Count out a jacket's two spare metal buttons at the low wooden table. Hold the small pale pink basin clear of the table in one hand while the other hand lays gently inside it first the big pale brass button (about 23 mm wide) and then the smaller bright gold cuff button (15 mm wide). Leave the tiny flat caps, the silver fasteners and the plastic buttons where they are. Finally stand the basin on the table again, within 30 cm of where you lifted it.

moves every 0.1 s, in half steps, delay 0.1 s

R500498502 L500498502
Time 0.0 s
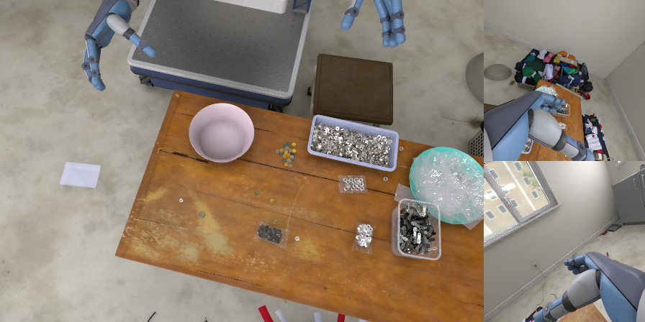C569 R451625341552523418415511449081t513490603i518589604m503590605r489590602e452539424 L547606345492538408409459491081t513510603i518411604m503411605r489410602e510529448

Lm500501500
Li498500500m500516499r500509501
Li496500500m500537488r500536496
Li496500500m501547468r502554473
Li497500500m502535463r502544457
Lr502520462
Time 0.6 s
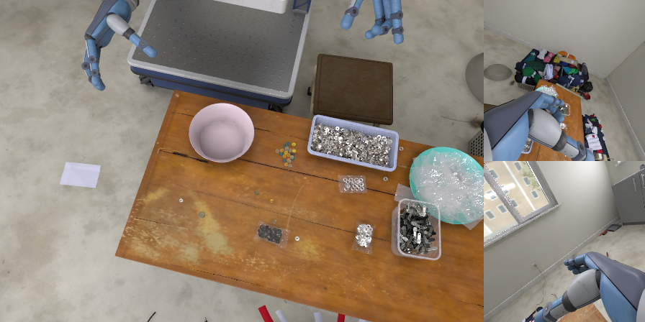C569 R451625341552523418415511449081t513490603i518589604m503590605r489590602e452539424 L547606345492538408409459491065t513510603i514411604m504455584r490457588e510529448

hold
Lm500501494r500501494
Rt500501500i500499500m500499500r500499500 Lt500499500i500501500m500500496r500500496
R502502500t500512501i500488501m500488500r500488500 L498502496500504498500t500492501i499509500m500500497r500499497
R502508498502498502500t500511501i500486501 L494508485498510496500t500488496i500514493
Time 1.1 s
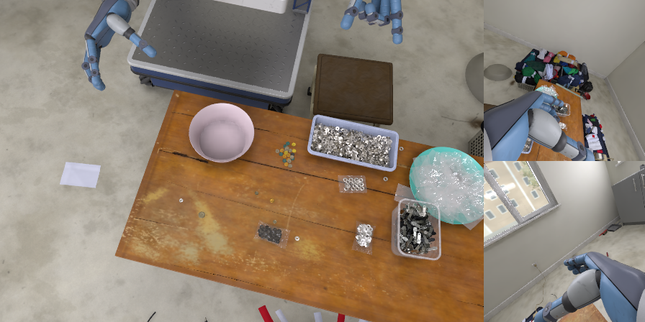C569 R451625341552523418415511449081t513491604i518588605m503589605r489589602e452539424 L547606345492538408409459491059t513510603i513413604m505464563r491467557e510529448

R504514498504496502500t500514500i500487500m500488500r500489500 L489516471499516494500t500486490i500515487
R504520498504494502500t500512500i500489500m500488500r500489500 L487524460499524490500t500487487i501511488
R506526497503492504500t500512500i500494500m500488500r500488500 L484532452499530488500t500489490i501510493
R506530497505492505500t500506500i500495500m500495500r500495500 L480540447499534488500t501489495i501510498
R508534497507490505500t500501500i500499500m500498500r500495500 L478548445500534486500t501490498i500505500
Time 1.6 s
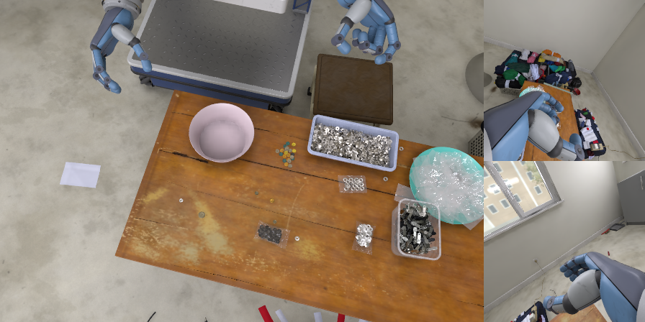C569 R453631340555527421417510445046t513511604i518569605m503568605r490569602e452541420 L543612335476539411406467510027t513489592i514435591m505464563r491466556e514530437

R509540495507488507500t500508499i500494499m500498499 L478550447498536486500t500495499i500505500
R509546495509488507500t500499500i500499500m500499500 L476554447498536486500
R511548495509488507500t501512498i500493499m500496499 L478556449498536486500
R511548495509486507500t500498500i500500501m500499500 L478560451500536486500
R511548495509486507500i500501500 L478560453500536486500t500499500i500501500
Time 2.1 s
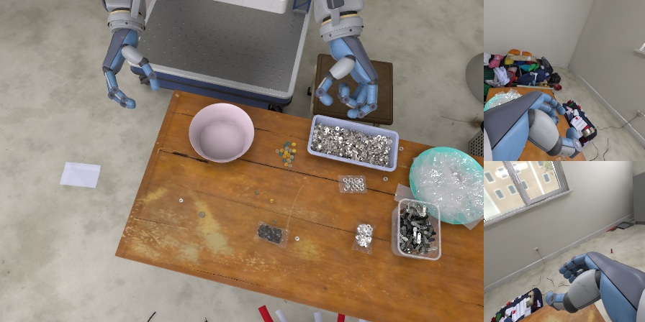C569 R455643339561537430423510437034t513518604i518563605m503566605r490566602e452547411 L537627321454543422411479541017t513482590i514441591m505464563r491466556e524537416

R510548497509486509500 L475562455500536486500t501499500
R510548497509486509500i500501500 L475564459498536486500t501498500
R508550497509488507500e508530469 L475564461497536488500t500499500i500503500m500500499r500500499
R511550495509488507500e508532469 L474562463499536488500t500496499i501506498m500500498r500500498
R512548497509486507500e506530470 L472562462500534486500t500499500i500499500m500499500r501500500
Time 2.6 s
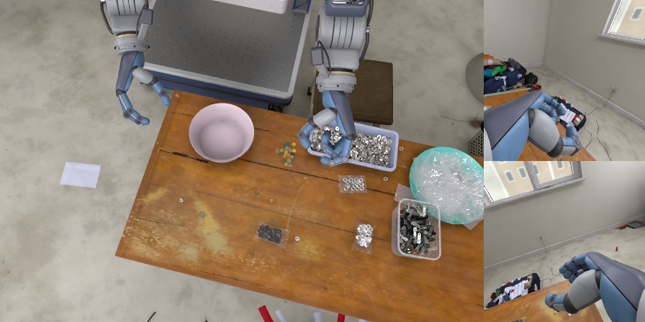C569 R458657338566547442430511429040t513513604i518565605m503566605r490566602e452555402 L529645309437550440427490568014t514480590i514443591m505464562r491466555e535550397

R510548497509486507500 L470562466498534486500m500500501r500500501
R510548497511486507500 L468562468498536486500
R510548497511488507500 L467560470500536486500
R510548499509488509500 L465560472500534486500
R510550499509486509500 L463558473500534486500
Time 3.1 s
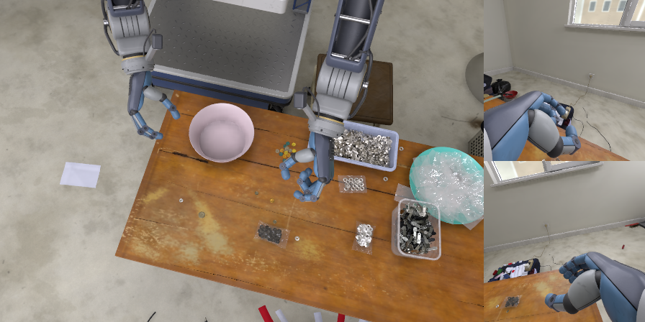C569 R461671338569557455438513422040t513513604i518565605m503566605r490566602e453563395 L521662301428558462452498588014t514479590i514441591m505464563r491466556e541565384

R512550499509486507500 L462558477500536486500
R512548501509486507500 L462556479500536486500
R512548501509486507500e511534479 L460554483498534486500
R510548501509486507500 L458550485498534486500
R512546501509488507500 L457550487500536486500
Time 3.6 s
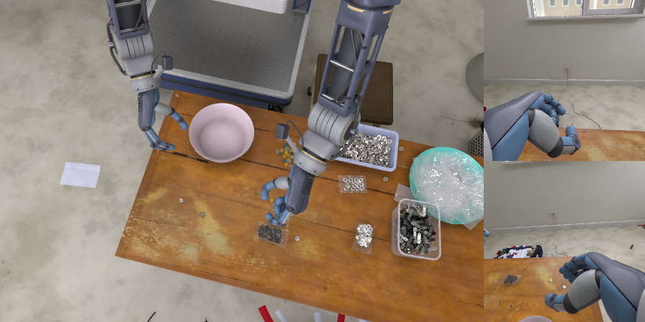C569 R465686338570566471449516415040t513513604i518565605m503566605r490566602e455574387 L509680295428569488487504599014t514479590i514441591m505464563r491466556e542584373

R510542501509488507500 L457550491500536486500
R510540501509488507500 L456548495500534486500
R508536501507490507500 L456546499500534486500
R508532501505492505500 L455544503498534486500
R508528503505492505500 L455542507498536486500
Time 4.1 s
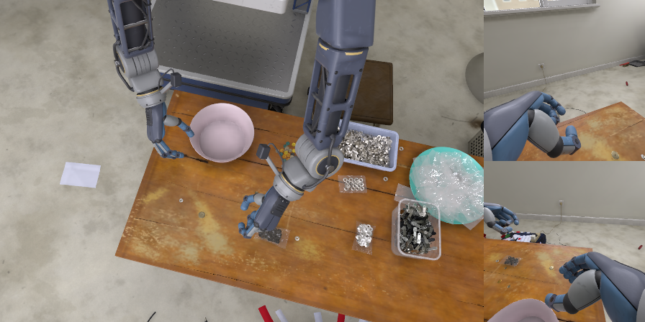C569 R467696338568571482456520412040t513513604i518565605m503566605r490566602e456580384 L499692295436577508516504599014t514479590i514441591m505464563r491466556e536594366

R506524503505492505500 L459538509500534486500
R506520503503494504500 L460534511499530488500
R504516502504496502500e511514495 L468528512499526490500
R504510500502496502500 L474520513499520492500
R502508500502496502500 L481514510499514494500
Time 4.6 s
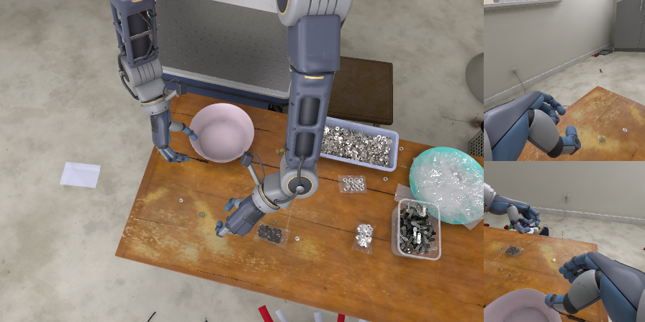C569 R468702339566574489460522411040t513513604i518565605m503566605r490566602e457585382 L490702297450583523543501590014t514479590i514441591m505464563r491466556e526603362

R502508502 L487510508500510496500
R502504502 L491504505500508498500
L496500503
hold
hold
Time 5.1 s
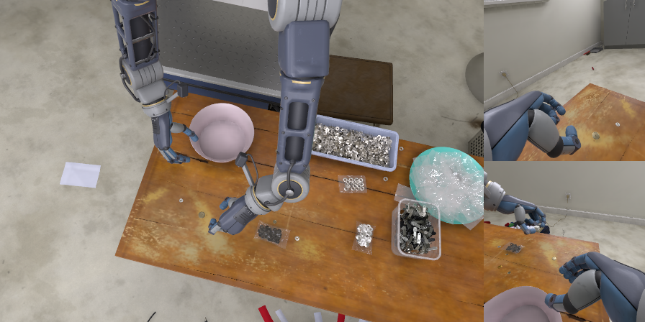C569 R469704339566574490461522410040t513513604i518565605m503566605r490566602e458586382 L487704299454585527550500587014t514479590i514441591m505464563r491466556e522605361

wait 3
R500496502 L500496500
hold
L500496502
hold
hold
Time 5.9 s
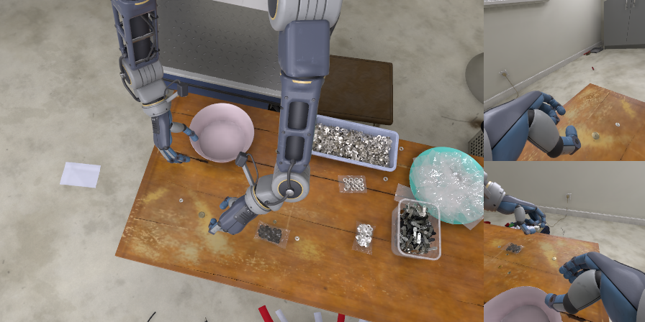C569 R469704339566574490461522410040t513513604i518565605m503566605r490566602e458586382 L487704299454585527550500587014t514479590i514441591m505464563r491466556e522605361

R506510501t500505500i500495500m500496500r500495500 L496510503
R512524501 L489524505
R520536502i500495500m500496500r500495500 L483538508
R524544503502498500500t500504500i500496500m500496500r500496500 L481546510
R524546503i500497500m500496500 L478554511
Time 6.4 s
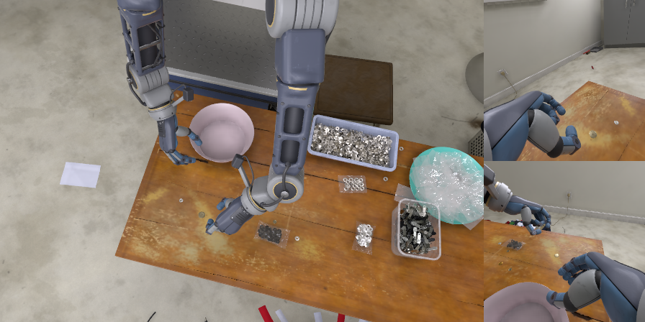C569 R472710339566574490462522410031t513518604i518560605m503561605r490560602e459590380 L484710300454585527550500587014t514479590i514441591m505464563r491466556e522608360

R522544505t500501500i500499500m500499500 L479552509
R520540504t500507499i500495499m500499500e527540495 L481544508498498498500
R516534504t500502500i500499500m500499500e525536497 L483534508
R512524503t501508499i500495499m500497500e514524498 L489524507500500500500
R508514503t500498500i500501500m500501500e502518496 L494514503
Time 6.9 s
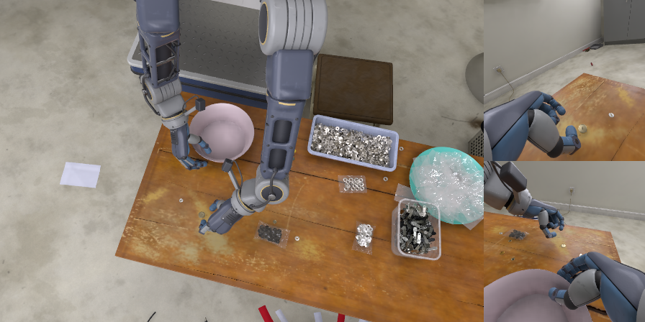C569 R477721340566575491462523410021t513523604i518556605m503558605r490558602e465602378 L479723302454585526549500587014t514479590i514441591m505464563r491466556e519619359

R504506502i500502500m500500501 L498506502
Rt499496501
Rt500498501m500499500
hold
Rt500505500i500496500m500494499r500494500 L500498502
Rm500495500 L498504504
Rt500505500i500496500m500495500r500494500 L494508503
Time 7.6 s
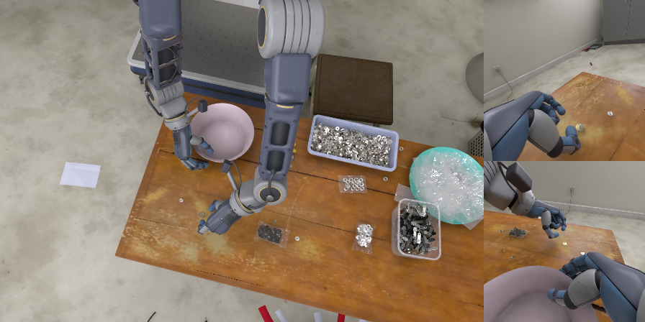C569 R478722340566575491462523410022t513522605i518557605m503556605r490557602e465603378 L479724303454585526549500587014t514479590i514441591m505464563r491466556e519620359

Rt500504500i500496500m500495500r500494500 L489514505
Rt500504500i500496500m500495500r500494500 L489518507
Rt500504500i500496500m500495500r500494500 L489520509
Rt500504500i500496500m500495500r500494500 L487520506
Rt500505500i500496500m500495500r500495500 L489518507
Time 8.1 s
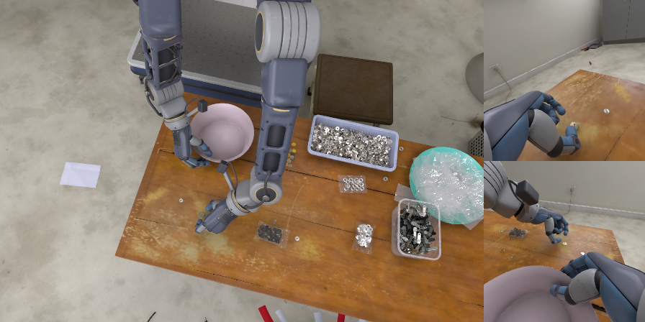C569 R478722340566575491462523410008t513529605i518550605m503548605r490547603e465603378 L477729304454585526549500587014t514479590i514441591m505464563r491466556e518624359

Rt500505500i500495500m500495500 L491516505
Rt500505500i500495500 L496512503
Rt500500499i500495500m500500499 L498510502
Rt501513495i500494497m500496497r500497499 L500508502
Rt502524489i499489494m500493496 L500508502
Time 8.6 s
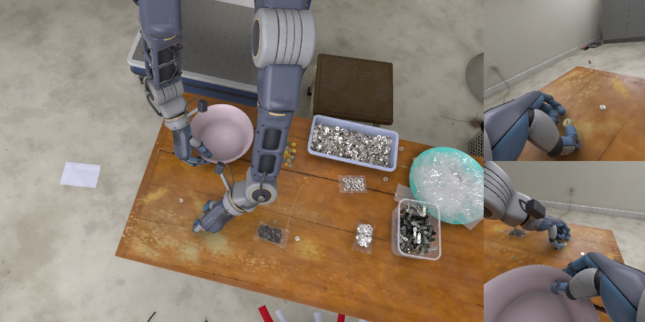C569 R478722340566575491462523410000t513531605i518545606m503544605r490542603e465603378 L475733305454585526549500587014t514479590i514441591m505464563r491466556e517629359

R500484500t504532482i498484490m501491495 L500506500
R500468500t504531483i498484492r501495498 L500508502
R500458500i498484492
R500458502r501494497
R500462502 Lt498500501i499499501
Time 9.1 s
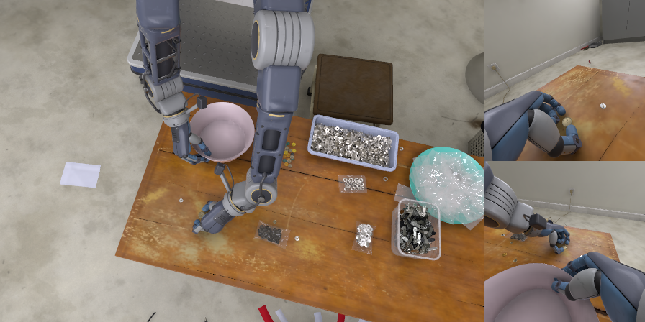C569 R478717340566575491462523410000t514534604i519545605m505543605r489540602e465598379 L475734304454585526549500587014t515479590i515442591m505464563r491466556e517629360

R500470502
R500482500 Li499499502
hold
Lt497500501
Li499498502
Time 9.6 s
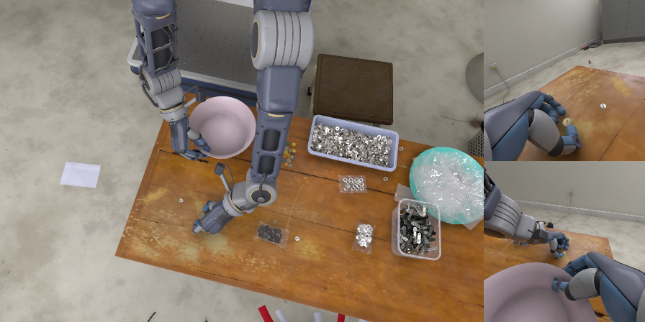C569 R478711340566575491462523410000t514534604i519545605m505543604r489539602e464592381 L475734304454585526549500587014t515479590i514443591m505464563r491466556e517629360

Lt498495501i500504502
L502504504t499495500i500504501
L502500504i501505500
Rt501530483i498483491 L502500504t500497500i501505500
Li501505500
Lt499498500i500505500
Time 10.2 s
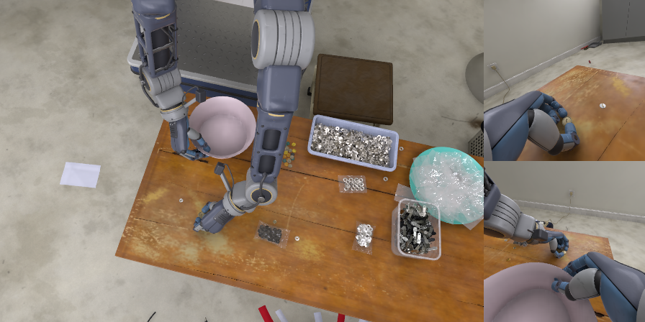C569 R478711340566575491462523410000t514534604i517545605m505543604r489539601e464592381 L475734305454585526549500587006t515475590i515448592m505464563r491466556e517629359

Lt500502499i500501499
Lt500500499i500502499m500500498r500500498
Li500501499m500500497
Lt500497500i500502500r500500497
Lm500500497
Lr500500498
Lr500499498
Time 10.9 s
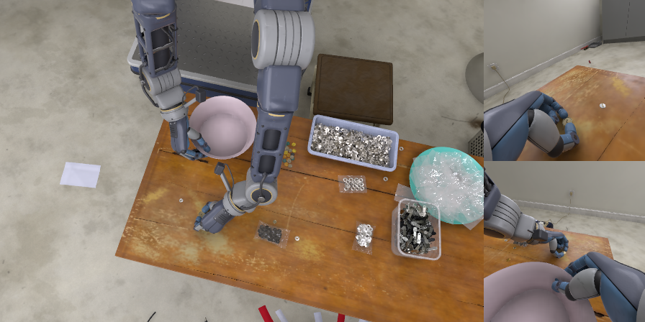C569 R478711340566575491462523410000t514534604i516545605m505542604r489538601e464592381 L475734305454585526549500587006t515475590i515450592m505464559r491466553e517629359

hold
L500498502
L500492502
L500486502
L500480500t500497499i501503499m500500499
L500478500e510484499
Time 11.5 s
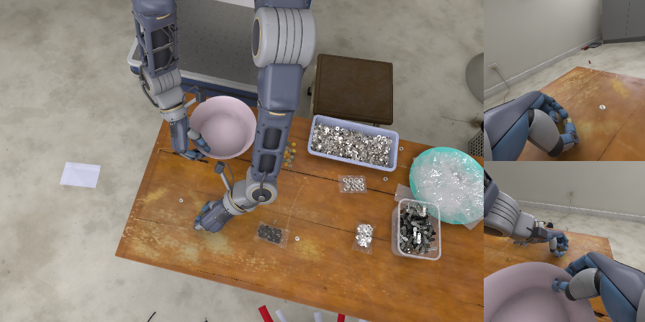C569 R478711340566575491462523410000t514534604i516545605m505542604r489538601e464592381 L475732305454585526549500587005t515475591i515450592m505464558r491465551e517627359

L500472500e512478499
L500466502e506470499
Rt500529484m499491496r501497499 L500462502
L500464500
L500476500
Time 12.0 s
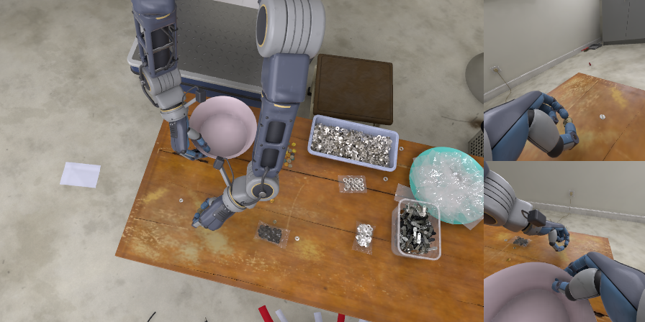C569 R478711340566575491462523410000t513534604i516545605m504542604r489538601e464592381 L475724305454585526549500587005t515475591i516450592m505464557r491465551e519620359

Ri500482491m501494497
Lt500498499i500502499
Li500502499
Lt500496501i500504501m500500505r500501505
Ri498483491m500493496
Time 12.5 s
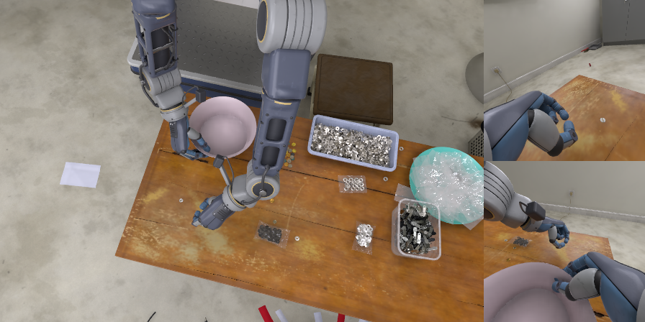C569 R478711340566575491462523410000t513534604i518545605m504542605r489539602e464592381 L475723305454585526549500587000t515471589i516454591m505464557r491465551e519618359

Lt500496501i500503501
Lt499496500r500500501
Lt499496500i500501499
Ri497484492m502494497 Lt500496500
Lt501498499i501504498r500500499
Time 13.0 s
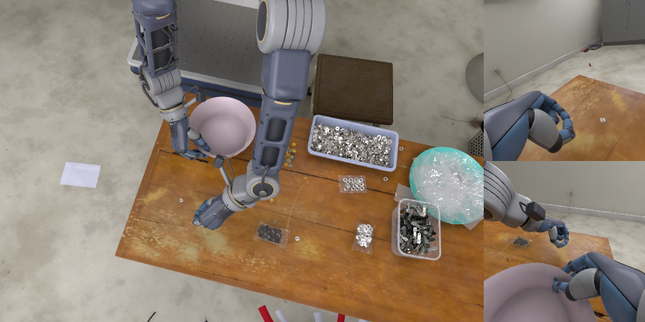C569 R478711340566575491462523410000t513534604i519544605m502542605r489539602e464592381 L475723305454585526549500587000t514466591i516457592m505464562r491466556e519618359

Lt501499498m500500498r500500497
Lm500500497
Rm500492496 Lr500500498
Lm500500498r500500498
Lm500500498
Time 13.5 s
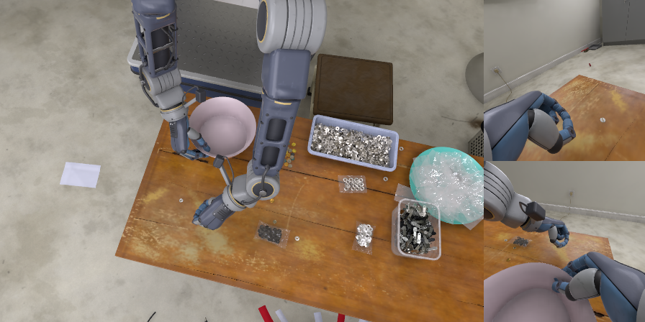C569 R478711340566575491462523410000t513534604i518545605m503542605r489539602e464592381 L475723305454585526549500587000t515467590i516458592m505464559r491466553e519618359

Rm502494497r502495498 L507500495t500499500i500500499m500500499
L518502482t500504501i499494500m500500501r500500501
L530504469t499510501i498486500m500500504r500500503
Rm501492496 L535506464t500512500i498485500m500500502r500500504
L532506468t500509500m500500502
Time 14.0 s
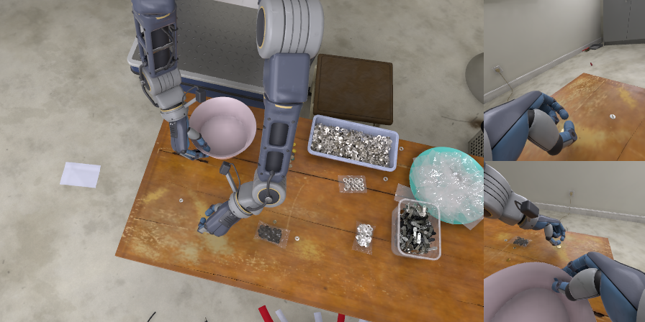C569 R478711340566575491462523410000t513534604i518545605m504542605r490539603e464592381 L479724300454585526549500587004t514473591i515449592m505464560r491466553e519621359

L523504479m500500502
L514500488
Rm499491495
hold
hold
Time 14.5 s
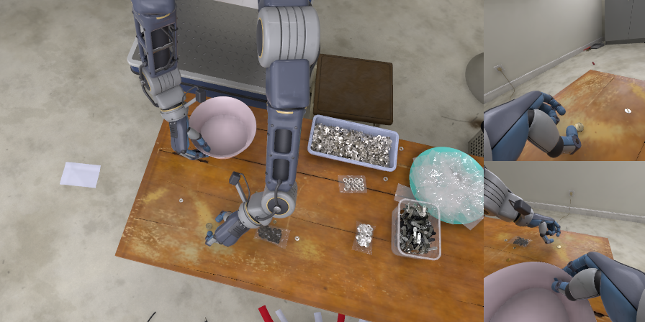C569 R478711340566575491462523410000t514534604i518545605m506542605r490539602e464592381 L484725296454585526549500587014t514479591i514442591m505464563r491466556e519627359

L494512501
L487528505
Rm498490494 L485536506
L487534505
Rm499491495 L494526503
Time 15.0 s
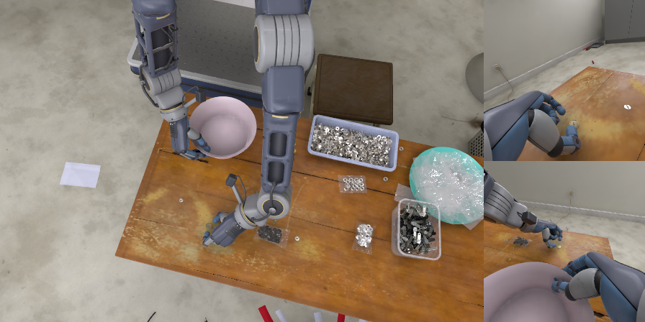C569 R478711340566575491462523410000t514534604i518545605m503542605r490539602e464592381 L481731296454585526549500587014t514479591i514442591m505464563r491466556e517631360

Rm502495497 L498518502
hold
hold
Rm500493496 Lt499500500
hold
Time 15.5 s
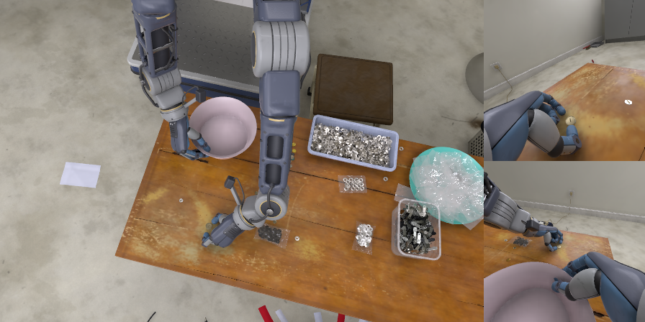C569 R478711340566575491462523410000t514534604i518545605m504542605r490539602e464592381 L481734296454585526549500587014t515480591i514442591m505464563r491466556e516636360

hold
L497500506t498500500
L495498509
Rm501494497 Li499500501
hold
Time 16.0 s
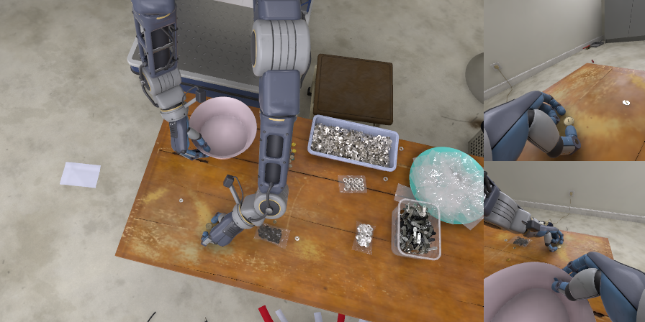C569 R478711340566575491462523410000t514534604i518545605m502542604r490539602e464592381 L480734297454585526549500587014t513479590i514442591m505464563r491466556e516635360

hold
Lt501496500i501505500
hold
Lt501496500i501505500
Li500505500
L500498502t500498500i500505500
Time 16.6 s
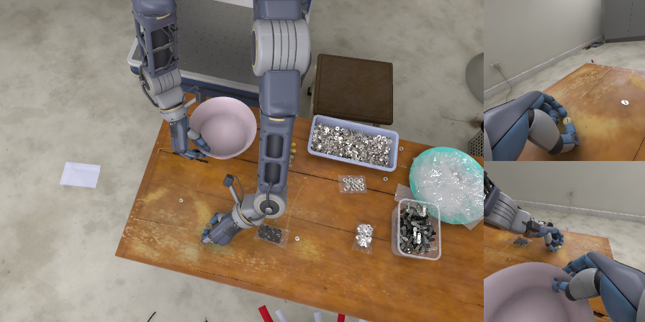C569 R478711340566575491462523410000t514534604i518545605m502542604r490539602e464592381 L480734297454585526549500587008t515476590i515447592m505464563r491466556e516635360

Lt500502500i501505500
Lt500502500i500501500
Lt500499499i500501499m500500498r500500499
Lr500500497
Rt499529484i498483491m502494497r501495497 L500498502t500497500i500502499m500500497
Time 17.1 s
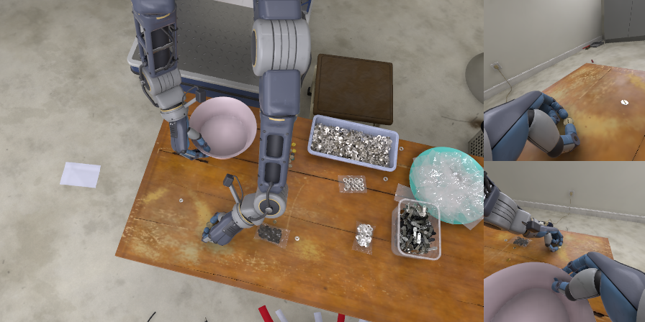C569 R478711340566575491462523410000t514534604i518545605m502542604r490539602e464592381 L480734298454585526549500587006t515476590i515450591m505464562r491466555e517635360

Lm500500497
Lr500500498
Lm500500498
Rr500497498
L500494502
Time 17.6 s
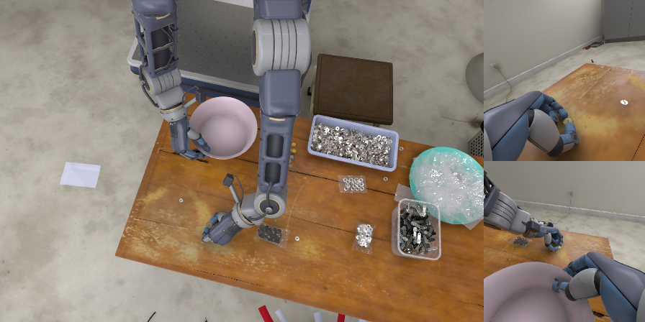C569 R478711340566575491462523410000t513534604i517545605m503542605r491538602e464592381 L480734298454585526549500587006t515475591i515450592m506464558r491466551e517635360

L500488502
L500480500
L500480500t500497499i500503499
L500476500
L500468502
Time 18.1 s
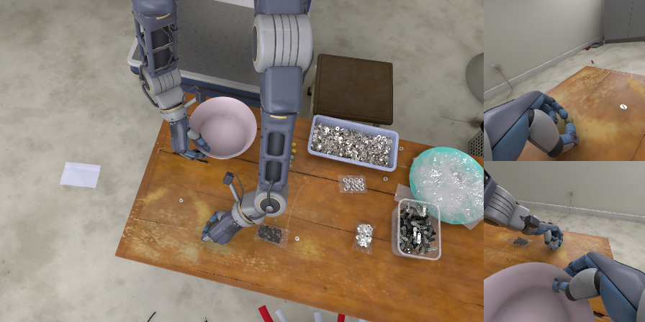C569 R478711340566575491462523410000t513534604i517545605m503542605r490539602e464592381 L480730298454585526549500587003t515474590i515452591m506464557r491466551e517630360

L500462502t500498499i500502499
L500462500i500502500
L500472500t500496501i500503501m500500505r500500504
L500486502t500496501i500503501e506492499
Lt500496501i500503501
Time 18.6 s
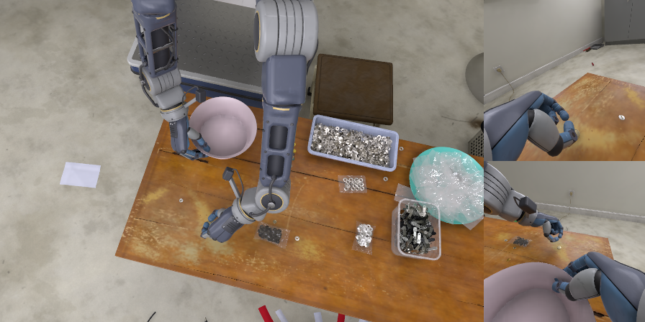C569 R478711340566575491462523410000t513534604i517545605m503542605r490539602e464592381 L480722298454585526549500587000t515470590i516455591m506464560r491466553e517623359

Lt500496500i500502500
Lt500496500
Lt500495499
Lt500498498i500503498
Li501504498m500500498r500500498
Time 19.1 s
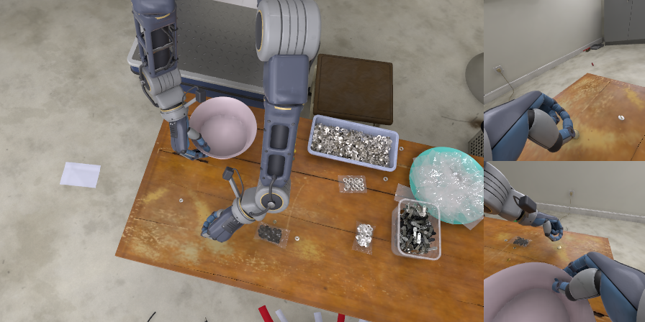C569 R478711340566575491462523410000t513534604i517545605m503542605r490539602e464592381 L480722298454585526549500587000t514466591i516456592m506464562r491466555e518622359

Lm500500497
Lr500500498
Lm500500498r500500498
Lm500500498r500500498
L500500500498500496500t501500500i500499499m500500499r500500499
L500502502495498491500t500506501i499491500m500500502r500500501
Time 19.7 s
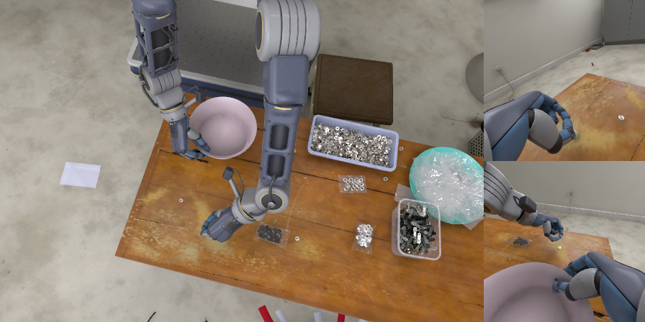C569 R478711340566575491462523410000t513534604i517545605m503542605r490539602e464592381 L480723298454585526549500587000t514467590i516458591m506464558r491466552e518622359

L498504502494496487500t500512501i498485501m500500504r500500503
L498508502492496485500t499513501i497485500r500500504
L498508502490498483500i498490500
L498510502490496481500t500504500r500500501
L498510502490496481500t500501499i500499500
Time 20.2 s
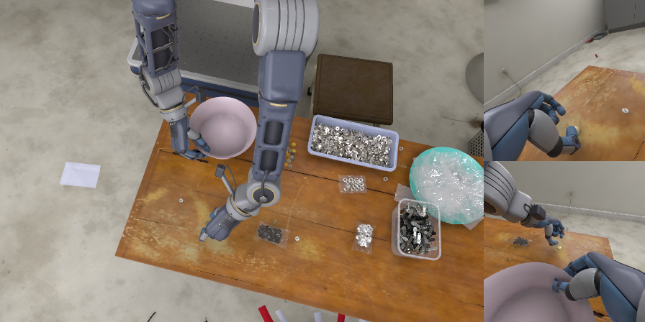C569 R478711340566575491462523410000t513534604i517545605m503542605r490539602e464592381 L480725298465592519547500588015t514480591i514441592m506464562r491466556e517619359

L498510502488496480500
L498508502488496480500
L498510502490496481500
L498512504492496485500
L498516504494498487500e488508499
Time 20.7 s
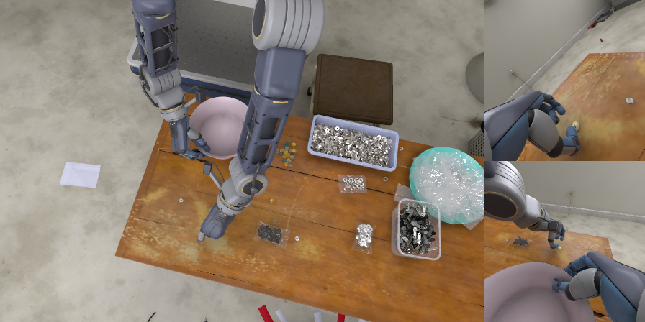C569 R478711340566575491462523410000t513534604i517545605m503542605r490539602e464592381 L480729297481598509543500590016t514480590i514441592m506464562r491466556e517617359

L500518502
L500518500
L500516500
L498512502
L500506502
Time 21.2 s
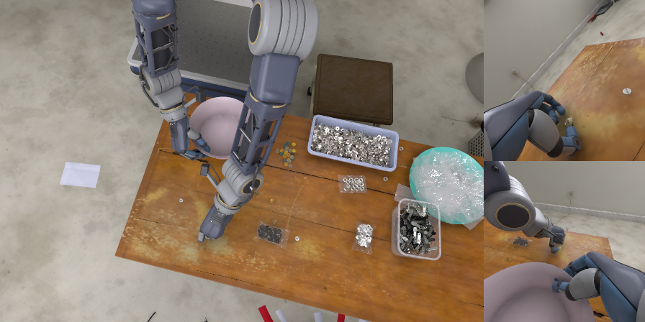C569 R478711340566575491462523410000t513534604i517545605m503542605r490539602e464592381 L480734298485599507543500590016t514480590i514441591m506464562r491466556e516621359

hold
hold
L500500504t500500501
L499498506
Li500499501
hold
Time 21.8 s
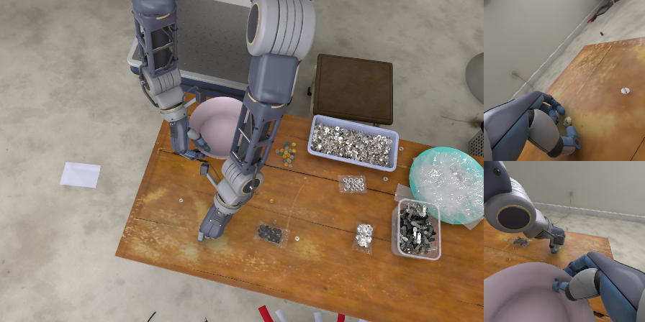C569 R478711340566575491462523410000t513534604i517545605m503542605r490539602e464592381 L480734298485599507543500590015t514480590i514441591m506464562r491466556e515620359

Lt500501501
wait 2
Lt500496500i500505500
Lt501495500
Li501505500
Li501505500
Li501505500
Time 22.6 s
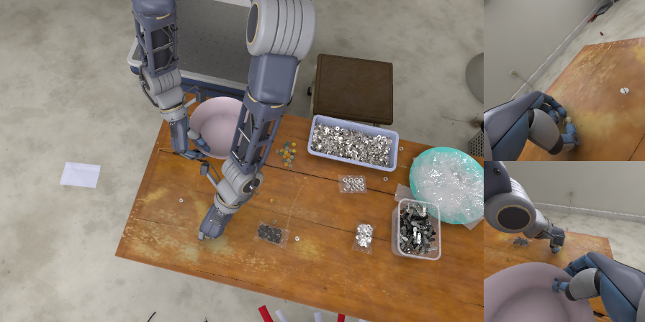C569 R478711340566575491462523410000t513534604i517545605m503542605r490539602e464592381 L480734298485599507543500590008t515476591i515446592m506464562r491466556e515620359

Lt499503500i500505500
Lt499504500i500505500
Lt500500499i500501499
Lt500497499i500501498m500500498r500500498
Lt500496499i500501499m500500497
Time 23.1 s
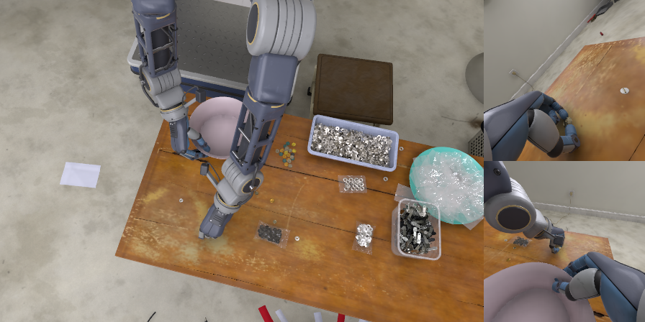C569 R478711340566575491462523410000t513534604i517545605m503542605r490539602e464592381 L480734298485599507543500590007t514477590i515451591m506464562r491466555e515620359

Lr500500497
Lm500500497
Li500503499r500500498
Lt500499500m500500498r500499498
L500496502
L500488502
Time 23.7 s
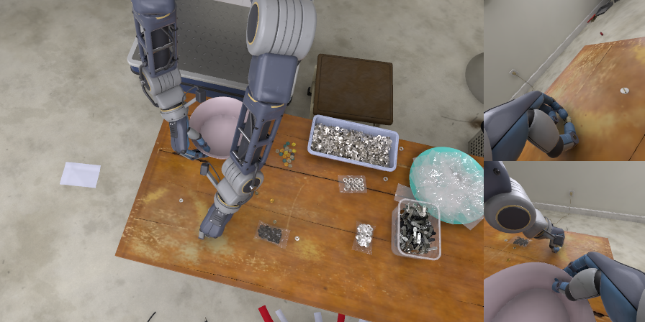C569 R478711340566575491462523410000t513534604i517545605m503542605r490539602e464592381 L480734298485599507543500590005t514474590i515451591m506464557r491466551e515620359

L500482502
L500480502
L500476500
L500468500
L500464502
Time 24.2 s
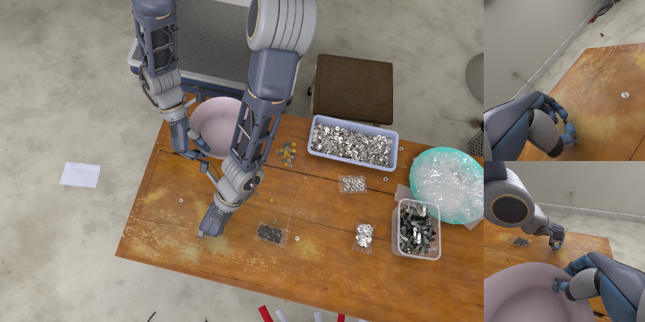C569 R478711340566575491462523410000t513534604i517545605m503542605r490539602e464592381 L480730298485599507543500590005t514475590i515451591m506464557r491465551e515616359

L500462502
L500470502
hold
hold
hold
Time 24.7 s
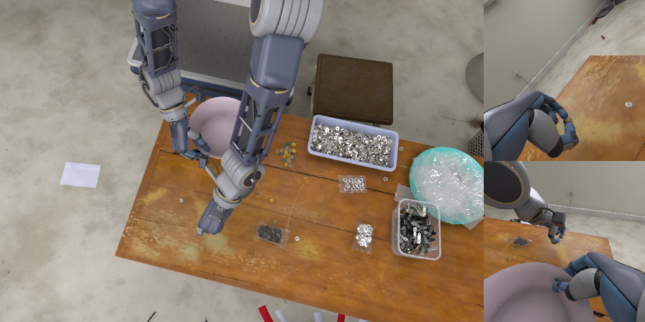C569 R478711340566575491462523410000t513534604i517545605m503542605r490539602e464592381 L480723298485599507543500590005t514475590i515451591m506464557r491465551e516609360

L508488513
L519476526502500500500
Rt498529484 L529462542506500503500
L540456555507502505500
L546446568507502505500
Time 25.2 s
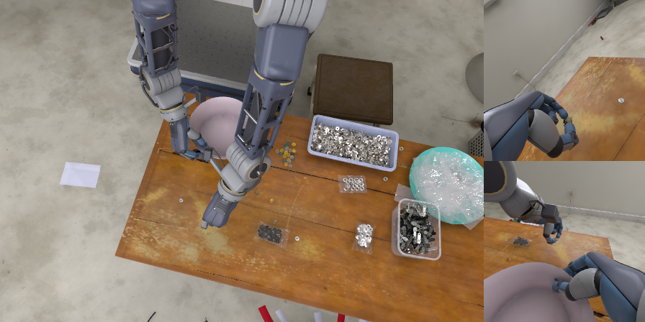C569 R478711340566575491462523410000t513534604i517545605m503542605r490539602e464592381 L484719303485598509543499590005t514475590i515451591m506464557r491465551e518603361

L547442576507502505500t500498499
L540446583509502507500
L531454590511504507500e541440531
L516462597511504507500
L504472603513504508500
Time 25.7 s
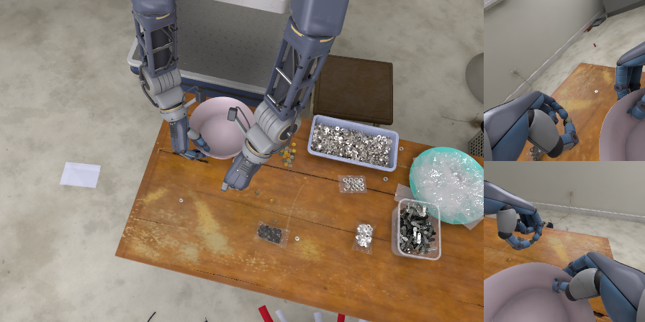C569 R478711340566575491462523410000t513534604i517545605m503542605r490539602e464592381 L494705324480597516545495589005t514475590i515451591m506464557r491465551e530585368

L489484605513504508500
L477494604513504508500
L472508599513504508500
L469520589511502507500
L468540563507502505500
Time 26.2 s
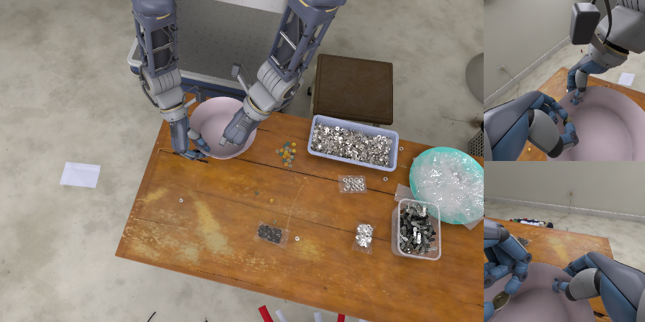C569 R478711340566575491462523410000t513534604i517545605m503542605r490539602e464592381 L491702351474592528548488587005t514475590i515451591m506464557r491465551e530577372

L471556537504502502500
L476560517
L483552508
L490538503
L494526501
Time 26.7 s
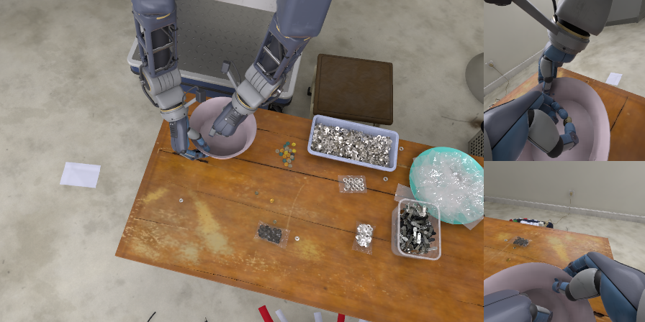C569 R478711340566575491462523410000t513534604i517545605m503542605r490539602e464592381 L484715361472591531550486586005t514475590i515451591m506464557r491465551e524590365

L496520500
L498516500
L500510502
hold
L500498500
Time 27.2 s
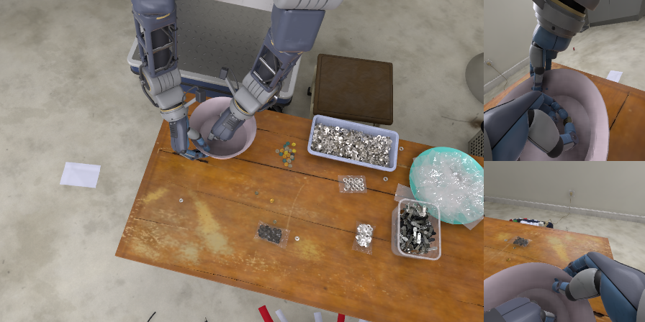C569 R478711340566575491462523410000t513534604i517545605m503542605r490539602e464592381 L483721361472591531550486586005t514475590i515451591m506464557r491465551e523596363

hold
Li500502500
Lt500499500i500501500
Lt500501500i500499500
Lt500504501i500497500
Lt500506501i500495500
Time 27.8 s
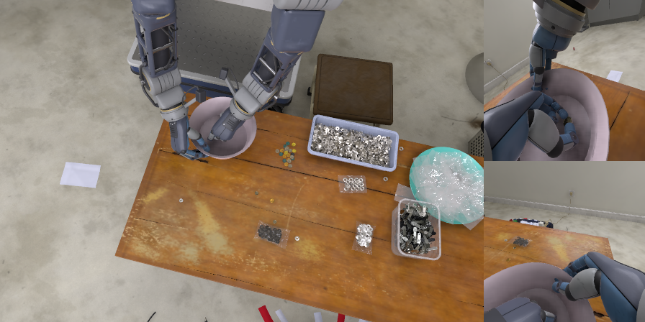C569 R478711340566575491462523410000t513534604i517545605m503542605r490539602e464592381 L483721361472591531550486586005t514475591i515451592m506464557r491465551e523596363

Lt500503500i499494500m500500501r500500501
Lt500500499m500500503r500501503
Lm500500504r500501504
L500496502i500499500m499500504
L500484502
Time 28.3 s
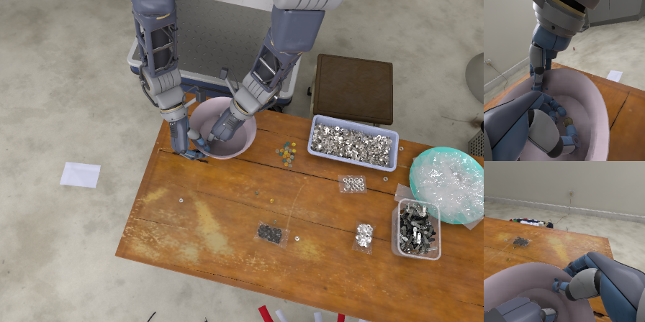C569 R478711340566575491462523410000t513534604i517545605m503542605r490539602e464592381 L483721361472591531550486586012t514478590i514444592m506464560r491466553e523596363

L502470500r500500501e499472508
L510454501e506454517
L518442500e517444524
L527434495
L538434486498500498500
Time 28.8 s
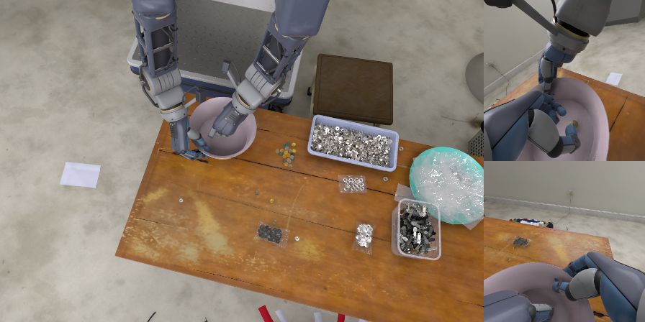C569 R478711340566575491462523410000t513534604i517545605m503542605r490539602e464592381 L485712361472591531550486586012t514478590i514444592m505464562r491466555e524587366

Rt500529484r501497498 L554450468493500495500
L571468448489500495500
L578488435487500492500
L577502429487500492500
L570516424487500492500
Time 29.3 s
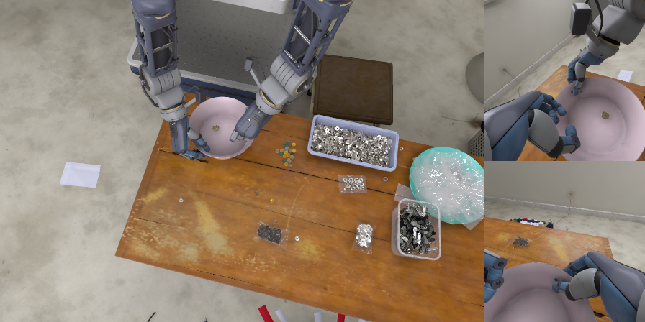C569 R478711340566575491462523410000t513534604i517545605m503542605r490539602e464592381 L501701350476594524549490587012t514478590i514444592m505464562r491466555e536577374

L562530419487500492500
L552544420489500493500
L544552421489500493500
L535554426489500493500
L526552433491500495500
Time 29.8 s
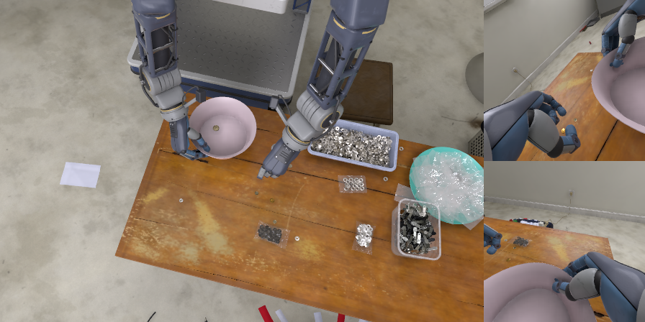C569 R478711340566575491462523410000t513534604i517545605m503542605r490539602e464592381 L517711329482597514549496587012t514478590i514444592m505464562r491466555e543589371

Rr500498499 L519544446493500495500
L515534458494500497500
L512522469494500497500
L506514481
L503506490
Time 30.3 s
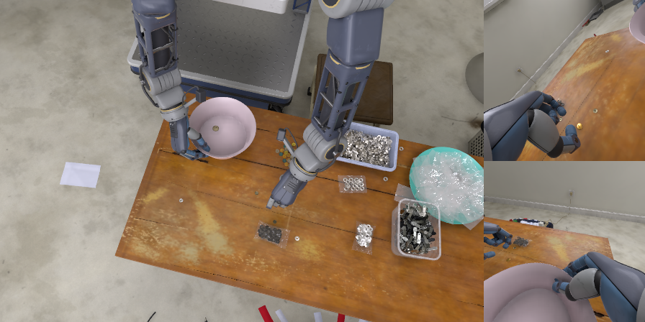C569 R478711340566575491462523410000t513534604i517545605m503543605r490540602e464592381 L522722315486599509549500587012t514478590i514444592m505464562r491466555e543603366

hold
L500498500
hold
L498500502
L498510502
L496522503
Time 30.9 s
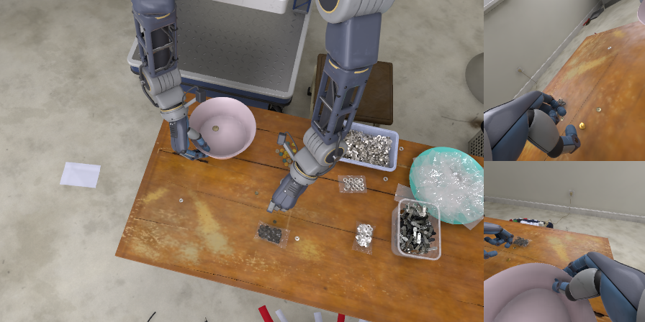C569 R478711340566575491462523410000t513534604i517545605m503543605r490540602e464592381 L522723314486599508549500587012t514478590i514444592m505464562r491466555e542604366

L494532503
L494534503
L496530503
L498522502
L500516502
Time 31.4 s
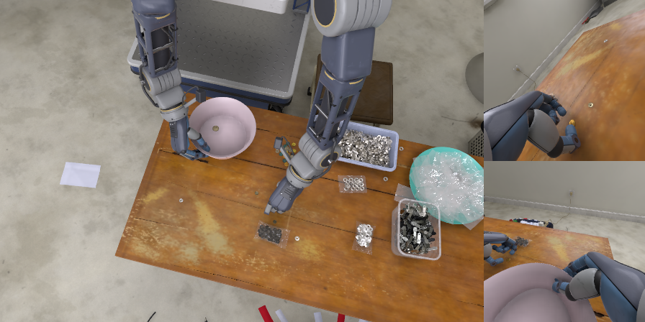C569 R478711340566575491462523410000t513534604i517545605m503543605r490540602e464592381 L521731314486599508549500587012t514478590i514444592m505464562r491466555e542612365

L500510500
hold
L500500502
hold
Li500499500
Lt500495500i500504500
hold
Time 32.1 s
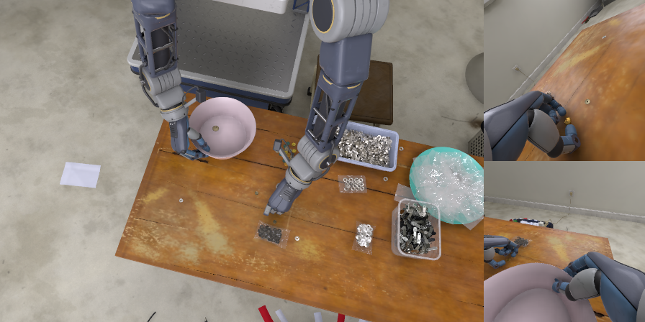C569 R478711340566575491462523410000t513534604i517545605m503543605r490540602e464592381 L521734314486599508549500587012t514478590i515444591m505464562r491466555e542614365

Li500504500
Li500505500
hold
Lt500499500i500504500
Lt500503500i500504500
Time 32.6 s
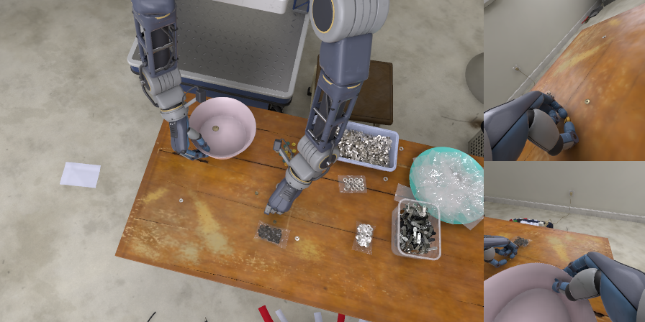C569 R478711340566575491462523410000t513534604i517545605m503543605r490540602e464592381 L521734314486599508549500587004t514473590i515449591m505464562r491466555e542614365

Li500504501
Li500505501
Li500505500
Li500501499
Lt500497499i500502498m500500499r500500499
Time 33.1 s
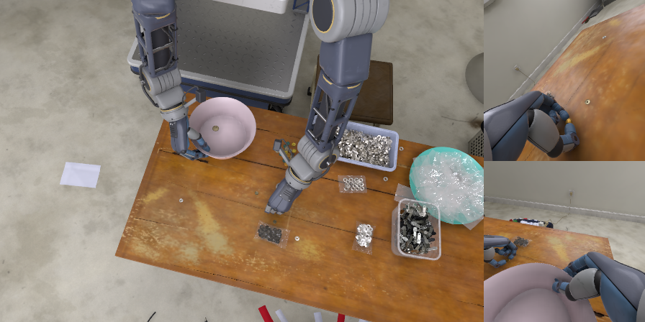C569 R478711340566575491462523410000t513534604i517545605m503543605r490540602e464592381 L521734314486599508549500587004t514476590i516455592m505464562r491466555e542614365

Lm500500498r500500497
Lm500500497
hold
Lt500499500m500500498r500500498
Lm500500498
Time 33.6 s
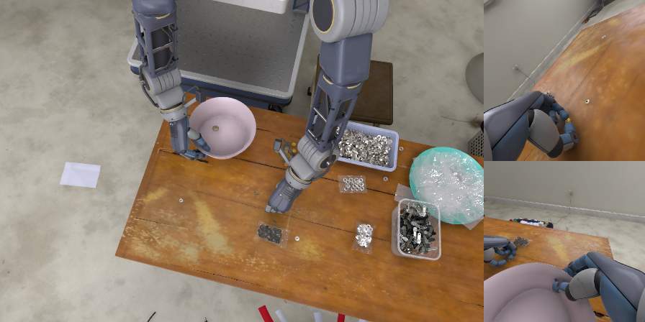C569 R478711340566575491462523410000t513534604i517545605m503543605r490540602e464592381 L521734314486599508549500587003t514474590i516454591m505464559r491466552e542614365

L498492500
L498486500
L498480500
L500478500m500499499r500499499
L500472500i500502500m500499500r500499500
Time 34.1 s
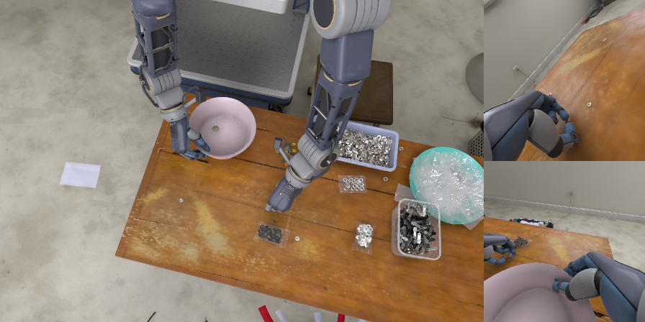C569 R478711340566575491462523410000t513534604i517545605m503543605r490540602e464592381 L521731314486599508549500587003t514474590i516454591m505464557r491466551e542612365

Rt500528485m501492496 L500466502
L500462500
L500464500
L500478500
Rm499491495 L500492502
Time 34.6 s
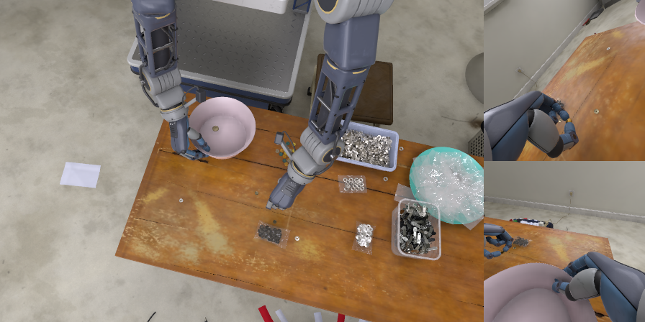C569 R478711340566575491462523410000t513534604i517544605m505543605r489540602e464592381 L521723314486599508549500587003t514474590i516454592m505463557r491465551e542605366

hold
hold
L492488513
L483478526502498502500
L473464541506498503500
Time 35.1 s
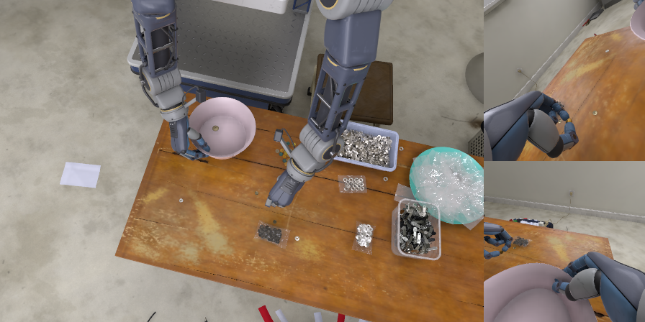C569 R478711340566575491462523410000t513534604i517544605m504542605r489540602e464592381 L520722316486599508549500587003t514474590i516454592m505463557r491465551e542603366

L465456554507500505500
L458448565509500505500
L455446571511500505500
L451446575511500507500
L450450579511500509500
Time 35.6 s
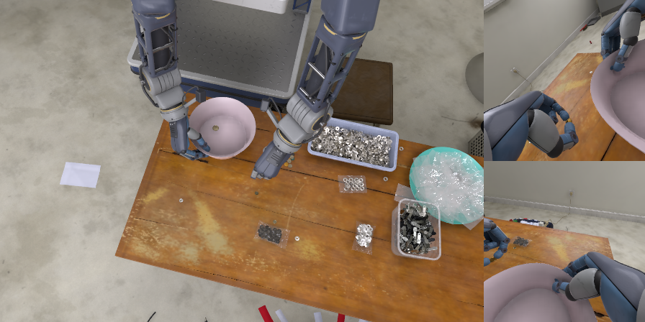C569 R478711340566575491462523410000t513534604i517544605m504542605r489540602e464592381 L510709332482597516548495588003t514474590i516454592m505463557r491465551e540588370

L448458580513500510500
L446470582515500510500t500499499
L446494578517500510500t500497499i501504499
L449520568515500508500r500500499e476518483
L458544547511502505500e471544470
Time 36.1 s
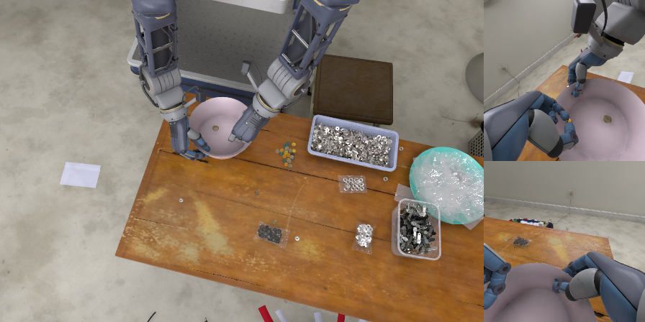C569 R478711340566575491462523410000t513534604i517544605m504542605r489540602e464592381 L496703353473592527548488587003t514474590i516455593m505463557r491465551e535578373

L471558525
L481558510502500502500
L485550504
L492536501
L494526499
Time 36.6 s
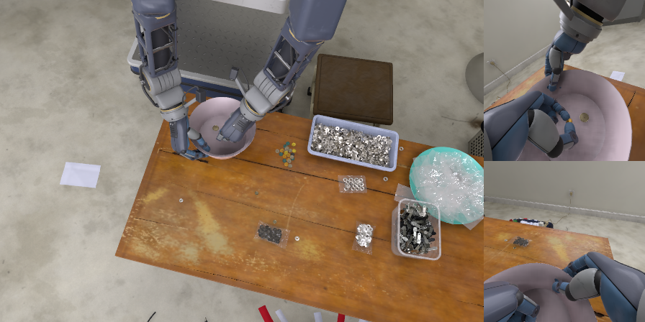C569 R478711340566575491462523410000t513534604i517544605m504542605r489540602e464592381 L489717358471590531549486586003t514474590i516455593m505463557r491465550e530591366

L498520500
L500516502
hold
L500502500
hold
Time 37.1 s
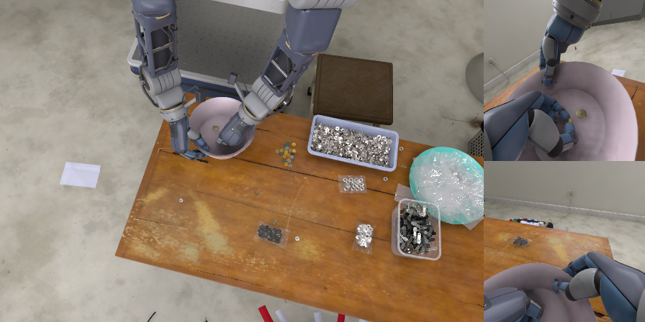C569 R478711340566575491462523410000t513534604i517544605m504542605r489540602e464592381 L489721358471591531549486586003t514474590i516455593m505463557r491465550e529596364

hold
Lt500498499i500502498r500500501
Lt500499500i500501500r500500501
Lt500501500i500499500r500500499
Rt501528485i499484492r501496498 Lt500504500i500497500r500500499
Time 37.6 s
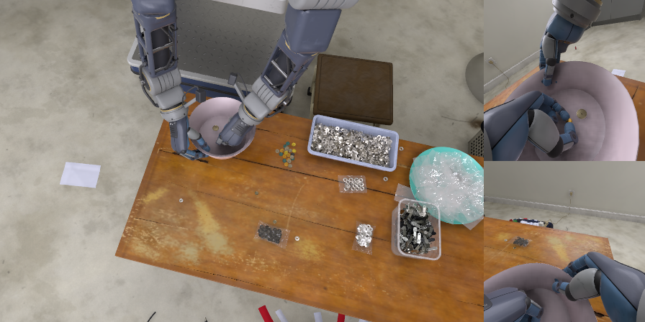C569 R478711340566575491462523410000t513534604i517544605m504542605r489540602e464592381 L489721358471591531549486586003t514474591i516455593m505463557r491465551e529597364

Lt500506501i500494500
Lt500505500i499489499m500500502r500501503
Ri498486493 Lt500500499i499492499m500501504r500501504
Lt500498499i499495499r500501504
Ri497488495 L500496502t500498500m500500503r500500503
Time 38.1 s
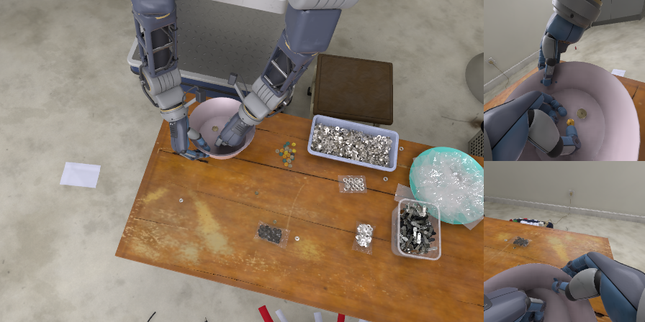C569 R478711340566575491462523410000t513533604i521544605m504542605r490540602e464592381 L489721358471591531549486586012t514479590i515444592m505463560r491466553e529597364

Ri495493497 L500484502r500500502
R500500502 L502468500
R500512500i498485493 L508454501
R500526500i498482491 L516444502
R500536502 L524434501
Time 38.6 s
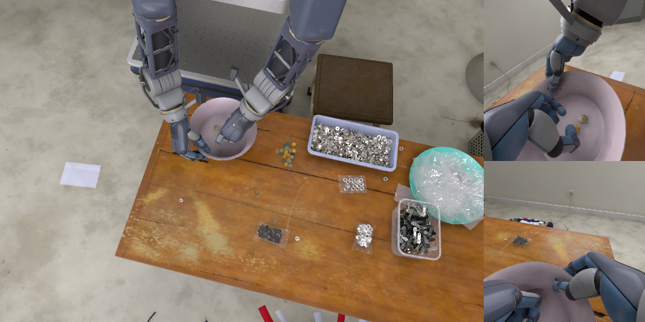C569 R478713340566575491462523410000t513535604i517546605m504542605r490539602e464593380 L490714358471591531549486586012t514478591i515444592m505463562r491466555e530591366

R500536500 L532428498500500504500
R500528500i498485493 L549430492501500510500e567448548
R500518500i497487494 L568434484500498514500e576458552
R500514502t501528485i499484492 L581440480502498518500e567468548
R500512502i501480489r500498499 L587444476501500522500
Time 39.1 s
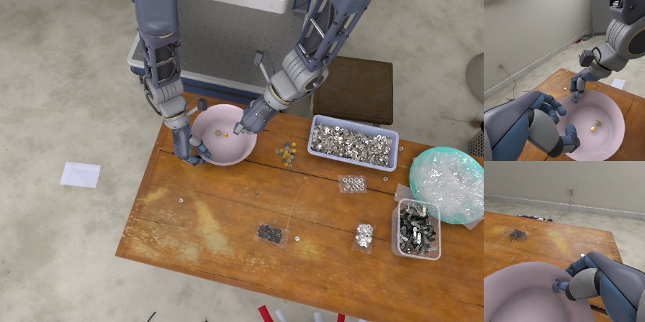C569 R478721340566575491462523410000t513534604i515545605m504542605r490538601e464602378 L503696355464588530549490587012t514478591i515444592m505463562r491466555e543576377

L585452478501500522500
R500500500i500482491 L577456481502500520500
Ri499485493m500492496 L562464485502500518500
L550472488502500516500
Ri499483491m500493496 L533482494503500512500
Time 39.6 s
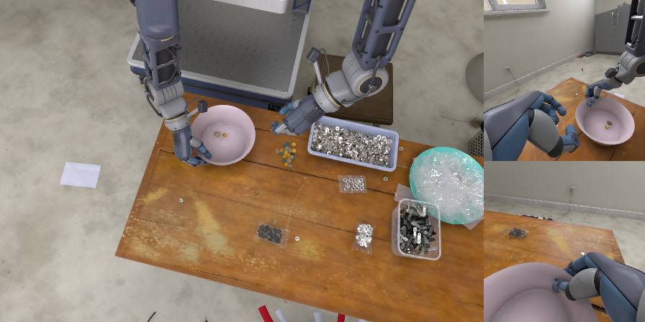C569 R478722340566575491462523410000t513534604i516545605m503542605r489539601e464603378 L522685350449580531550498587012t514478591i515444592m505463562r491466555e553573384

Ri501480489m501494497 L516490498501500508500
L506494499
Rt500528485i499484492
hold
hold
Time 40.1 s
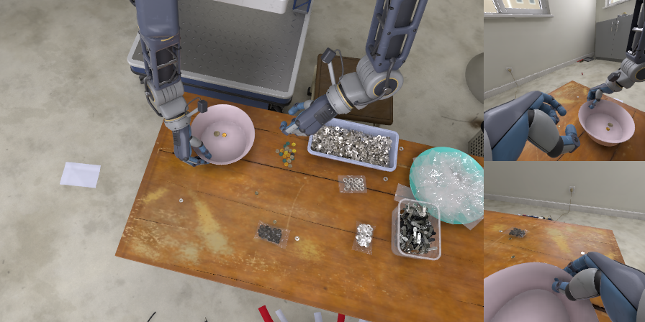C569 R478722340566575491462523410000t513534604i517545605m503542605r489539602e464603378 L525683349445577532550500587012t514478591i515444592m505463562r491466555e555574385

hold
hold
L498498502
hold
hold
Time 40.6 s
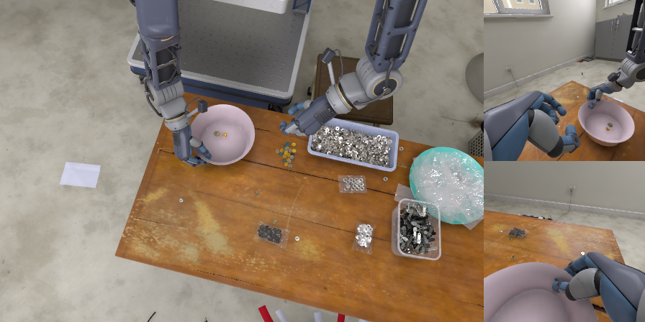C569 R478722340566575491462523410000t513534604i517545605m503542605r489539602e464603378 L525683349445577532550500586012t514478591i515444592m505463562r491466555e555574385

hold
Rt499515494i500491496m501496498r500499500
Rt499500500i500499500m500499500r500499500
Rt500498500i500502500m500502500r500502500
Rt500497500i500504500m499504500r500504500
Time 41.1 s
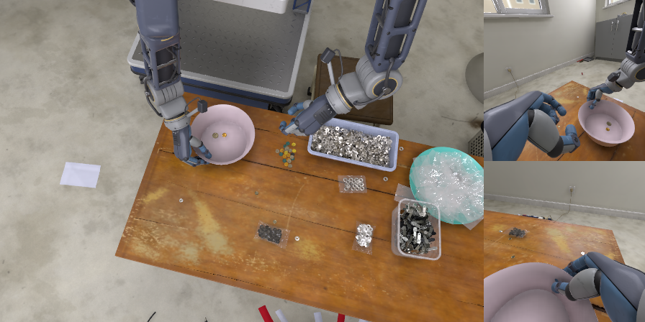C569 R478722340566575491462523410000t513532605i517546605m503543605r489539602e464603378 L525683349445577532550500586012t514478591i515444592m505463562r491466555e555574385

Rt500491499i500512500m500512500r500515500
Rt499482499i500517500m500515500r499521500
Rt499486500i500512500r500517500
Rt500492500m501510500r501510500
Rr501504500
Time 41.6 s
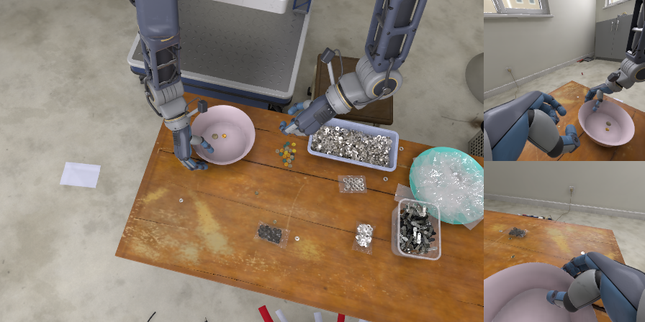C569 R478723340566575491462523410031t513517604i517561605m503558605r489560602e464603378 L525683349445577532550500586012t514478591i515444592m505463562r491466555e555574385

hold
Rm500501500
hold
R496490500
R490478499
R486466498
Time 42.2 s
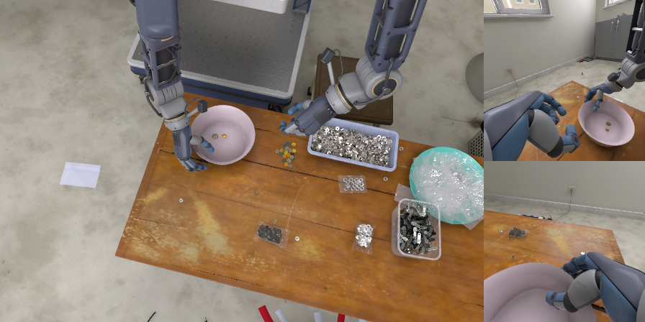C569 R478722340566575491462523410034t513516604i517562605m503563605r490562602e463603378 L525683349445577532550500586012t514478591i515444592m505463562r491466555e555574385

R482460496e493464507
R478450495
R474440495
R467432492
R465426492
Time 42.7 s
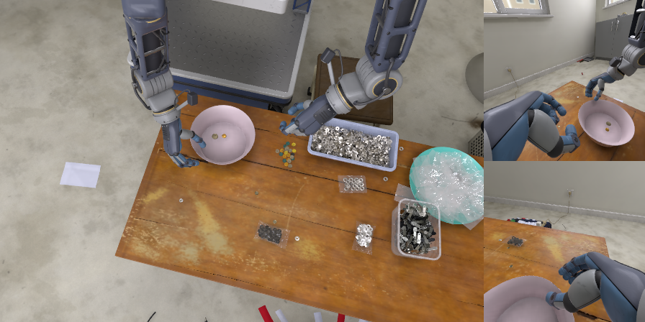C569 R472710339566575491462523410034t513516604i517562605m503563605r490563602e459592380 L525683349445577532550500586012t514478591i515444592m505463562r491466555e555574385

R469428492
R472438495e475448521
R478452495
R482462496
R488476499
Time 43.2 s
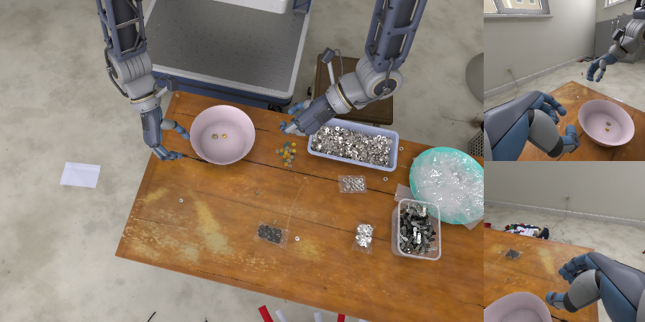C569 R465694337566575491462523410034t513516604i517562605m503563605r490563602e452577385 L525683349445577532550500586012t514478591i515444592m505463562r491466555e555574385

R494488499
R500496500
hold
hold
hold
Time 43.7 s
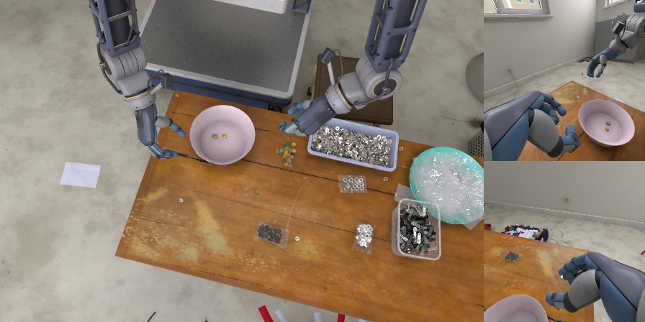C569 R463691336566575491462523410034t513516604i517562605m503563605r490563602e450574387 L525683349445577532550500586012t514478591i515444592m505463562r491466555e555574385

hold
hold
hold
hold
hold
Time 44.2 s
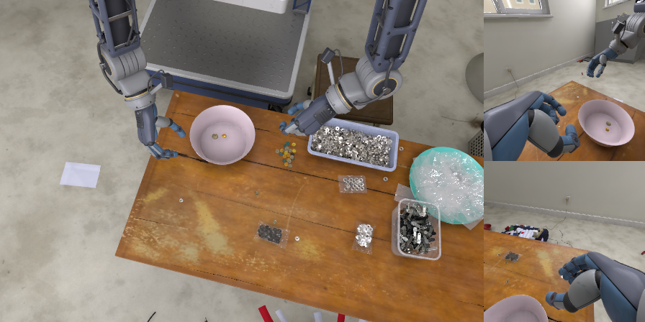C569 R463691336566575491462523410034t513516604i517562605m503563605r490563602e450574387 L525683349445577532550500586012t514478591i515444592m505463562r491466555e555574385

done
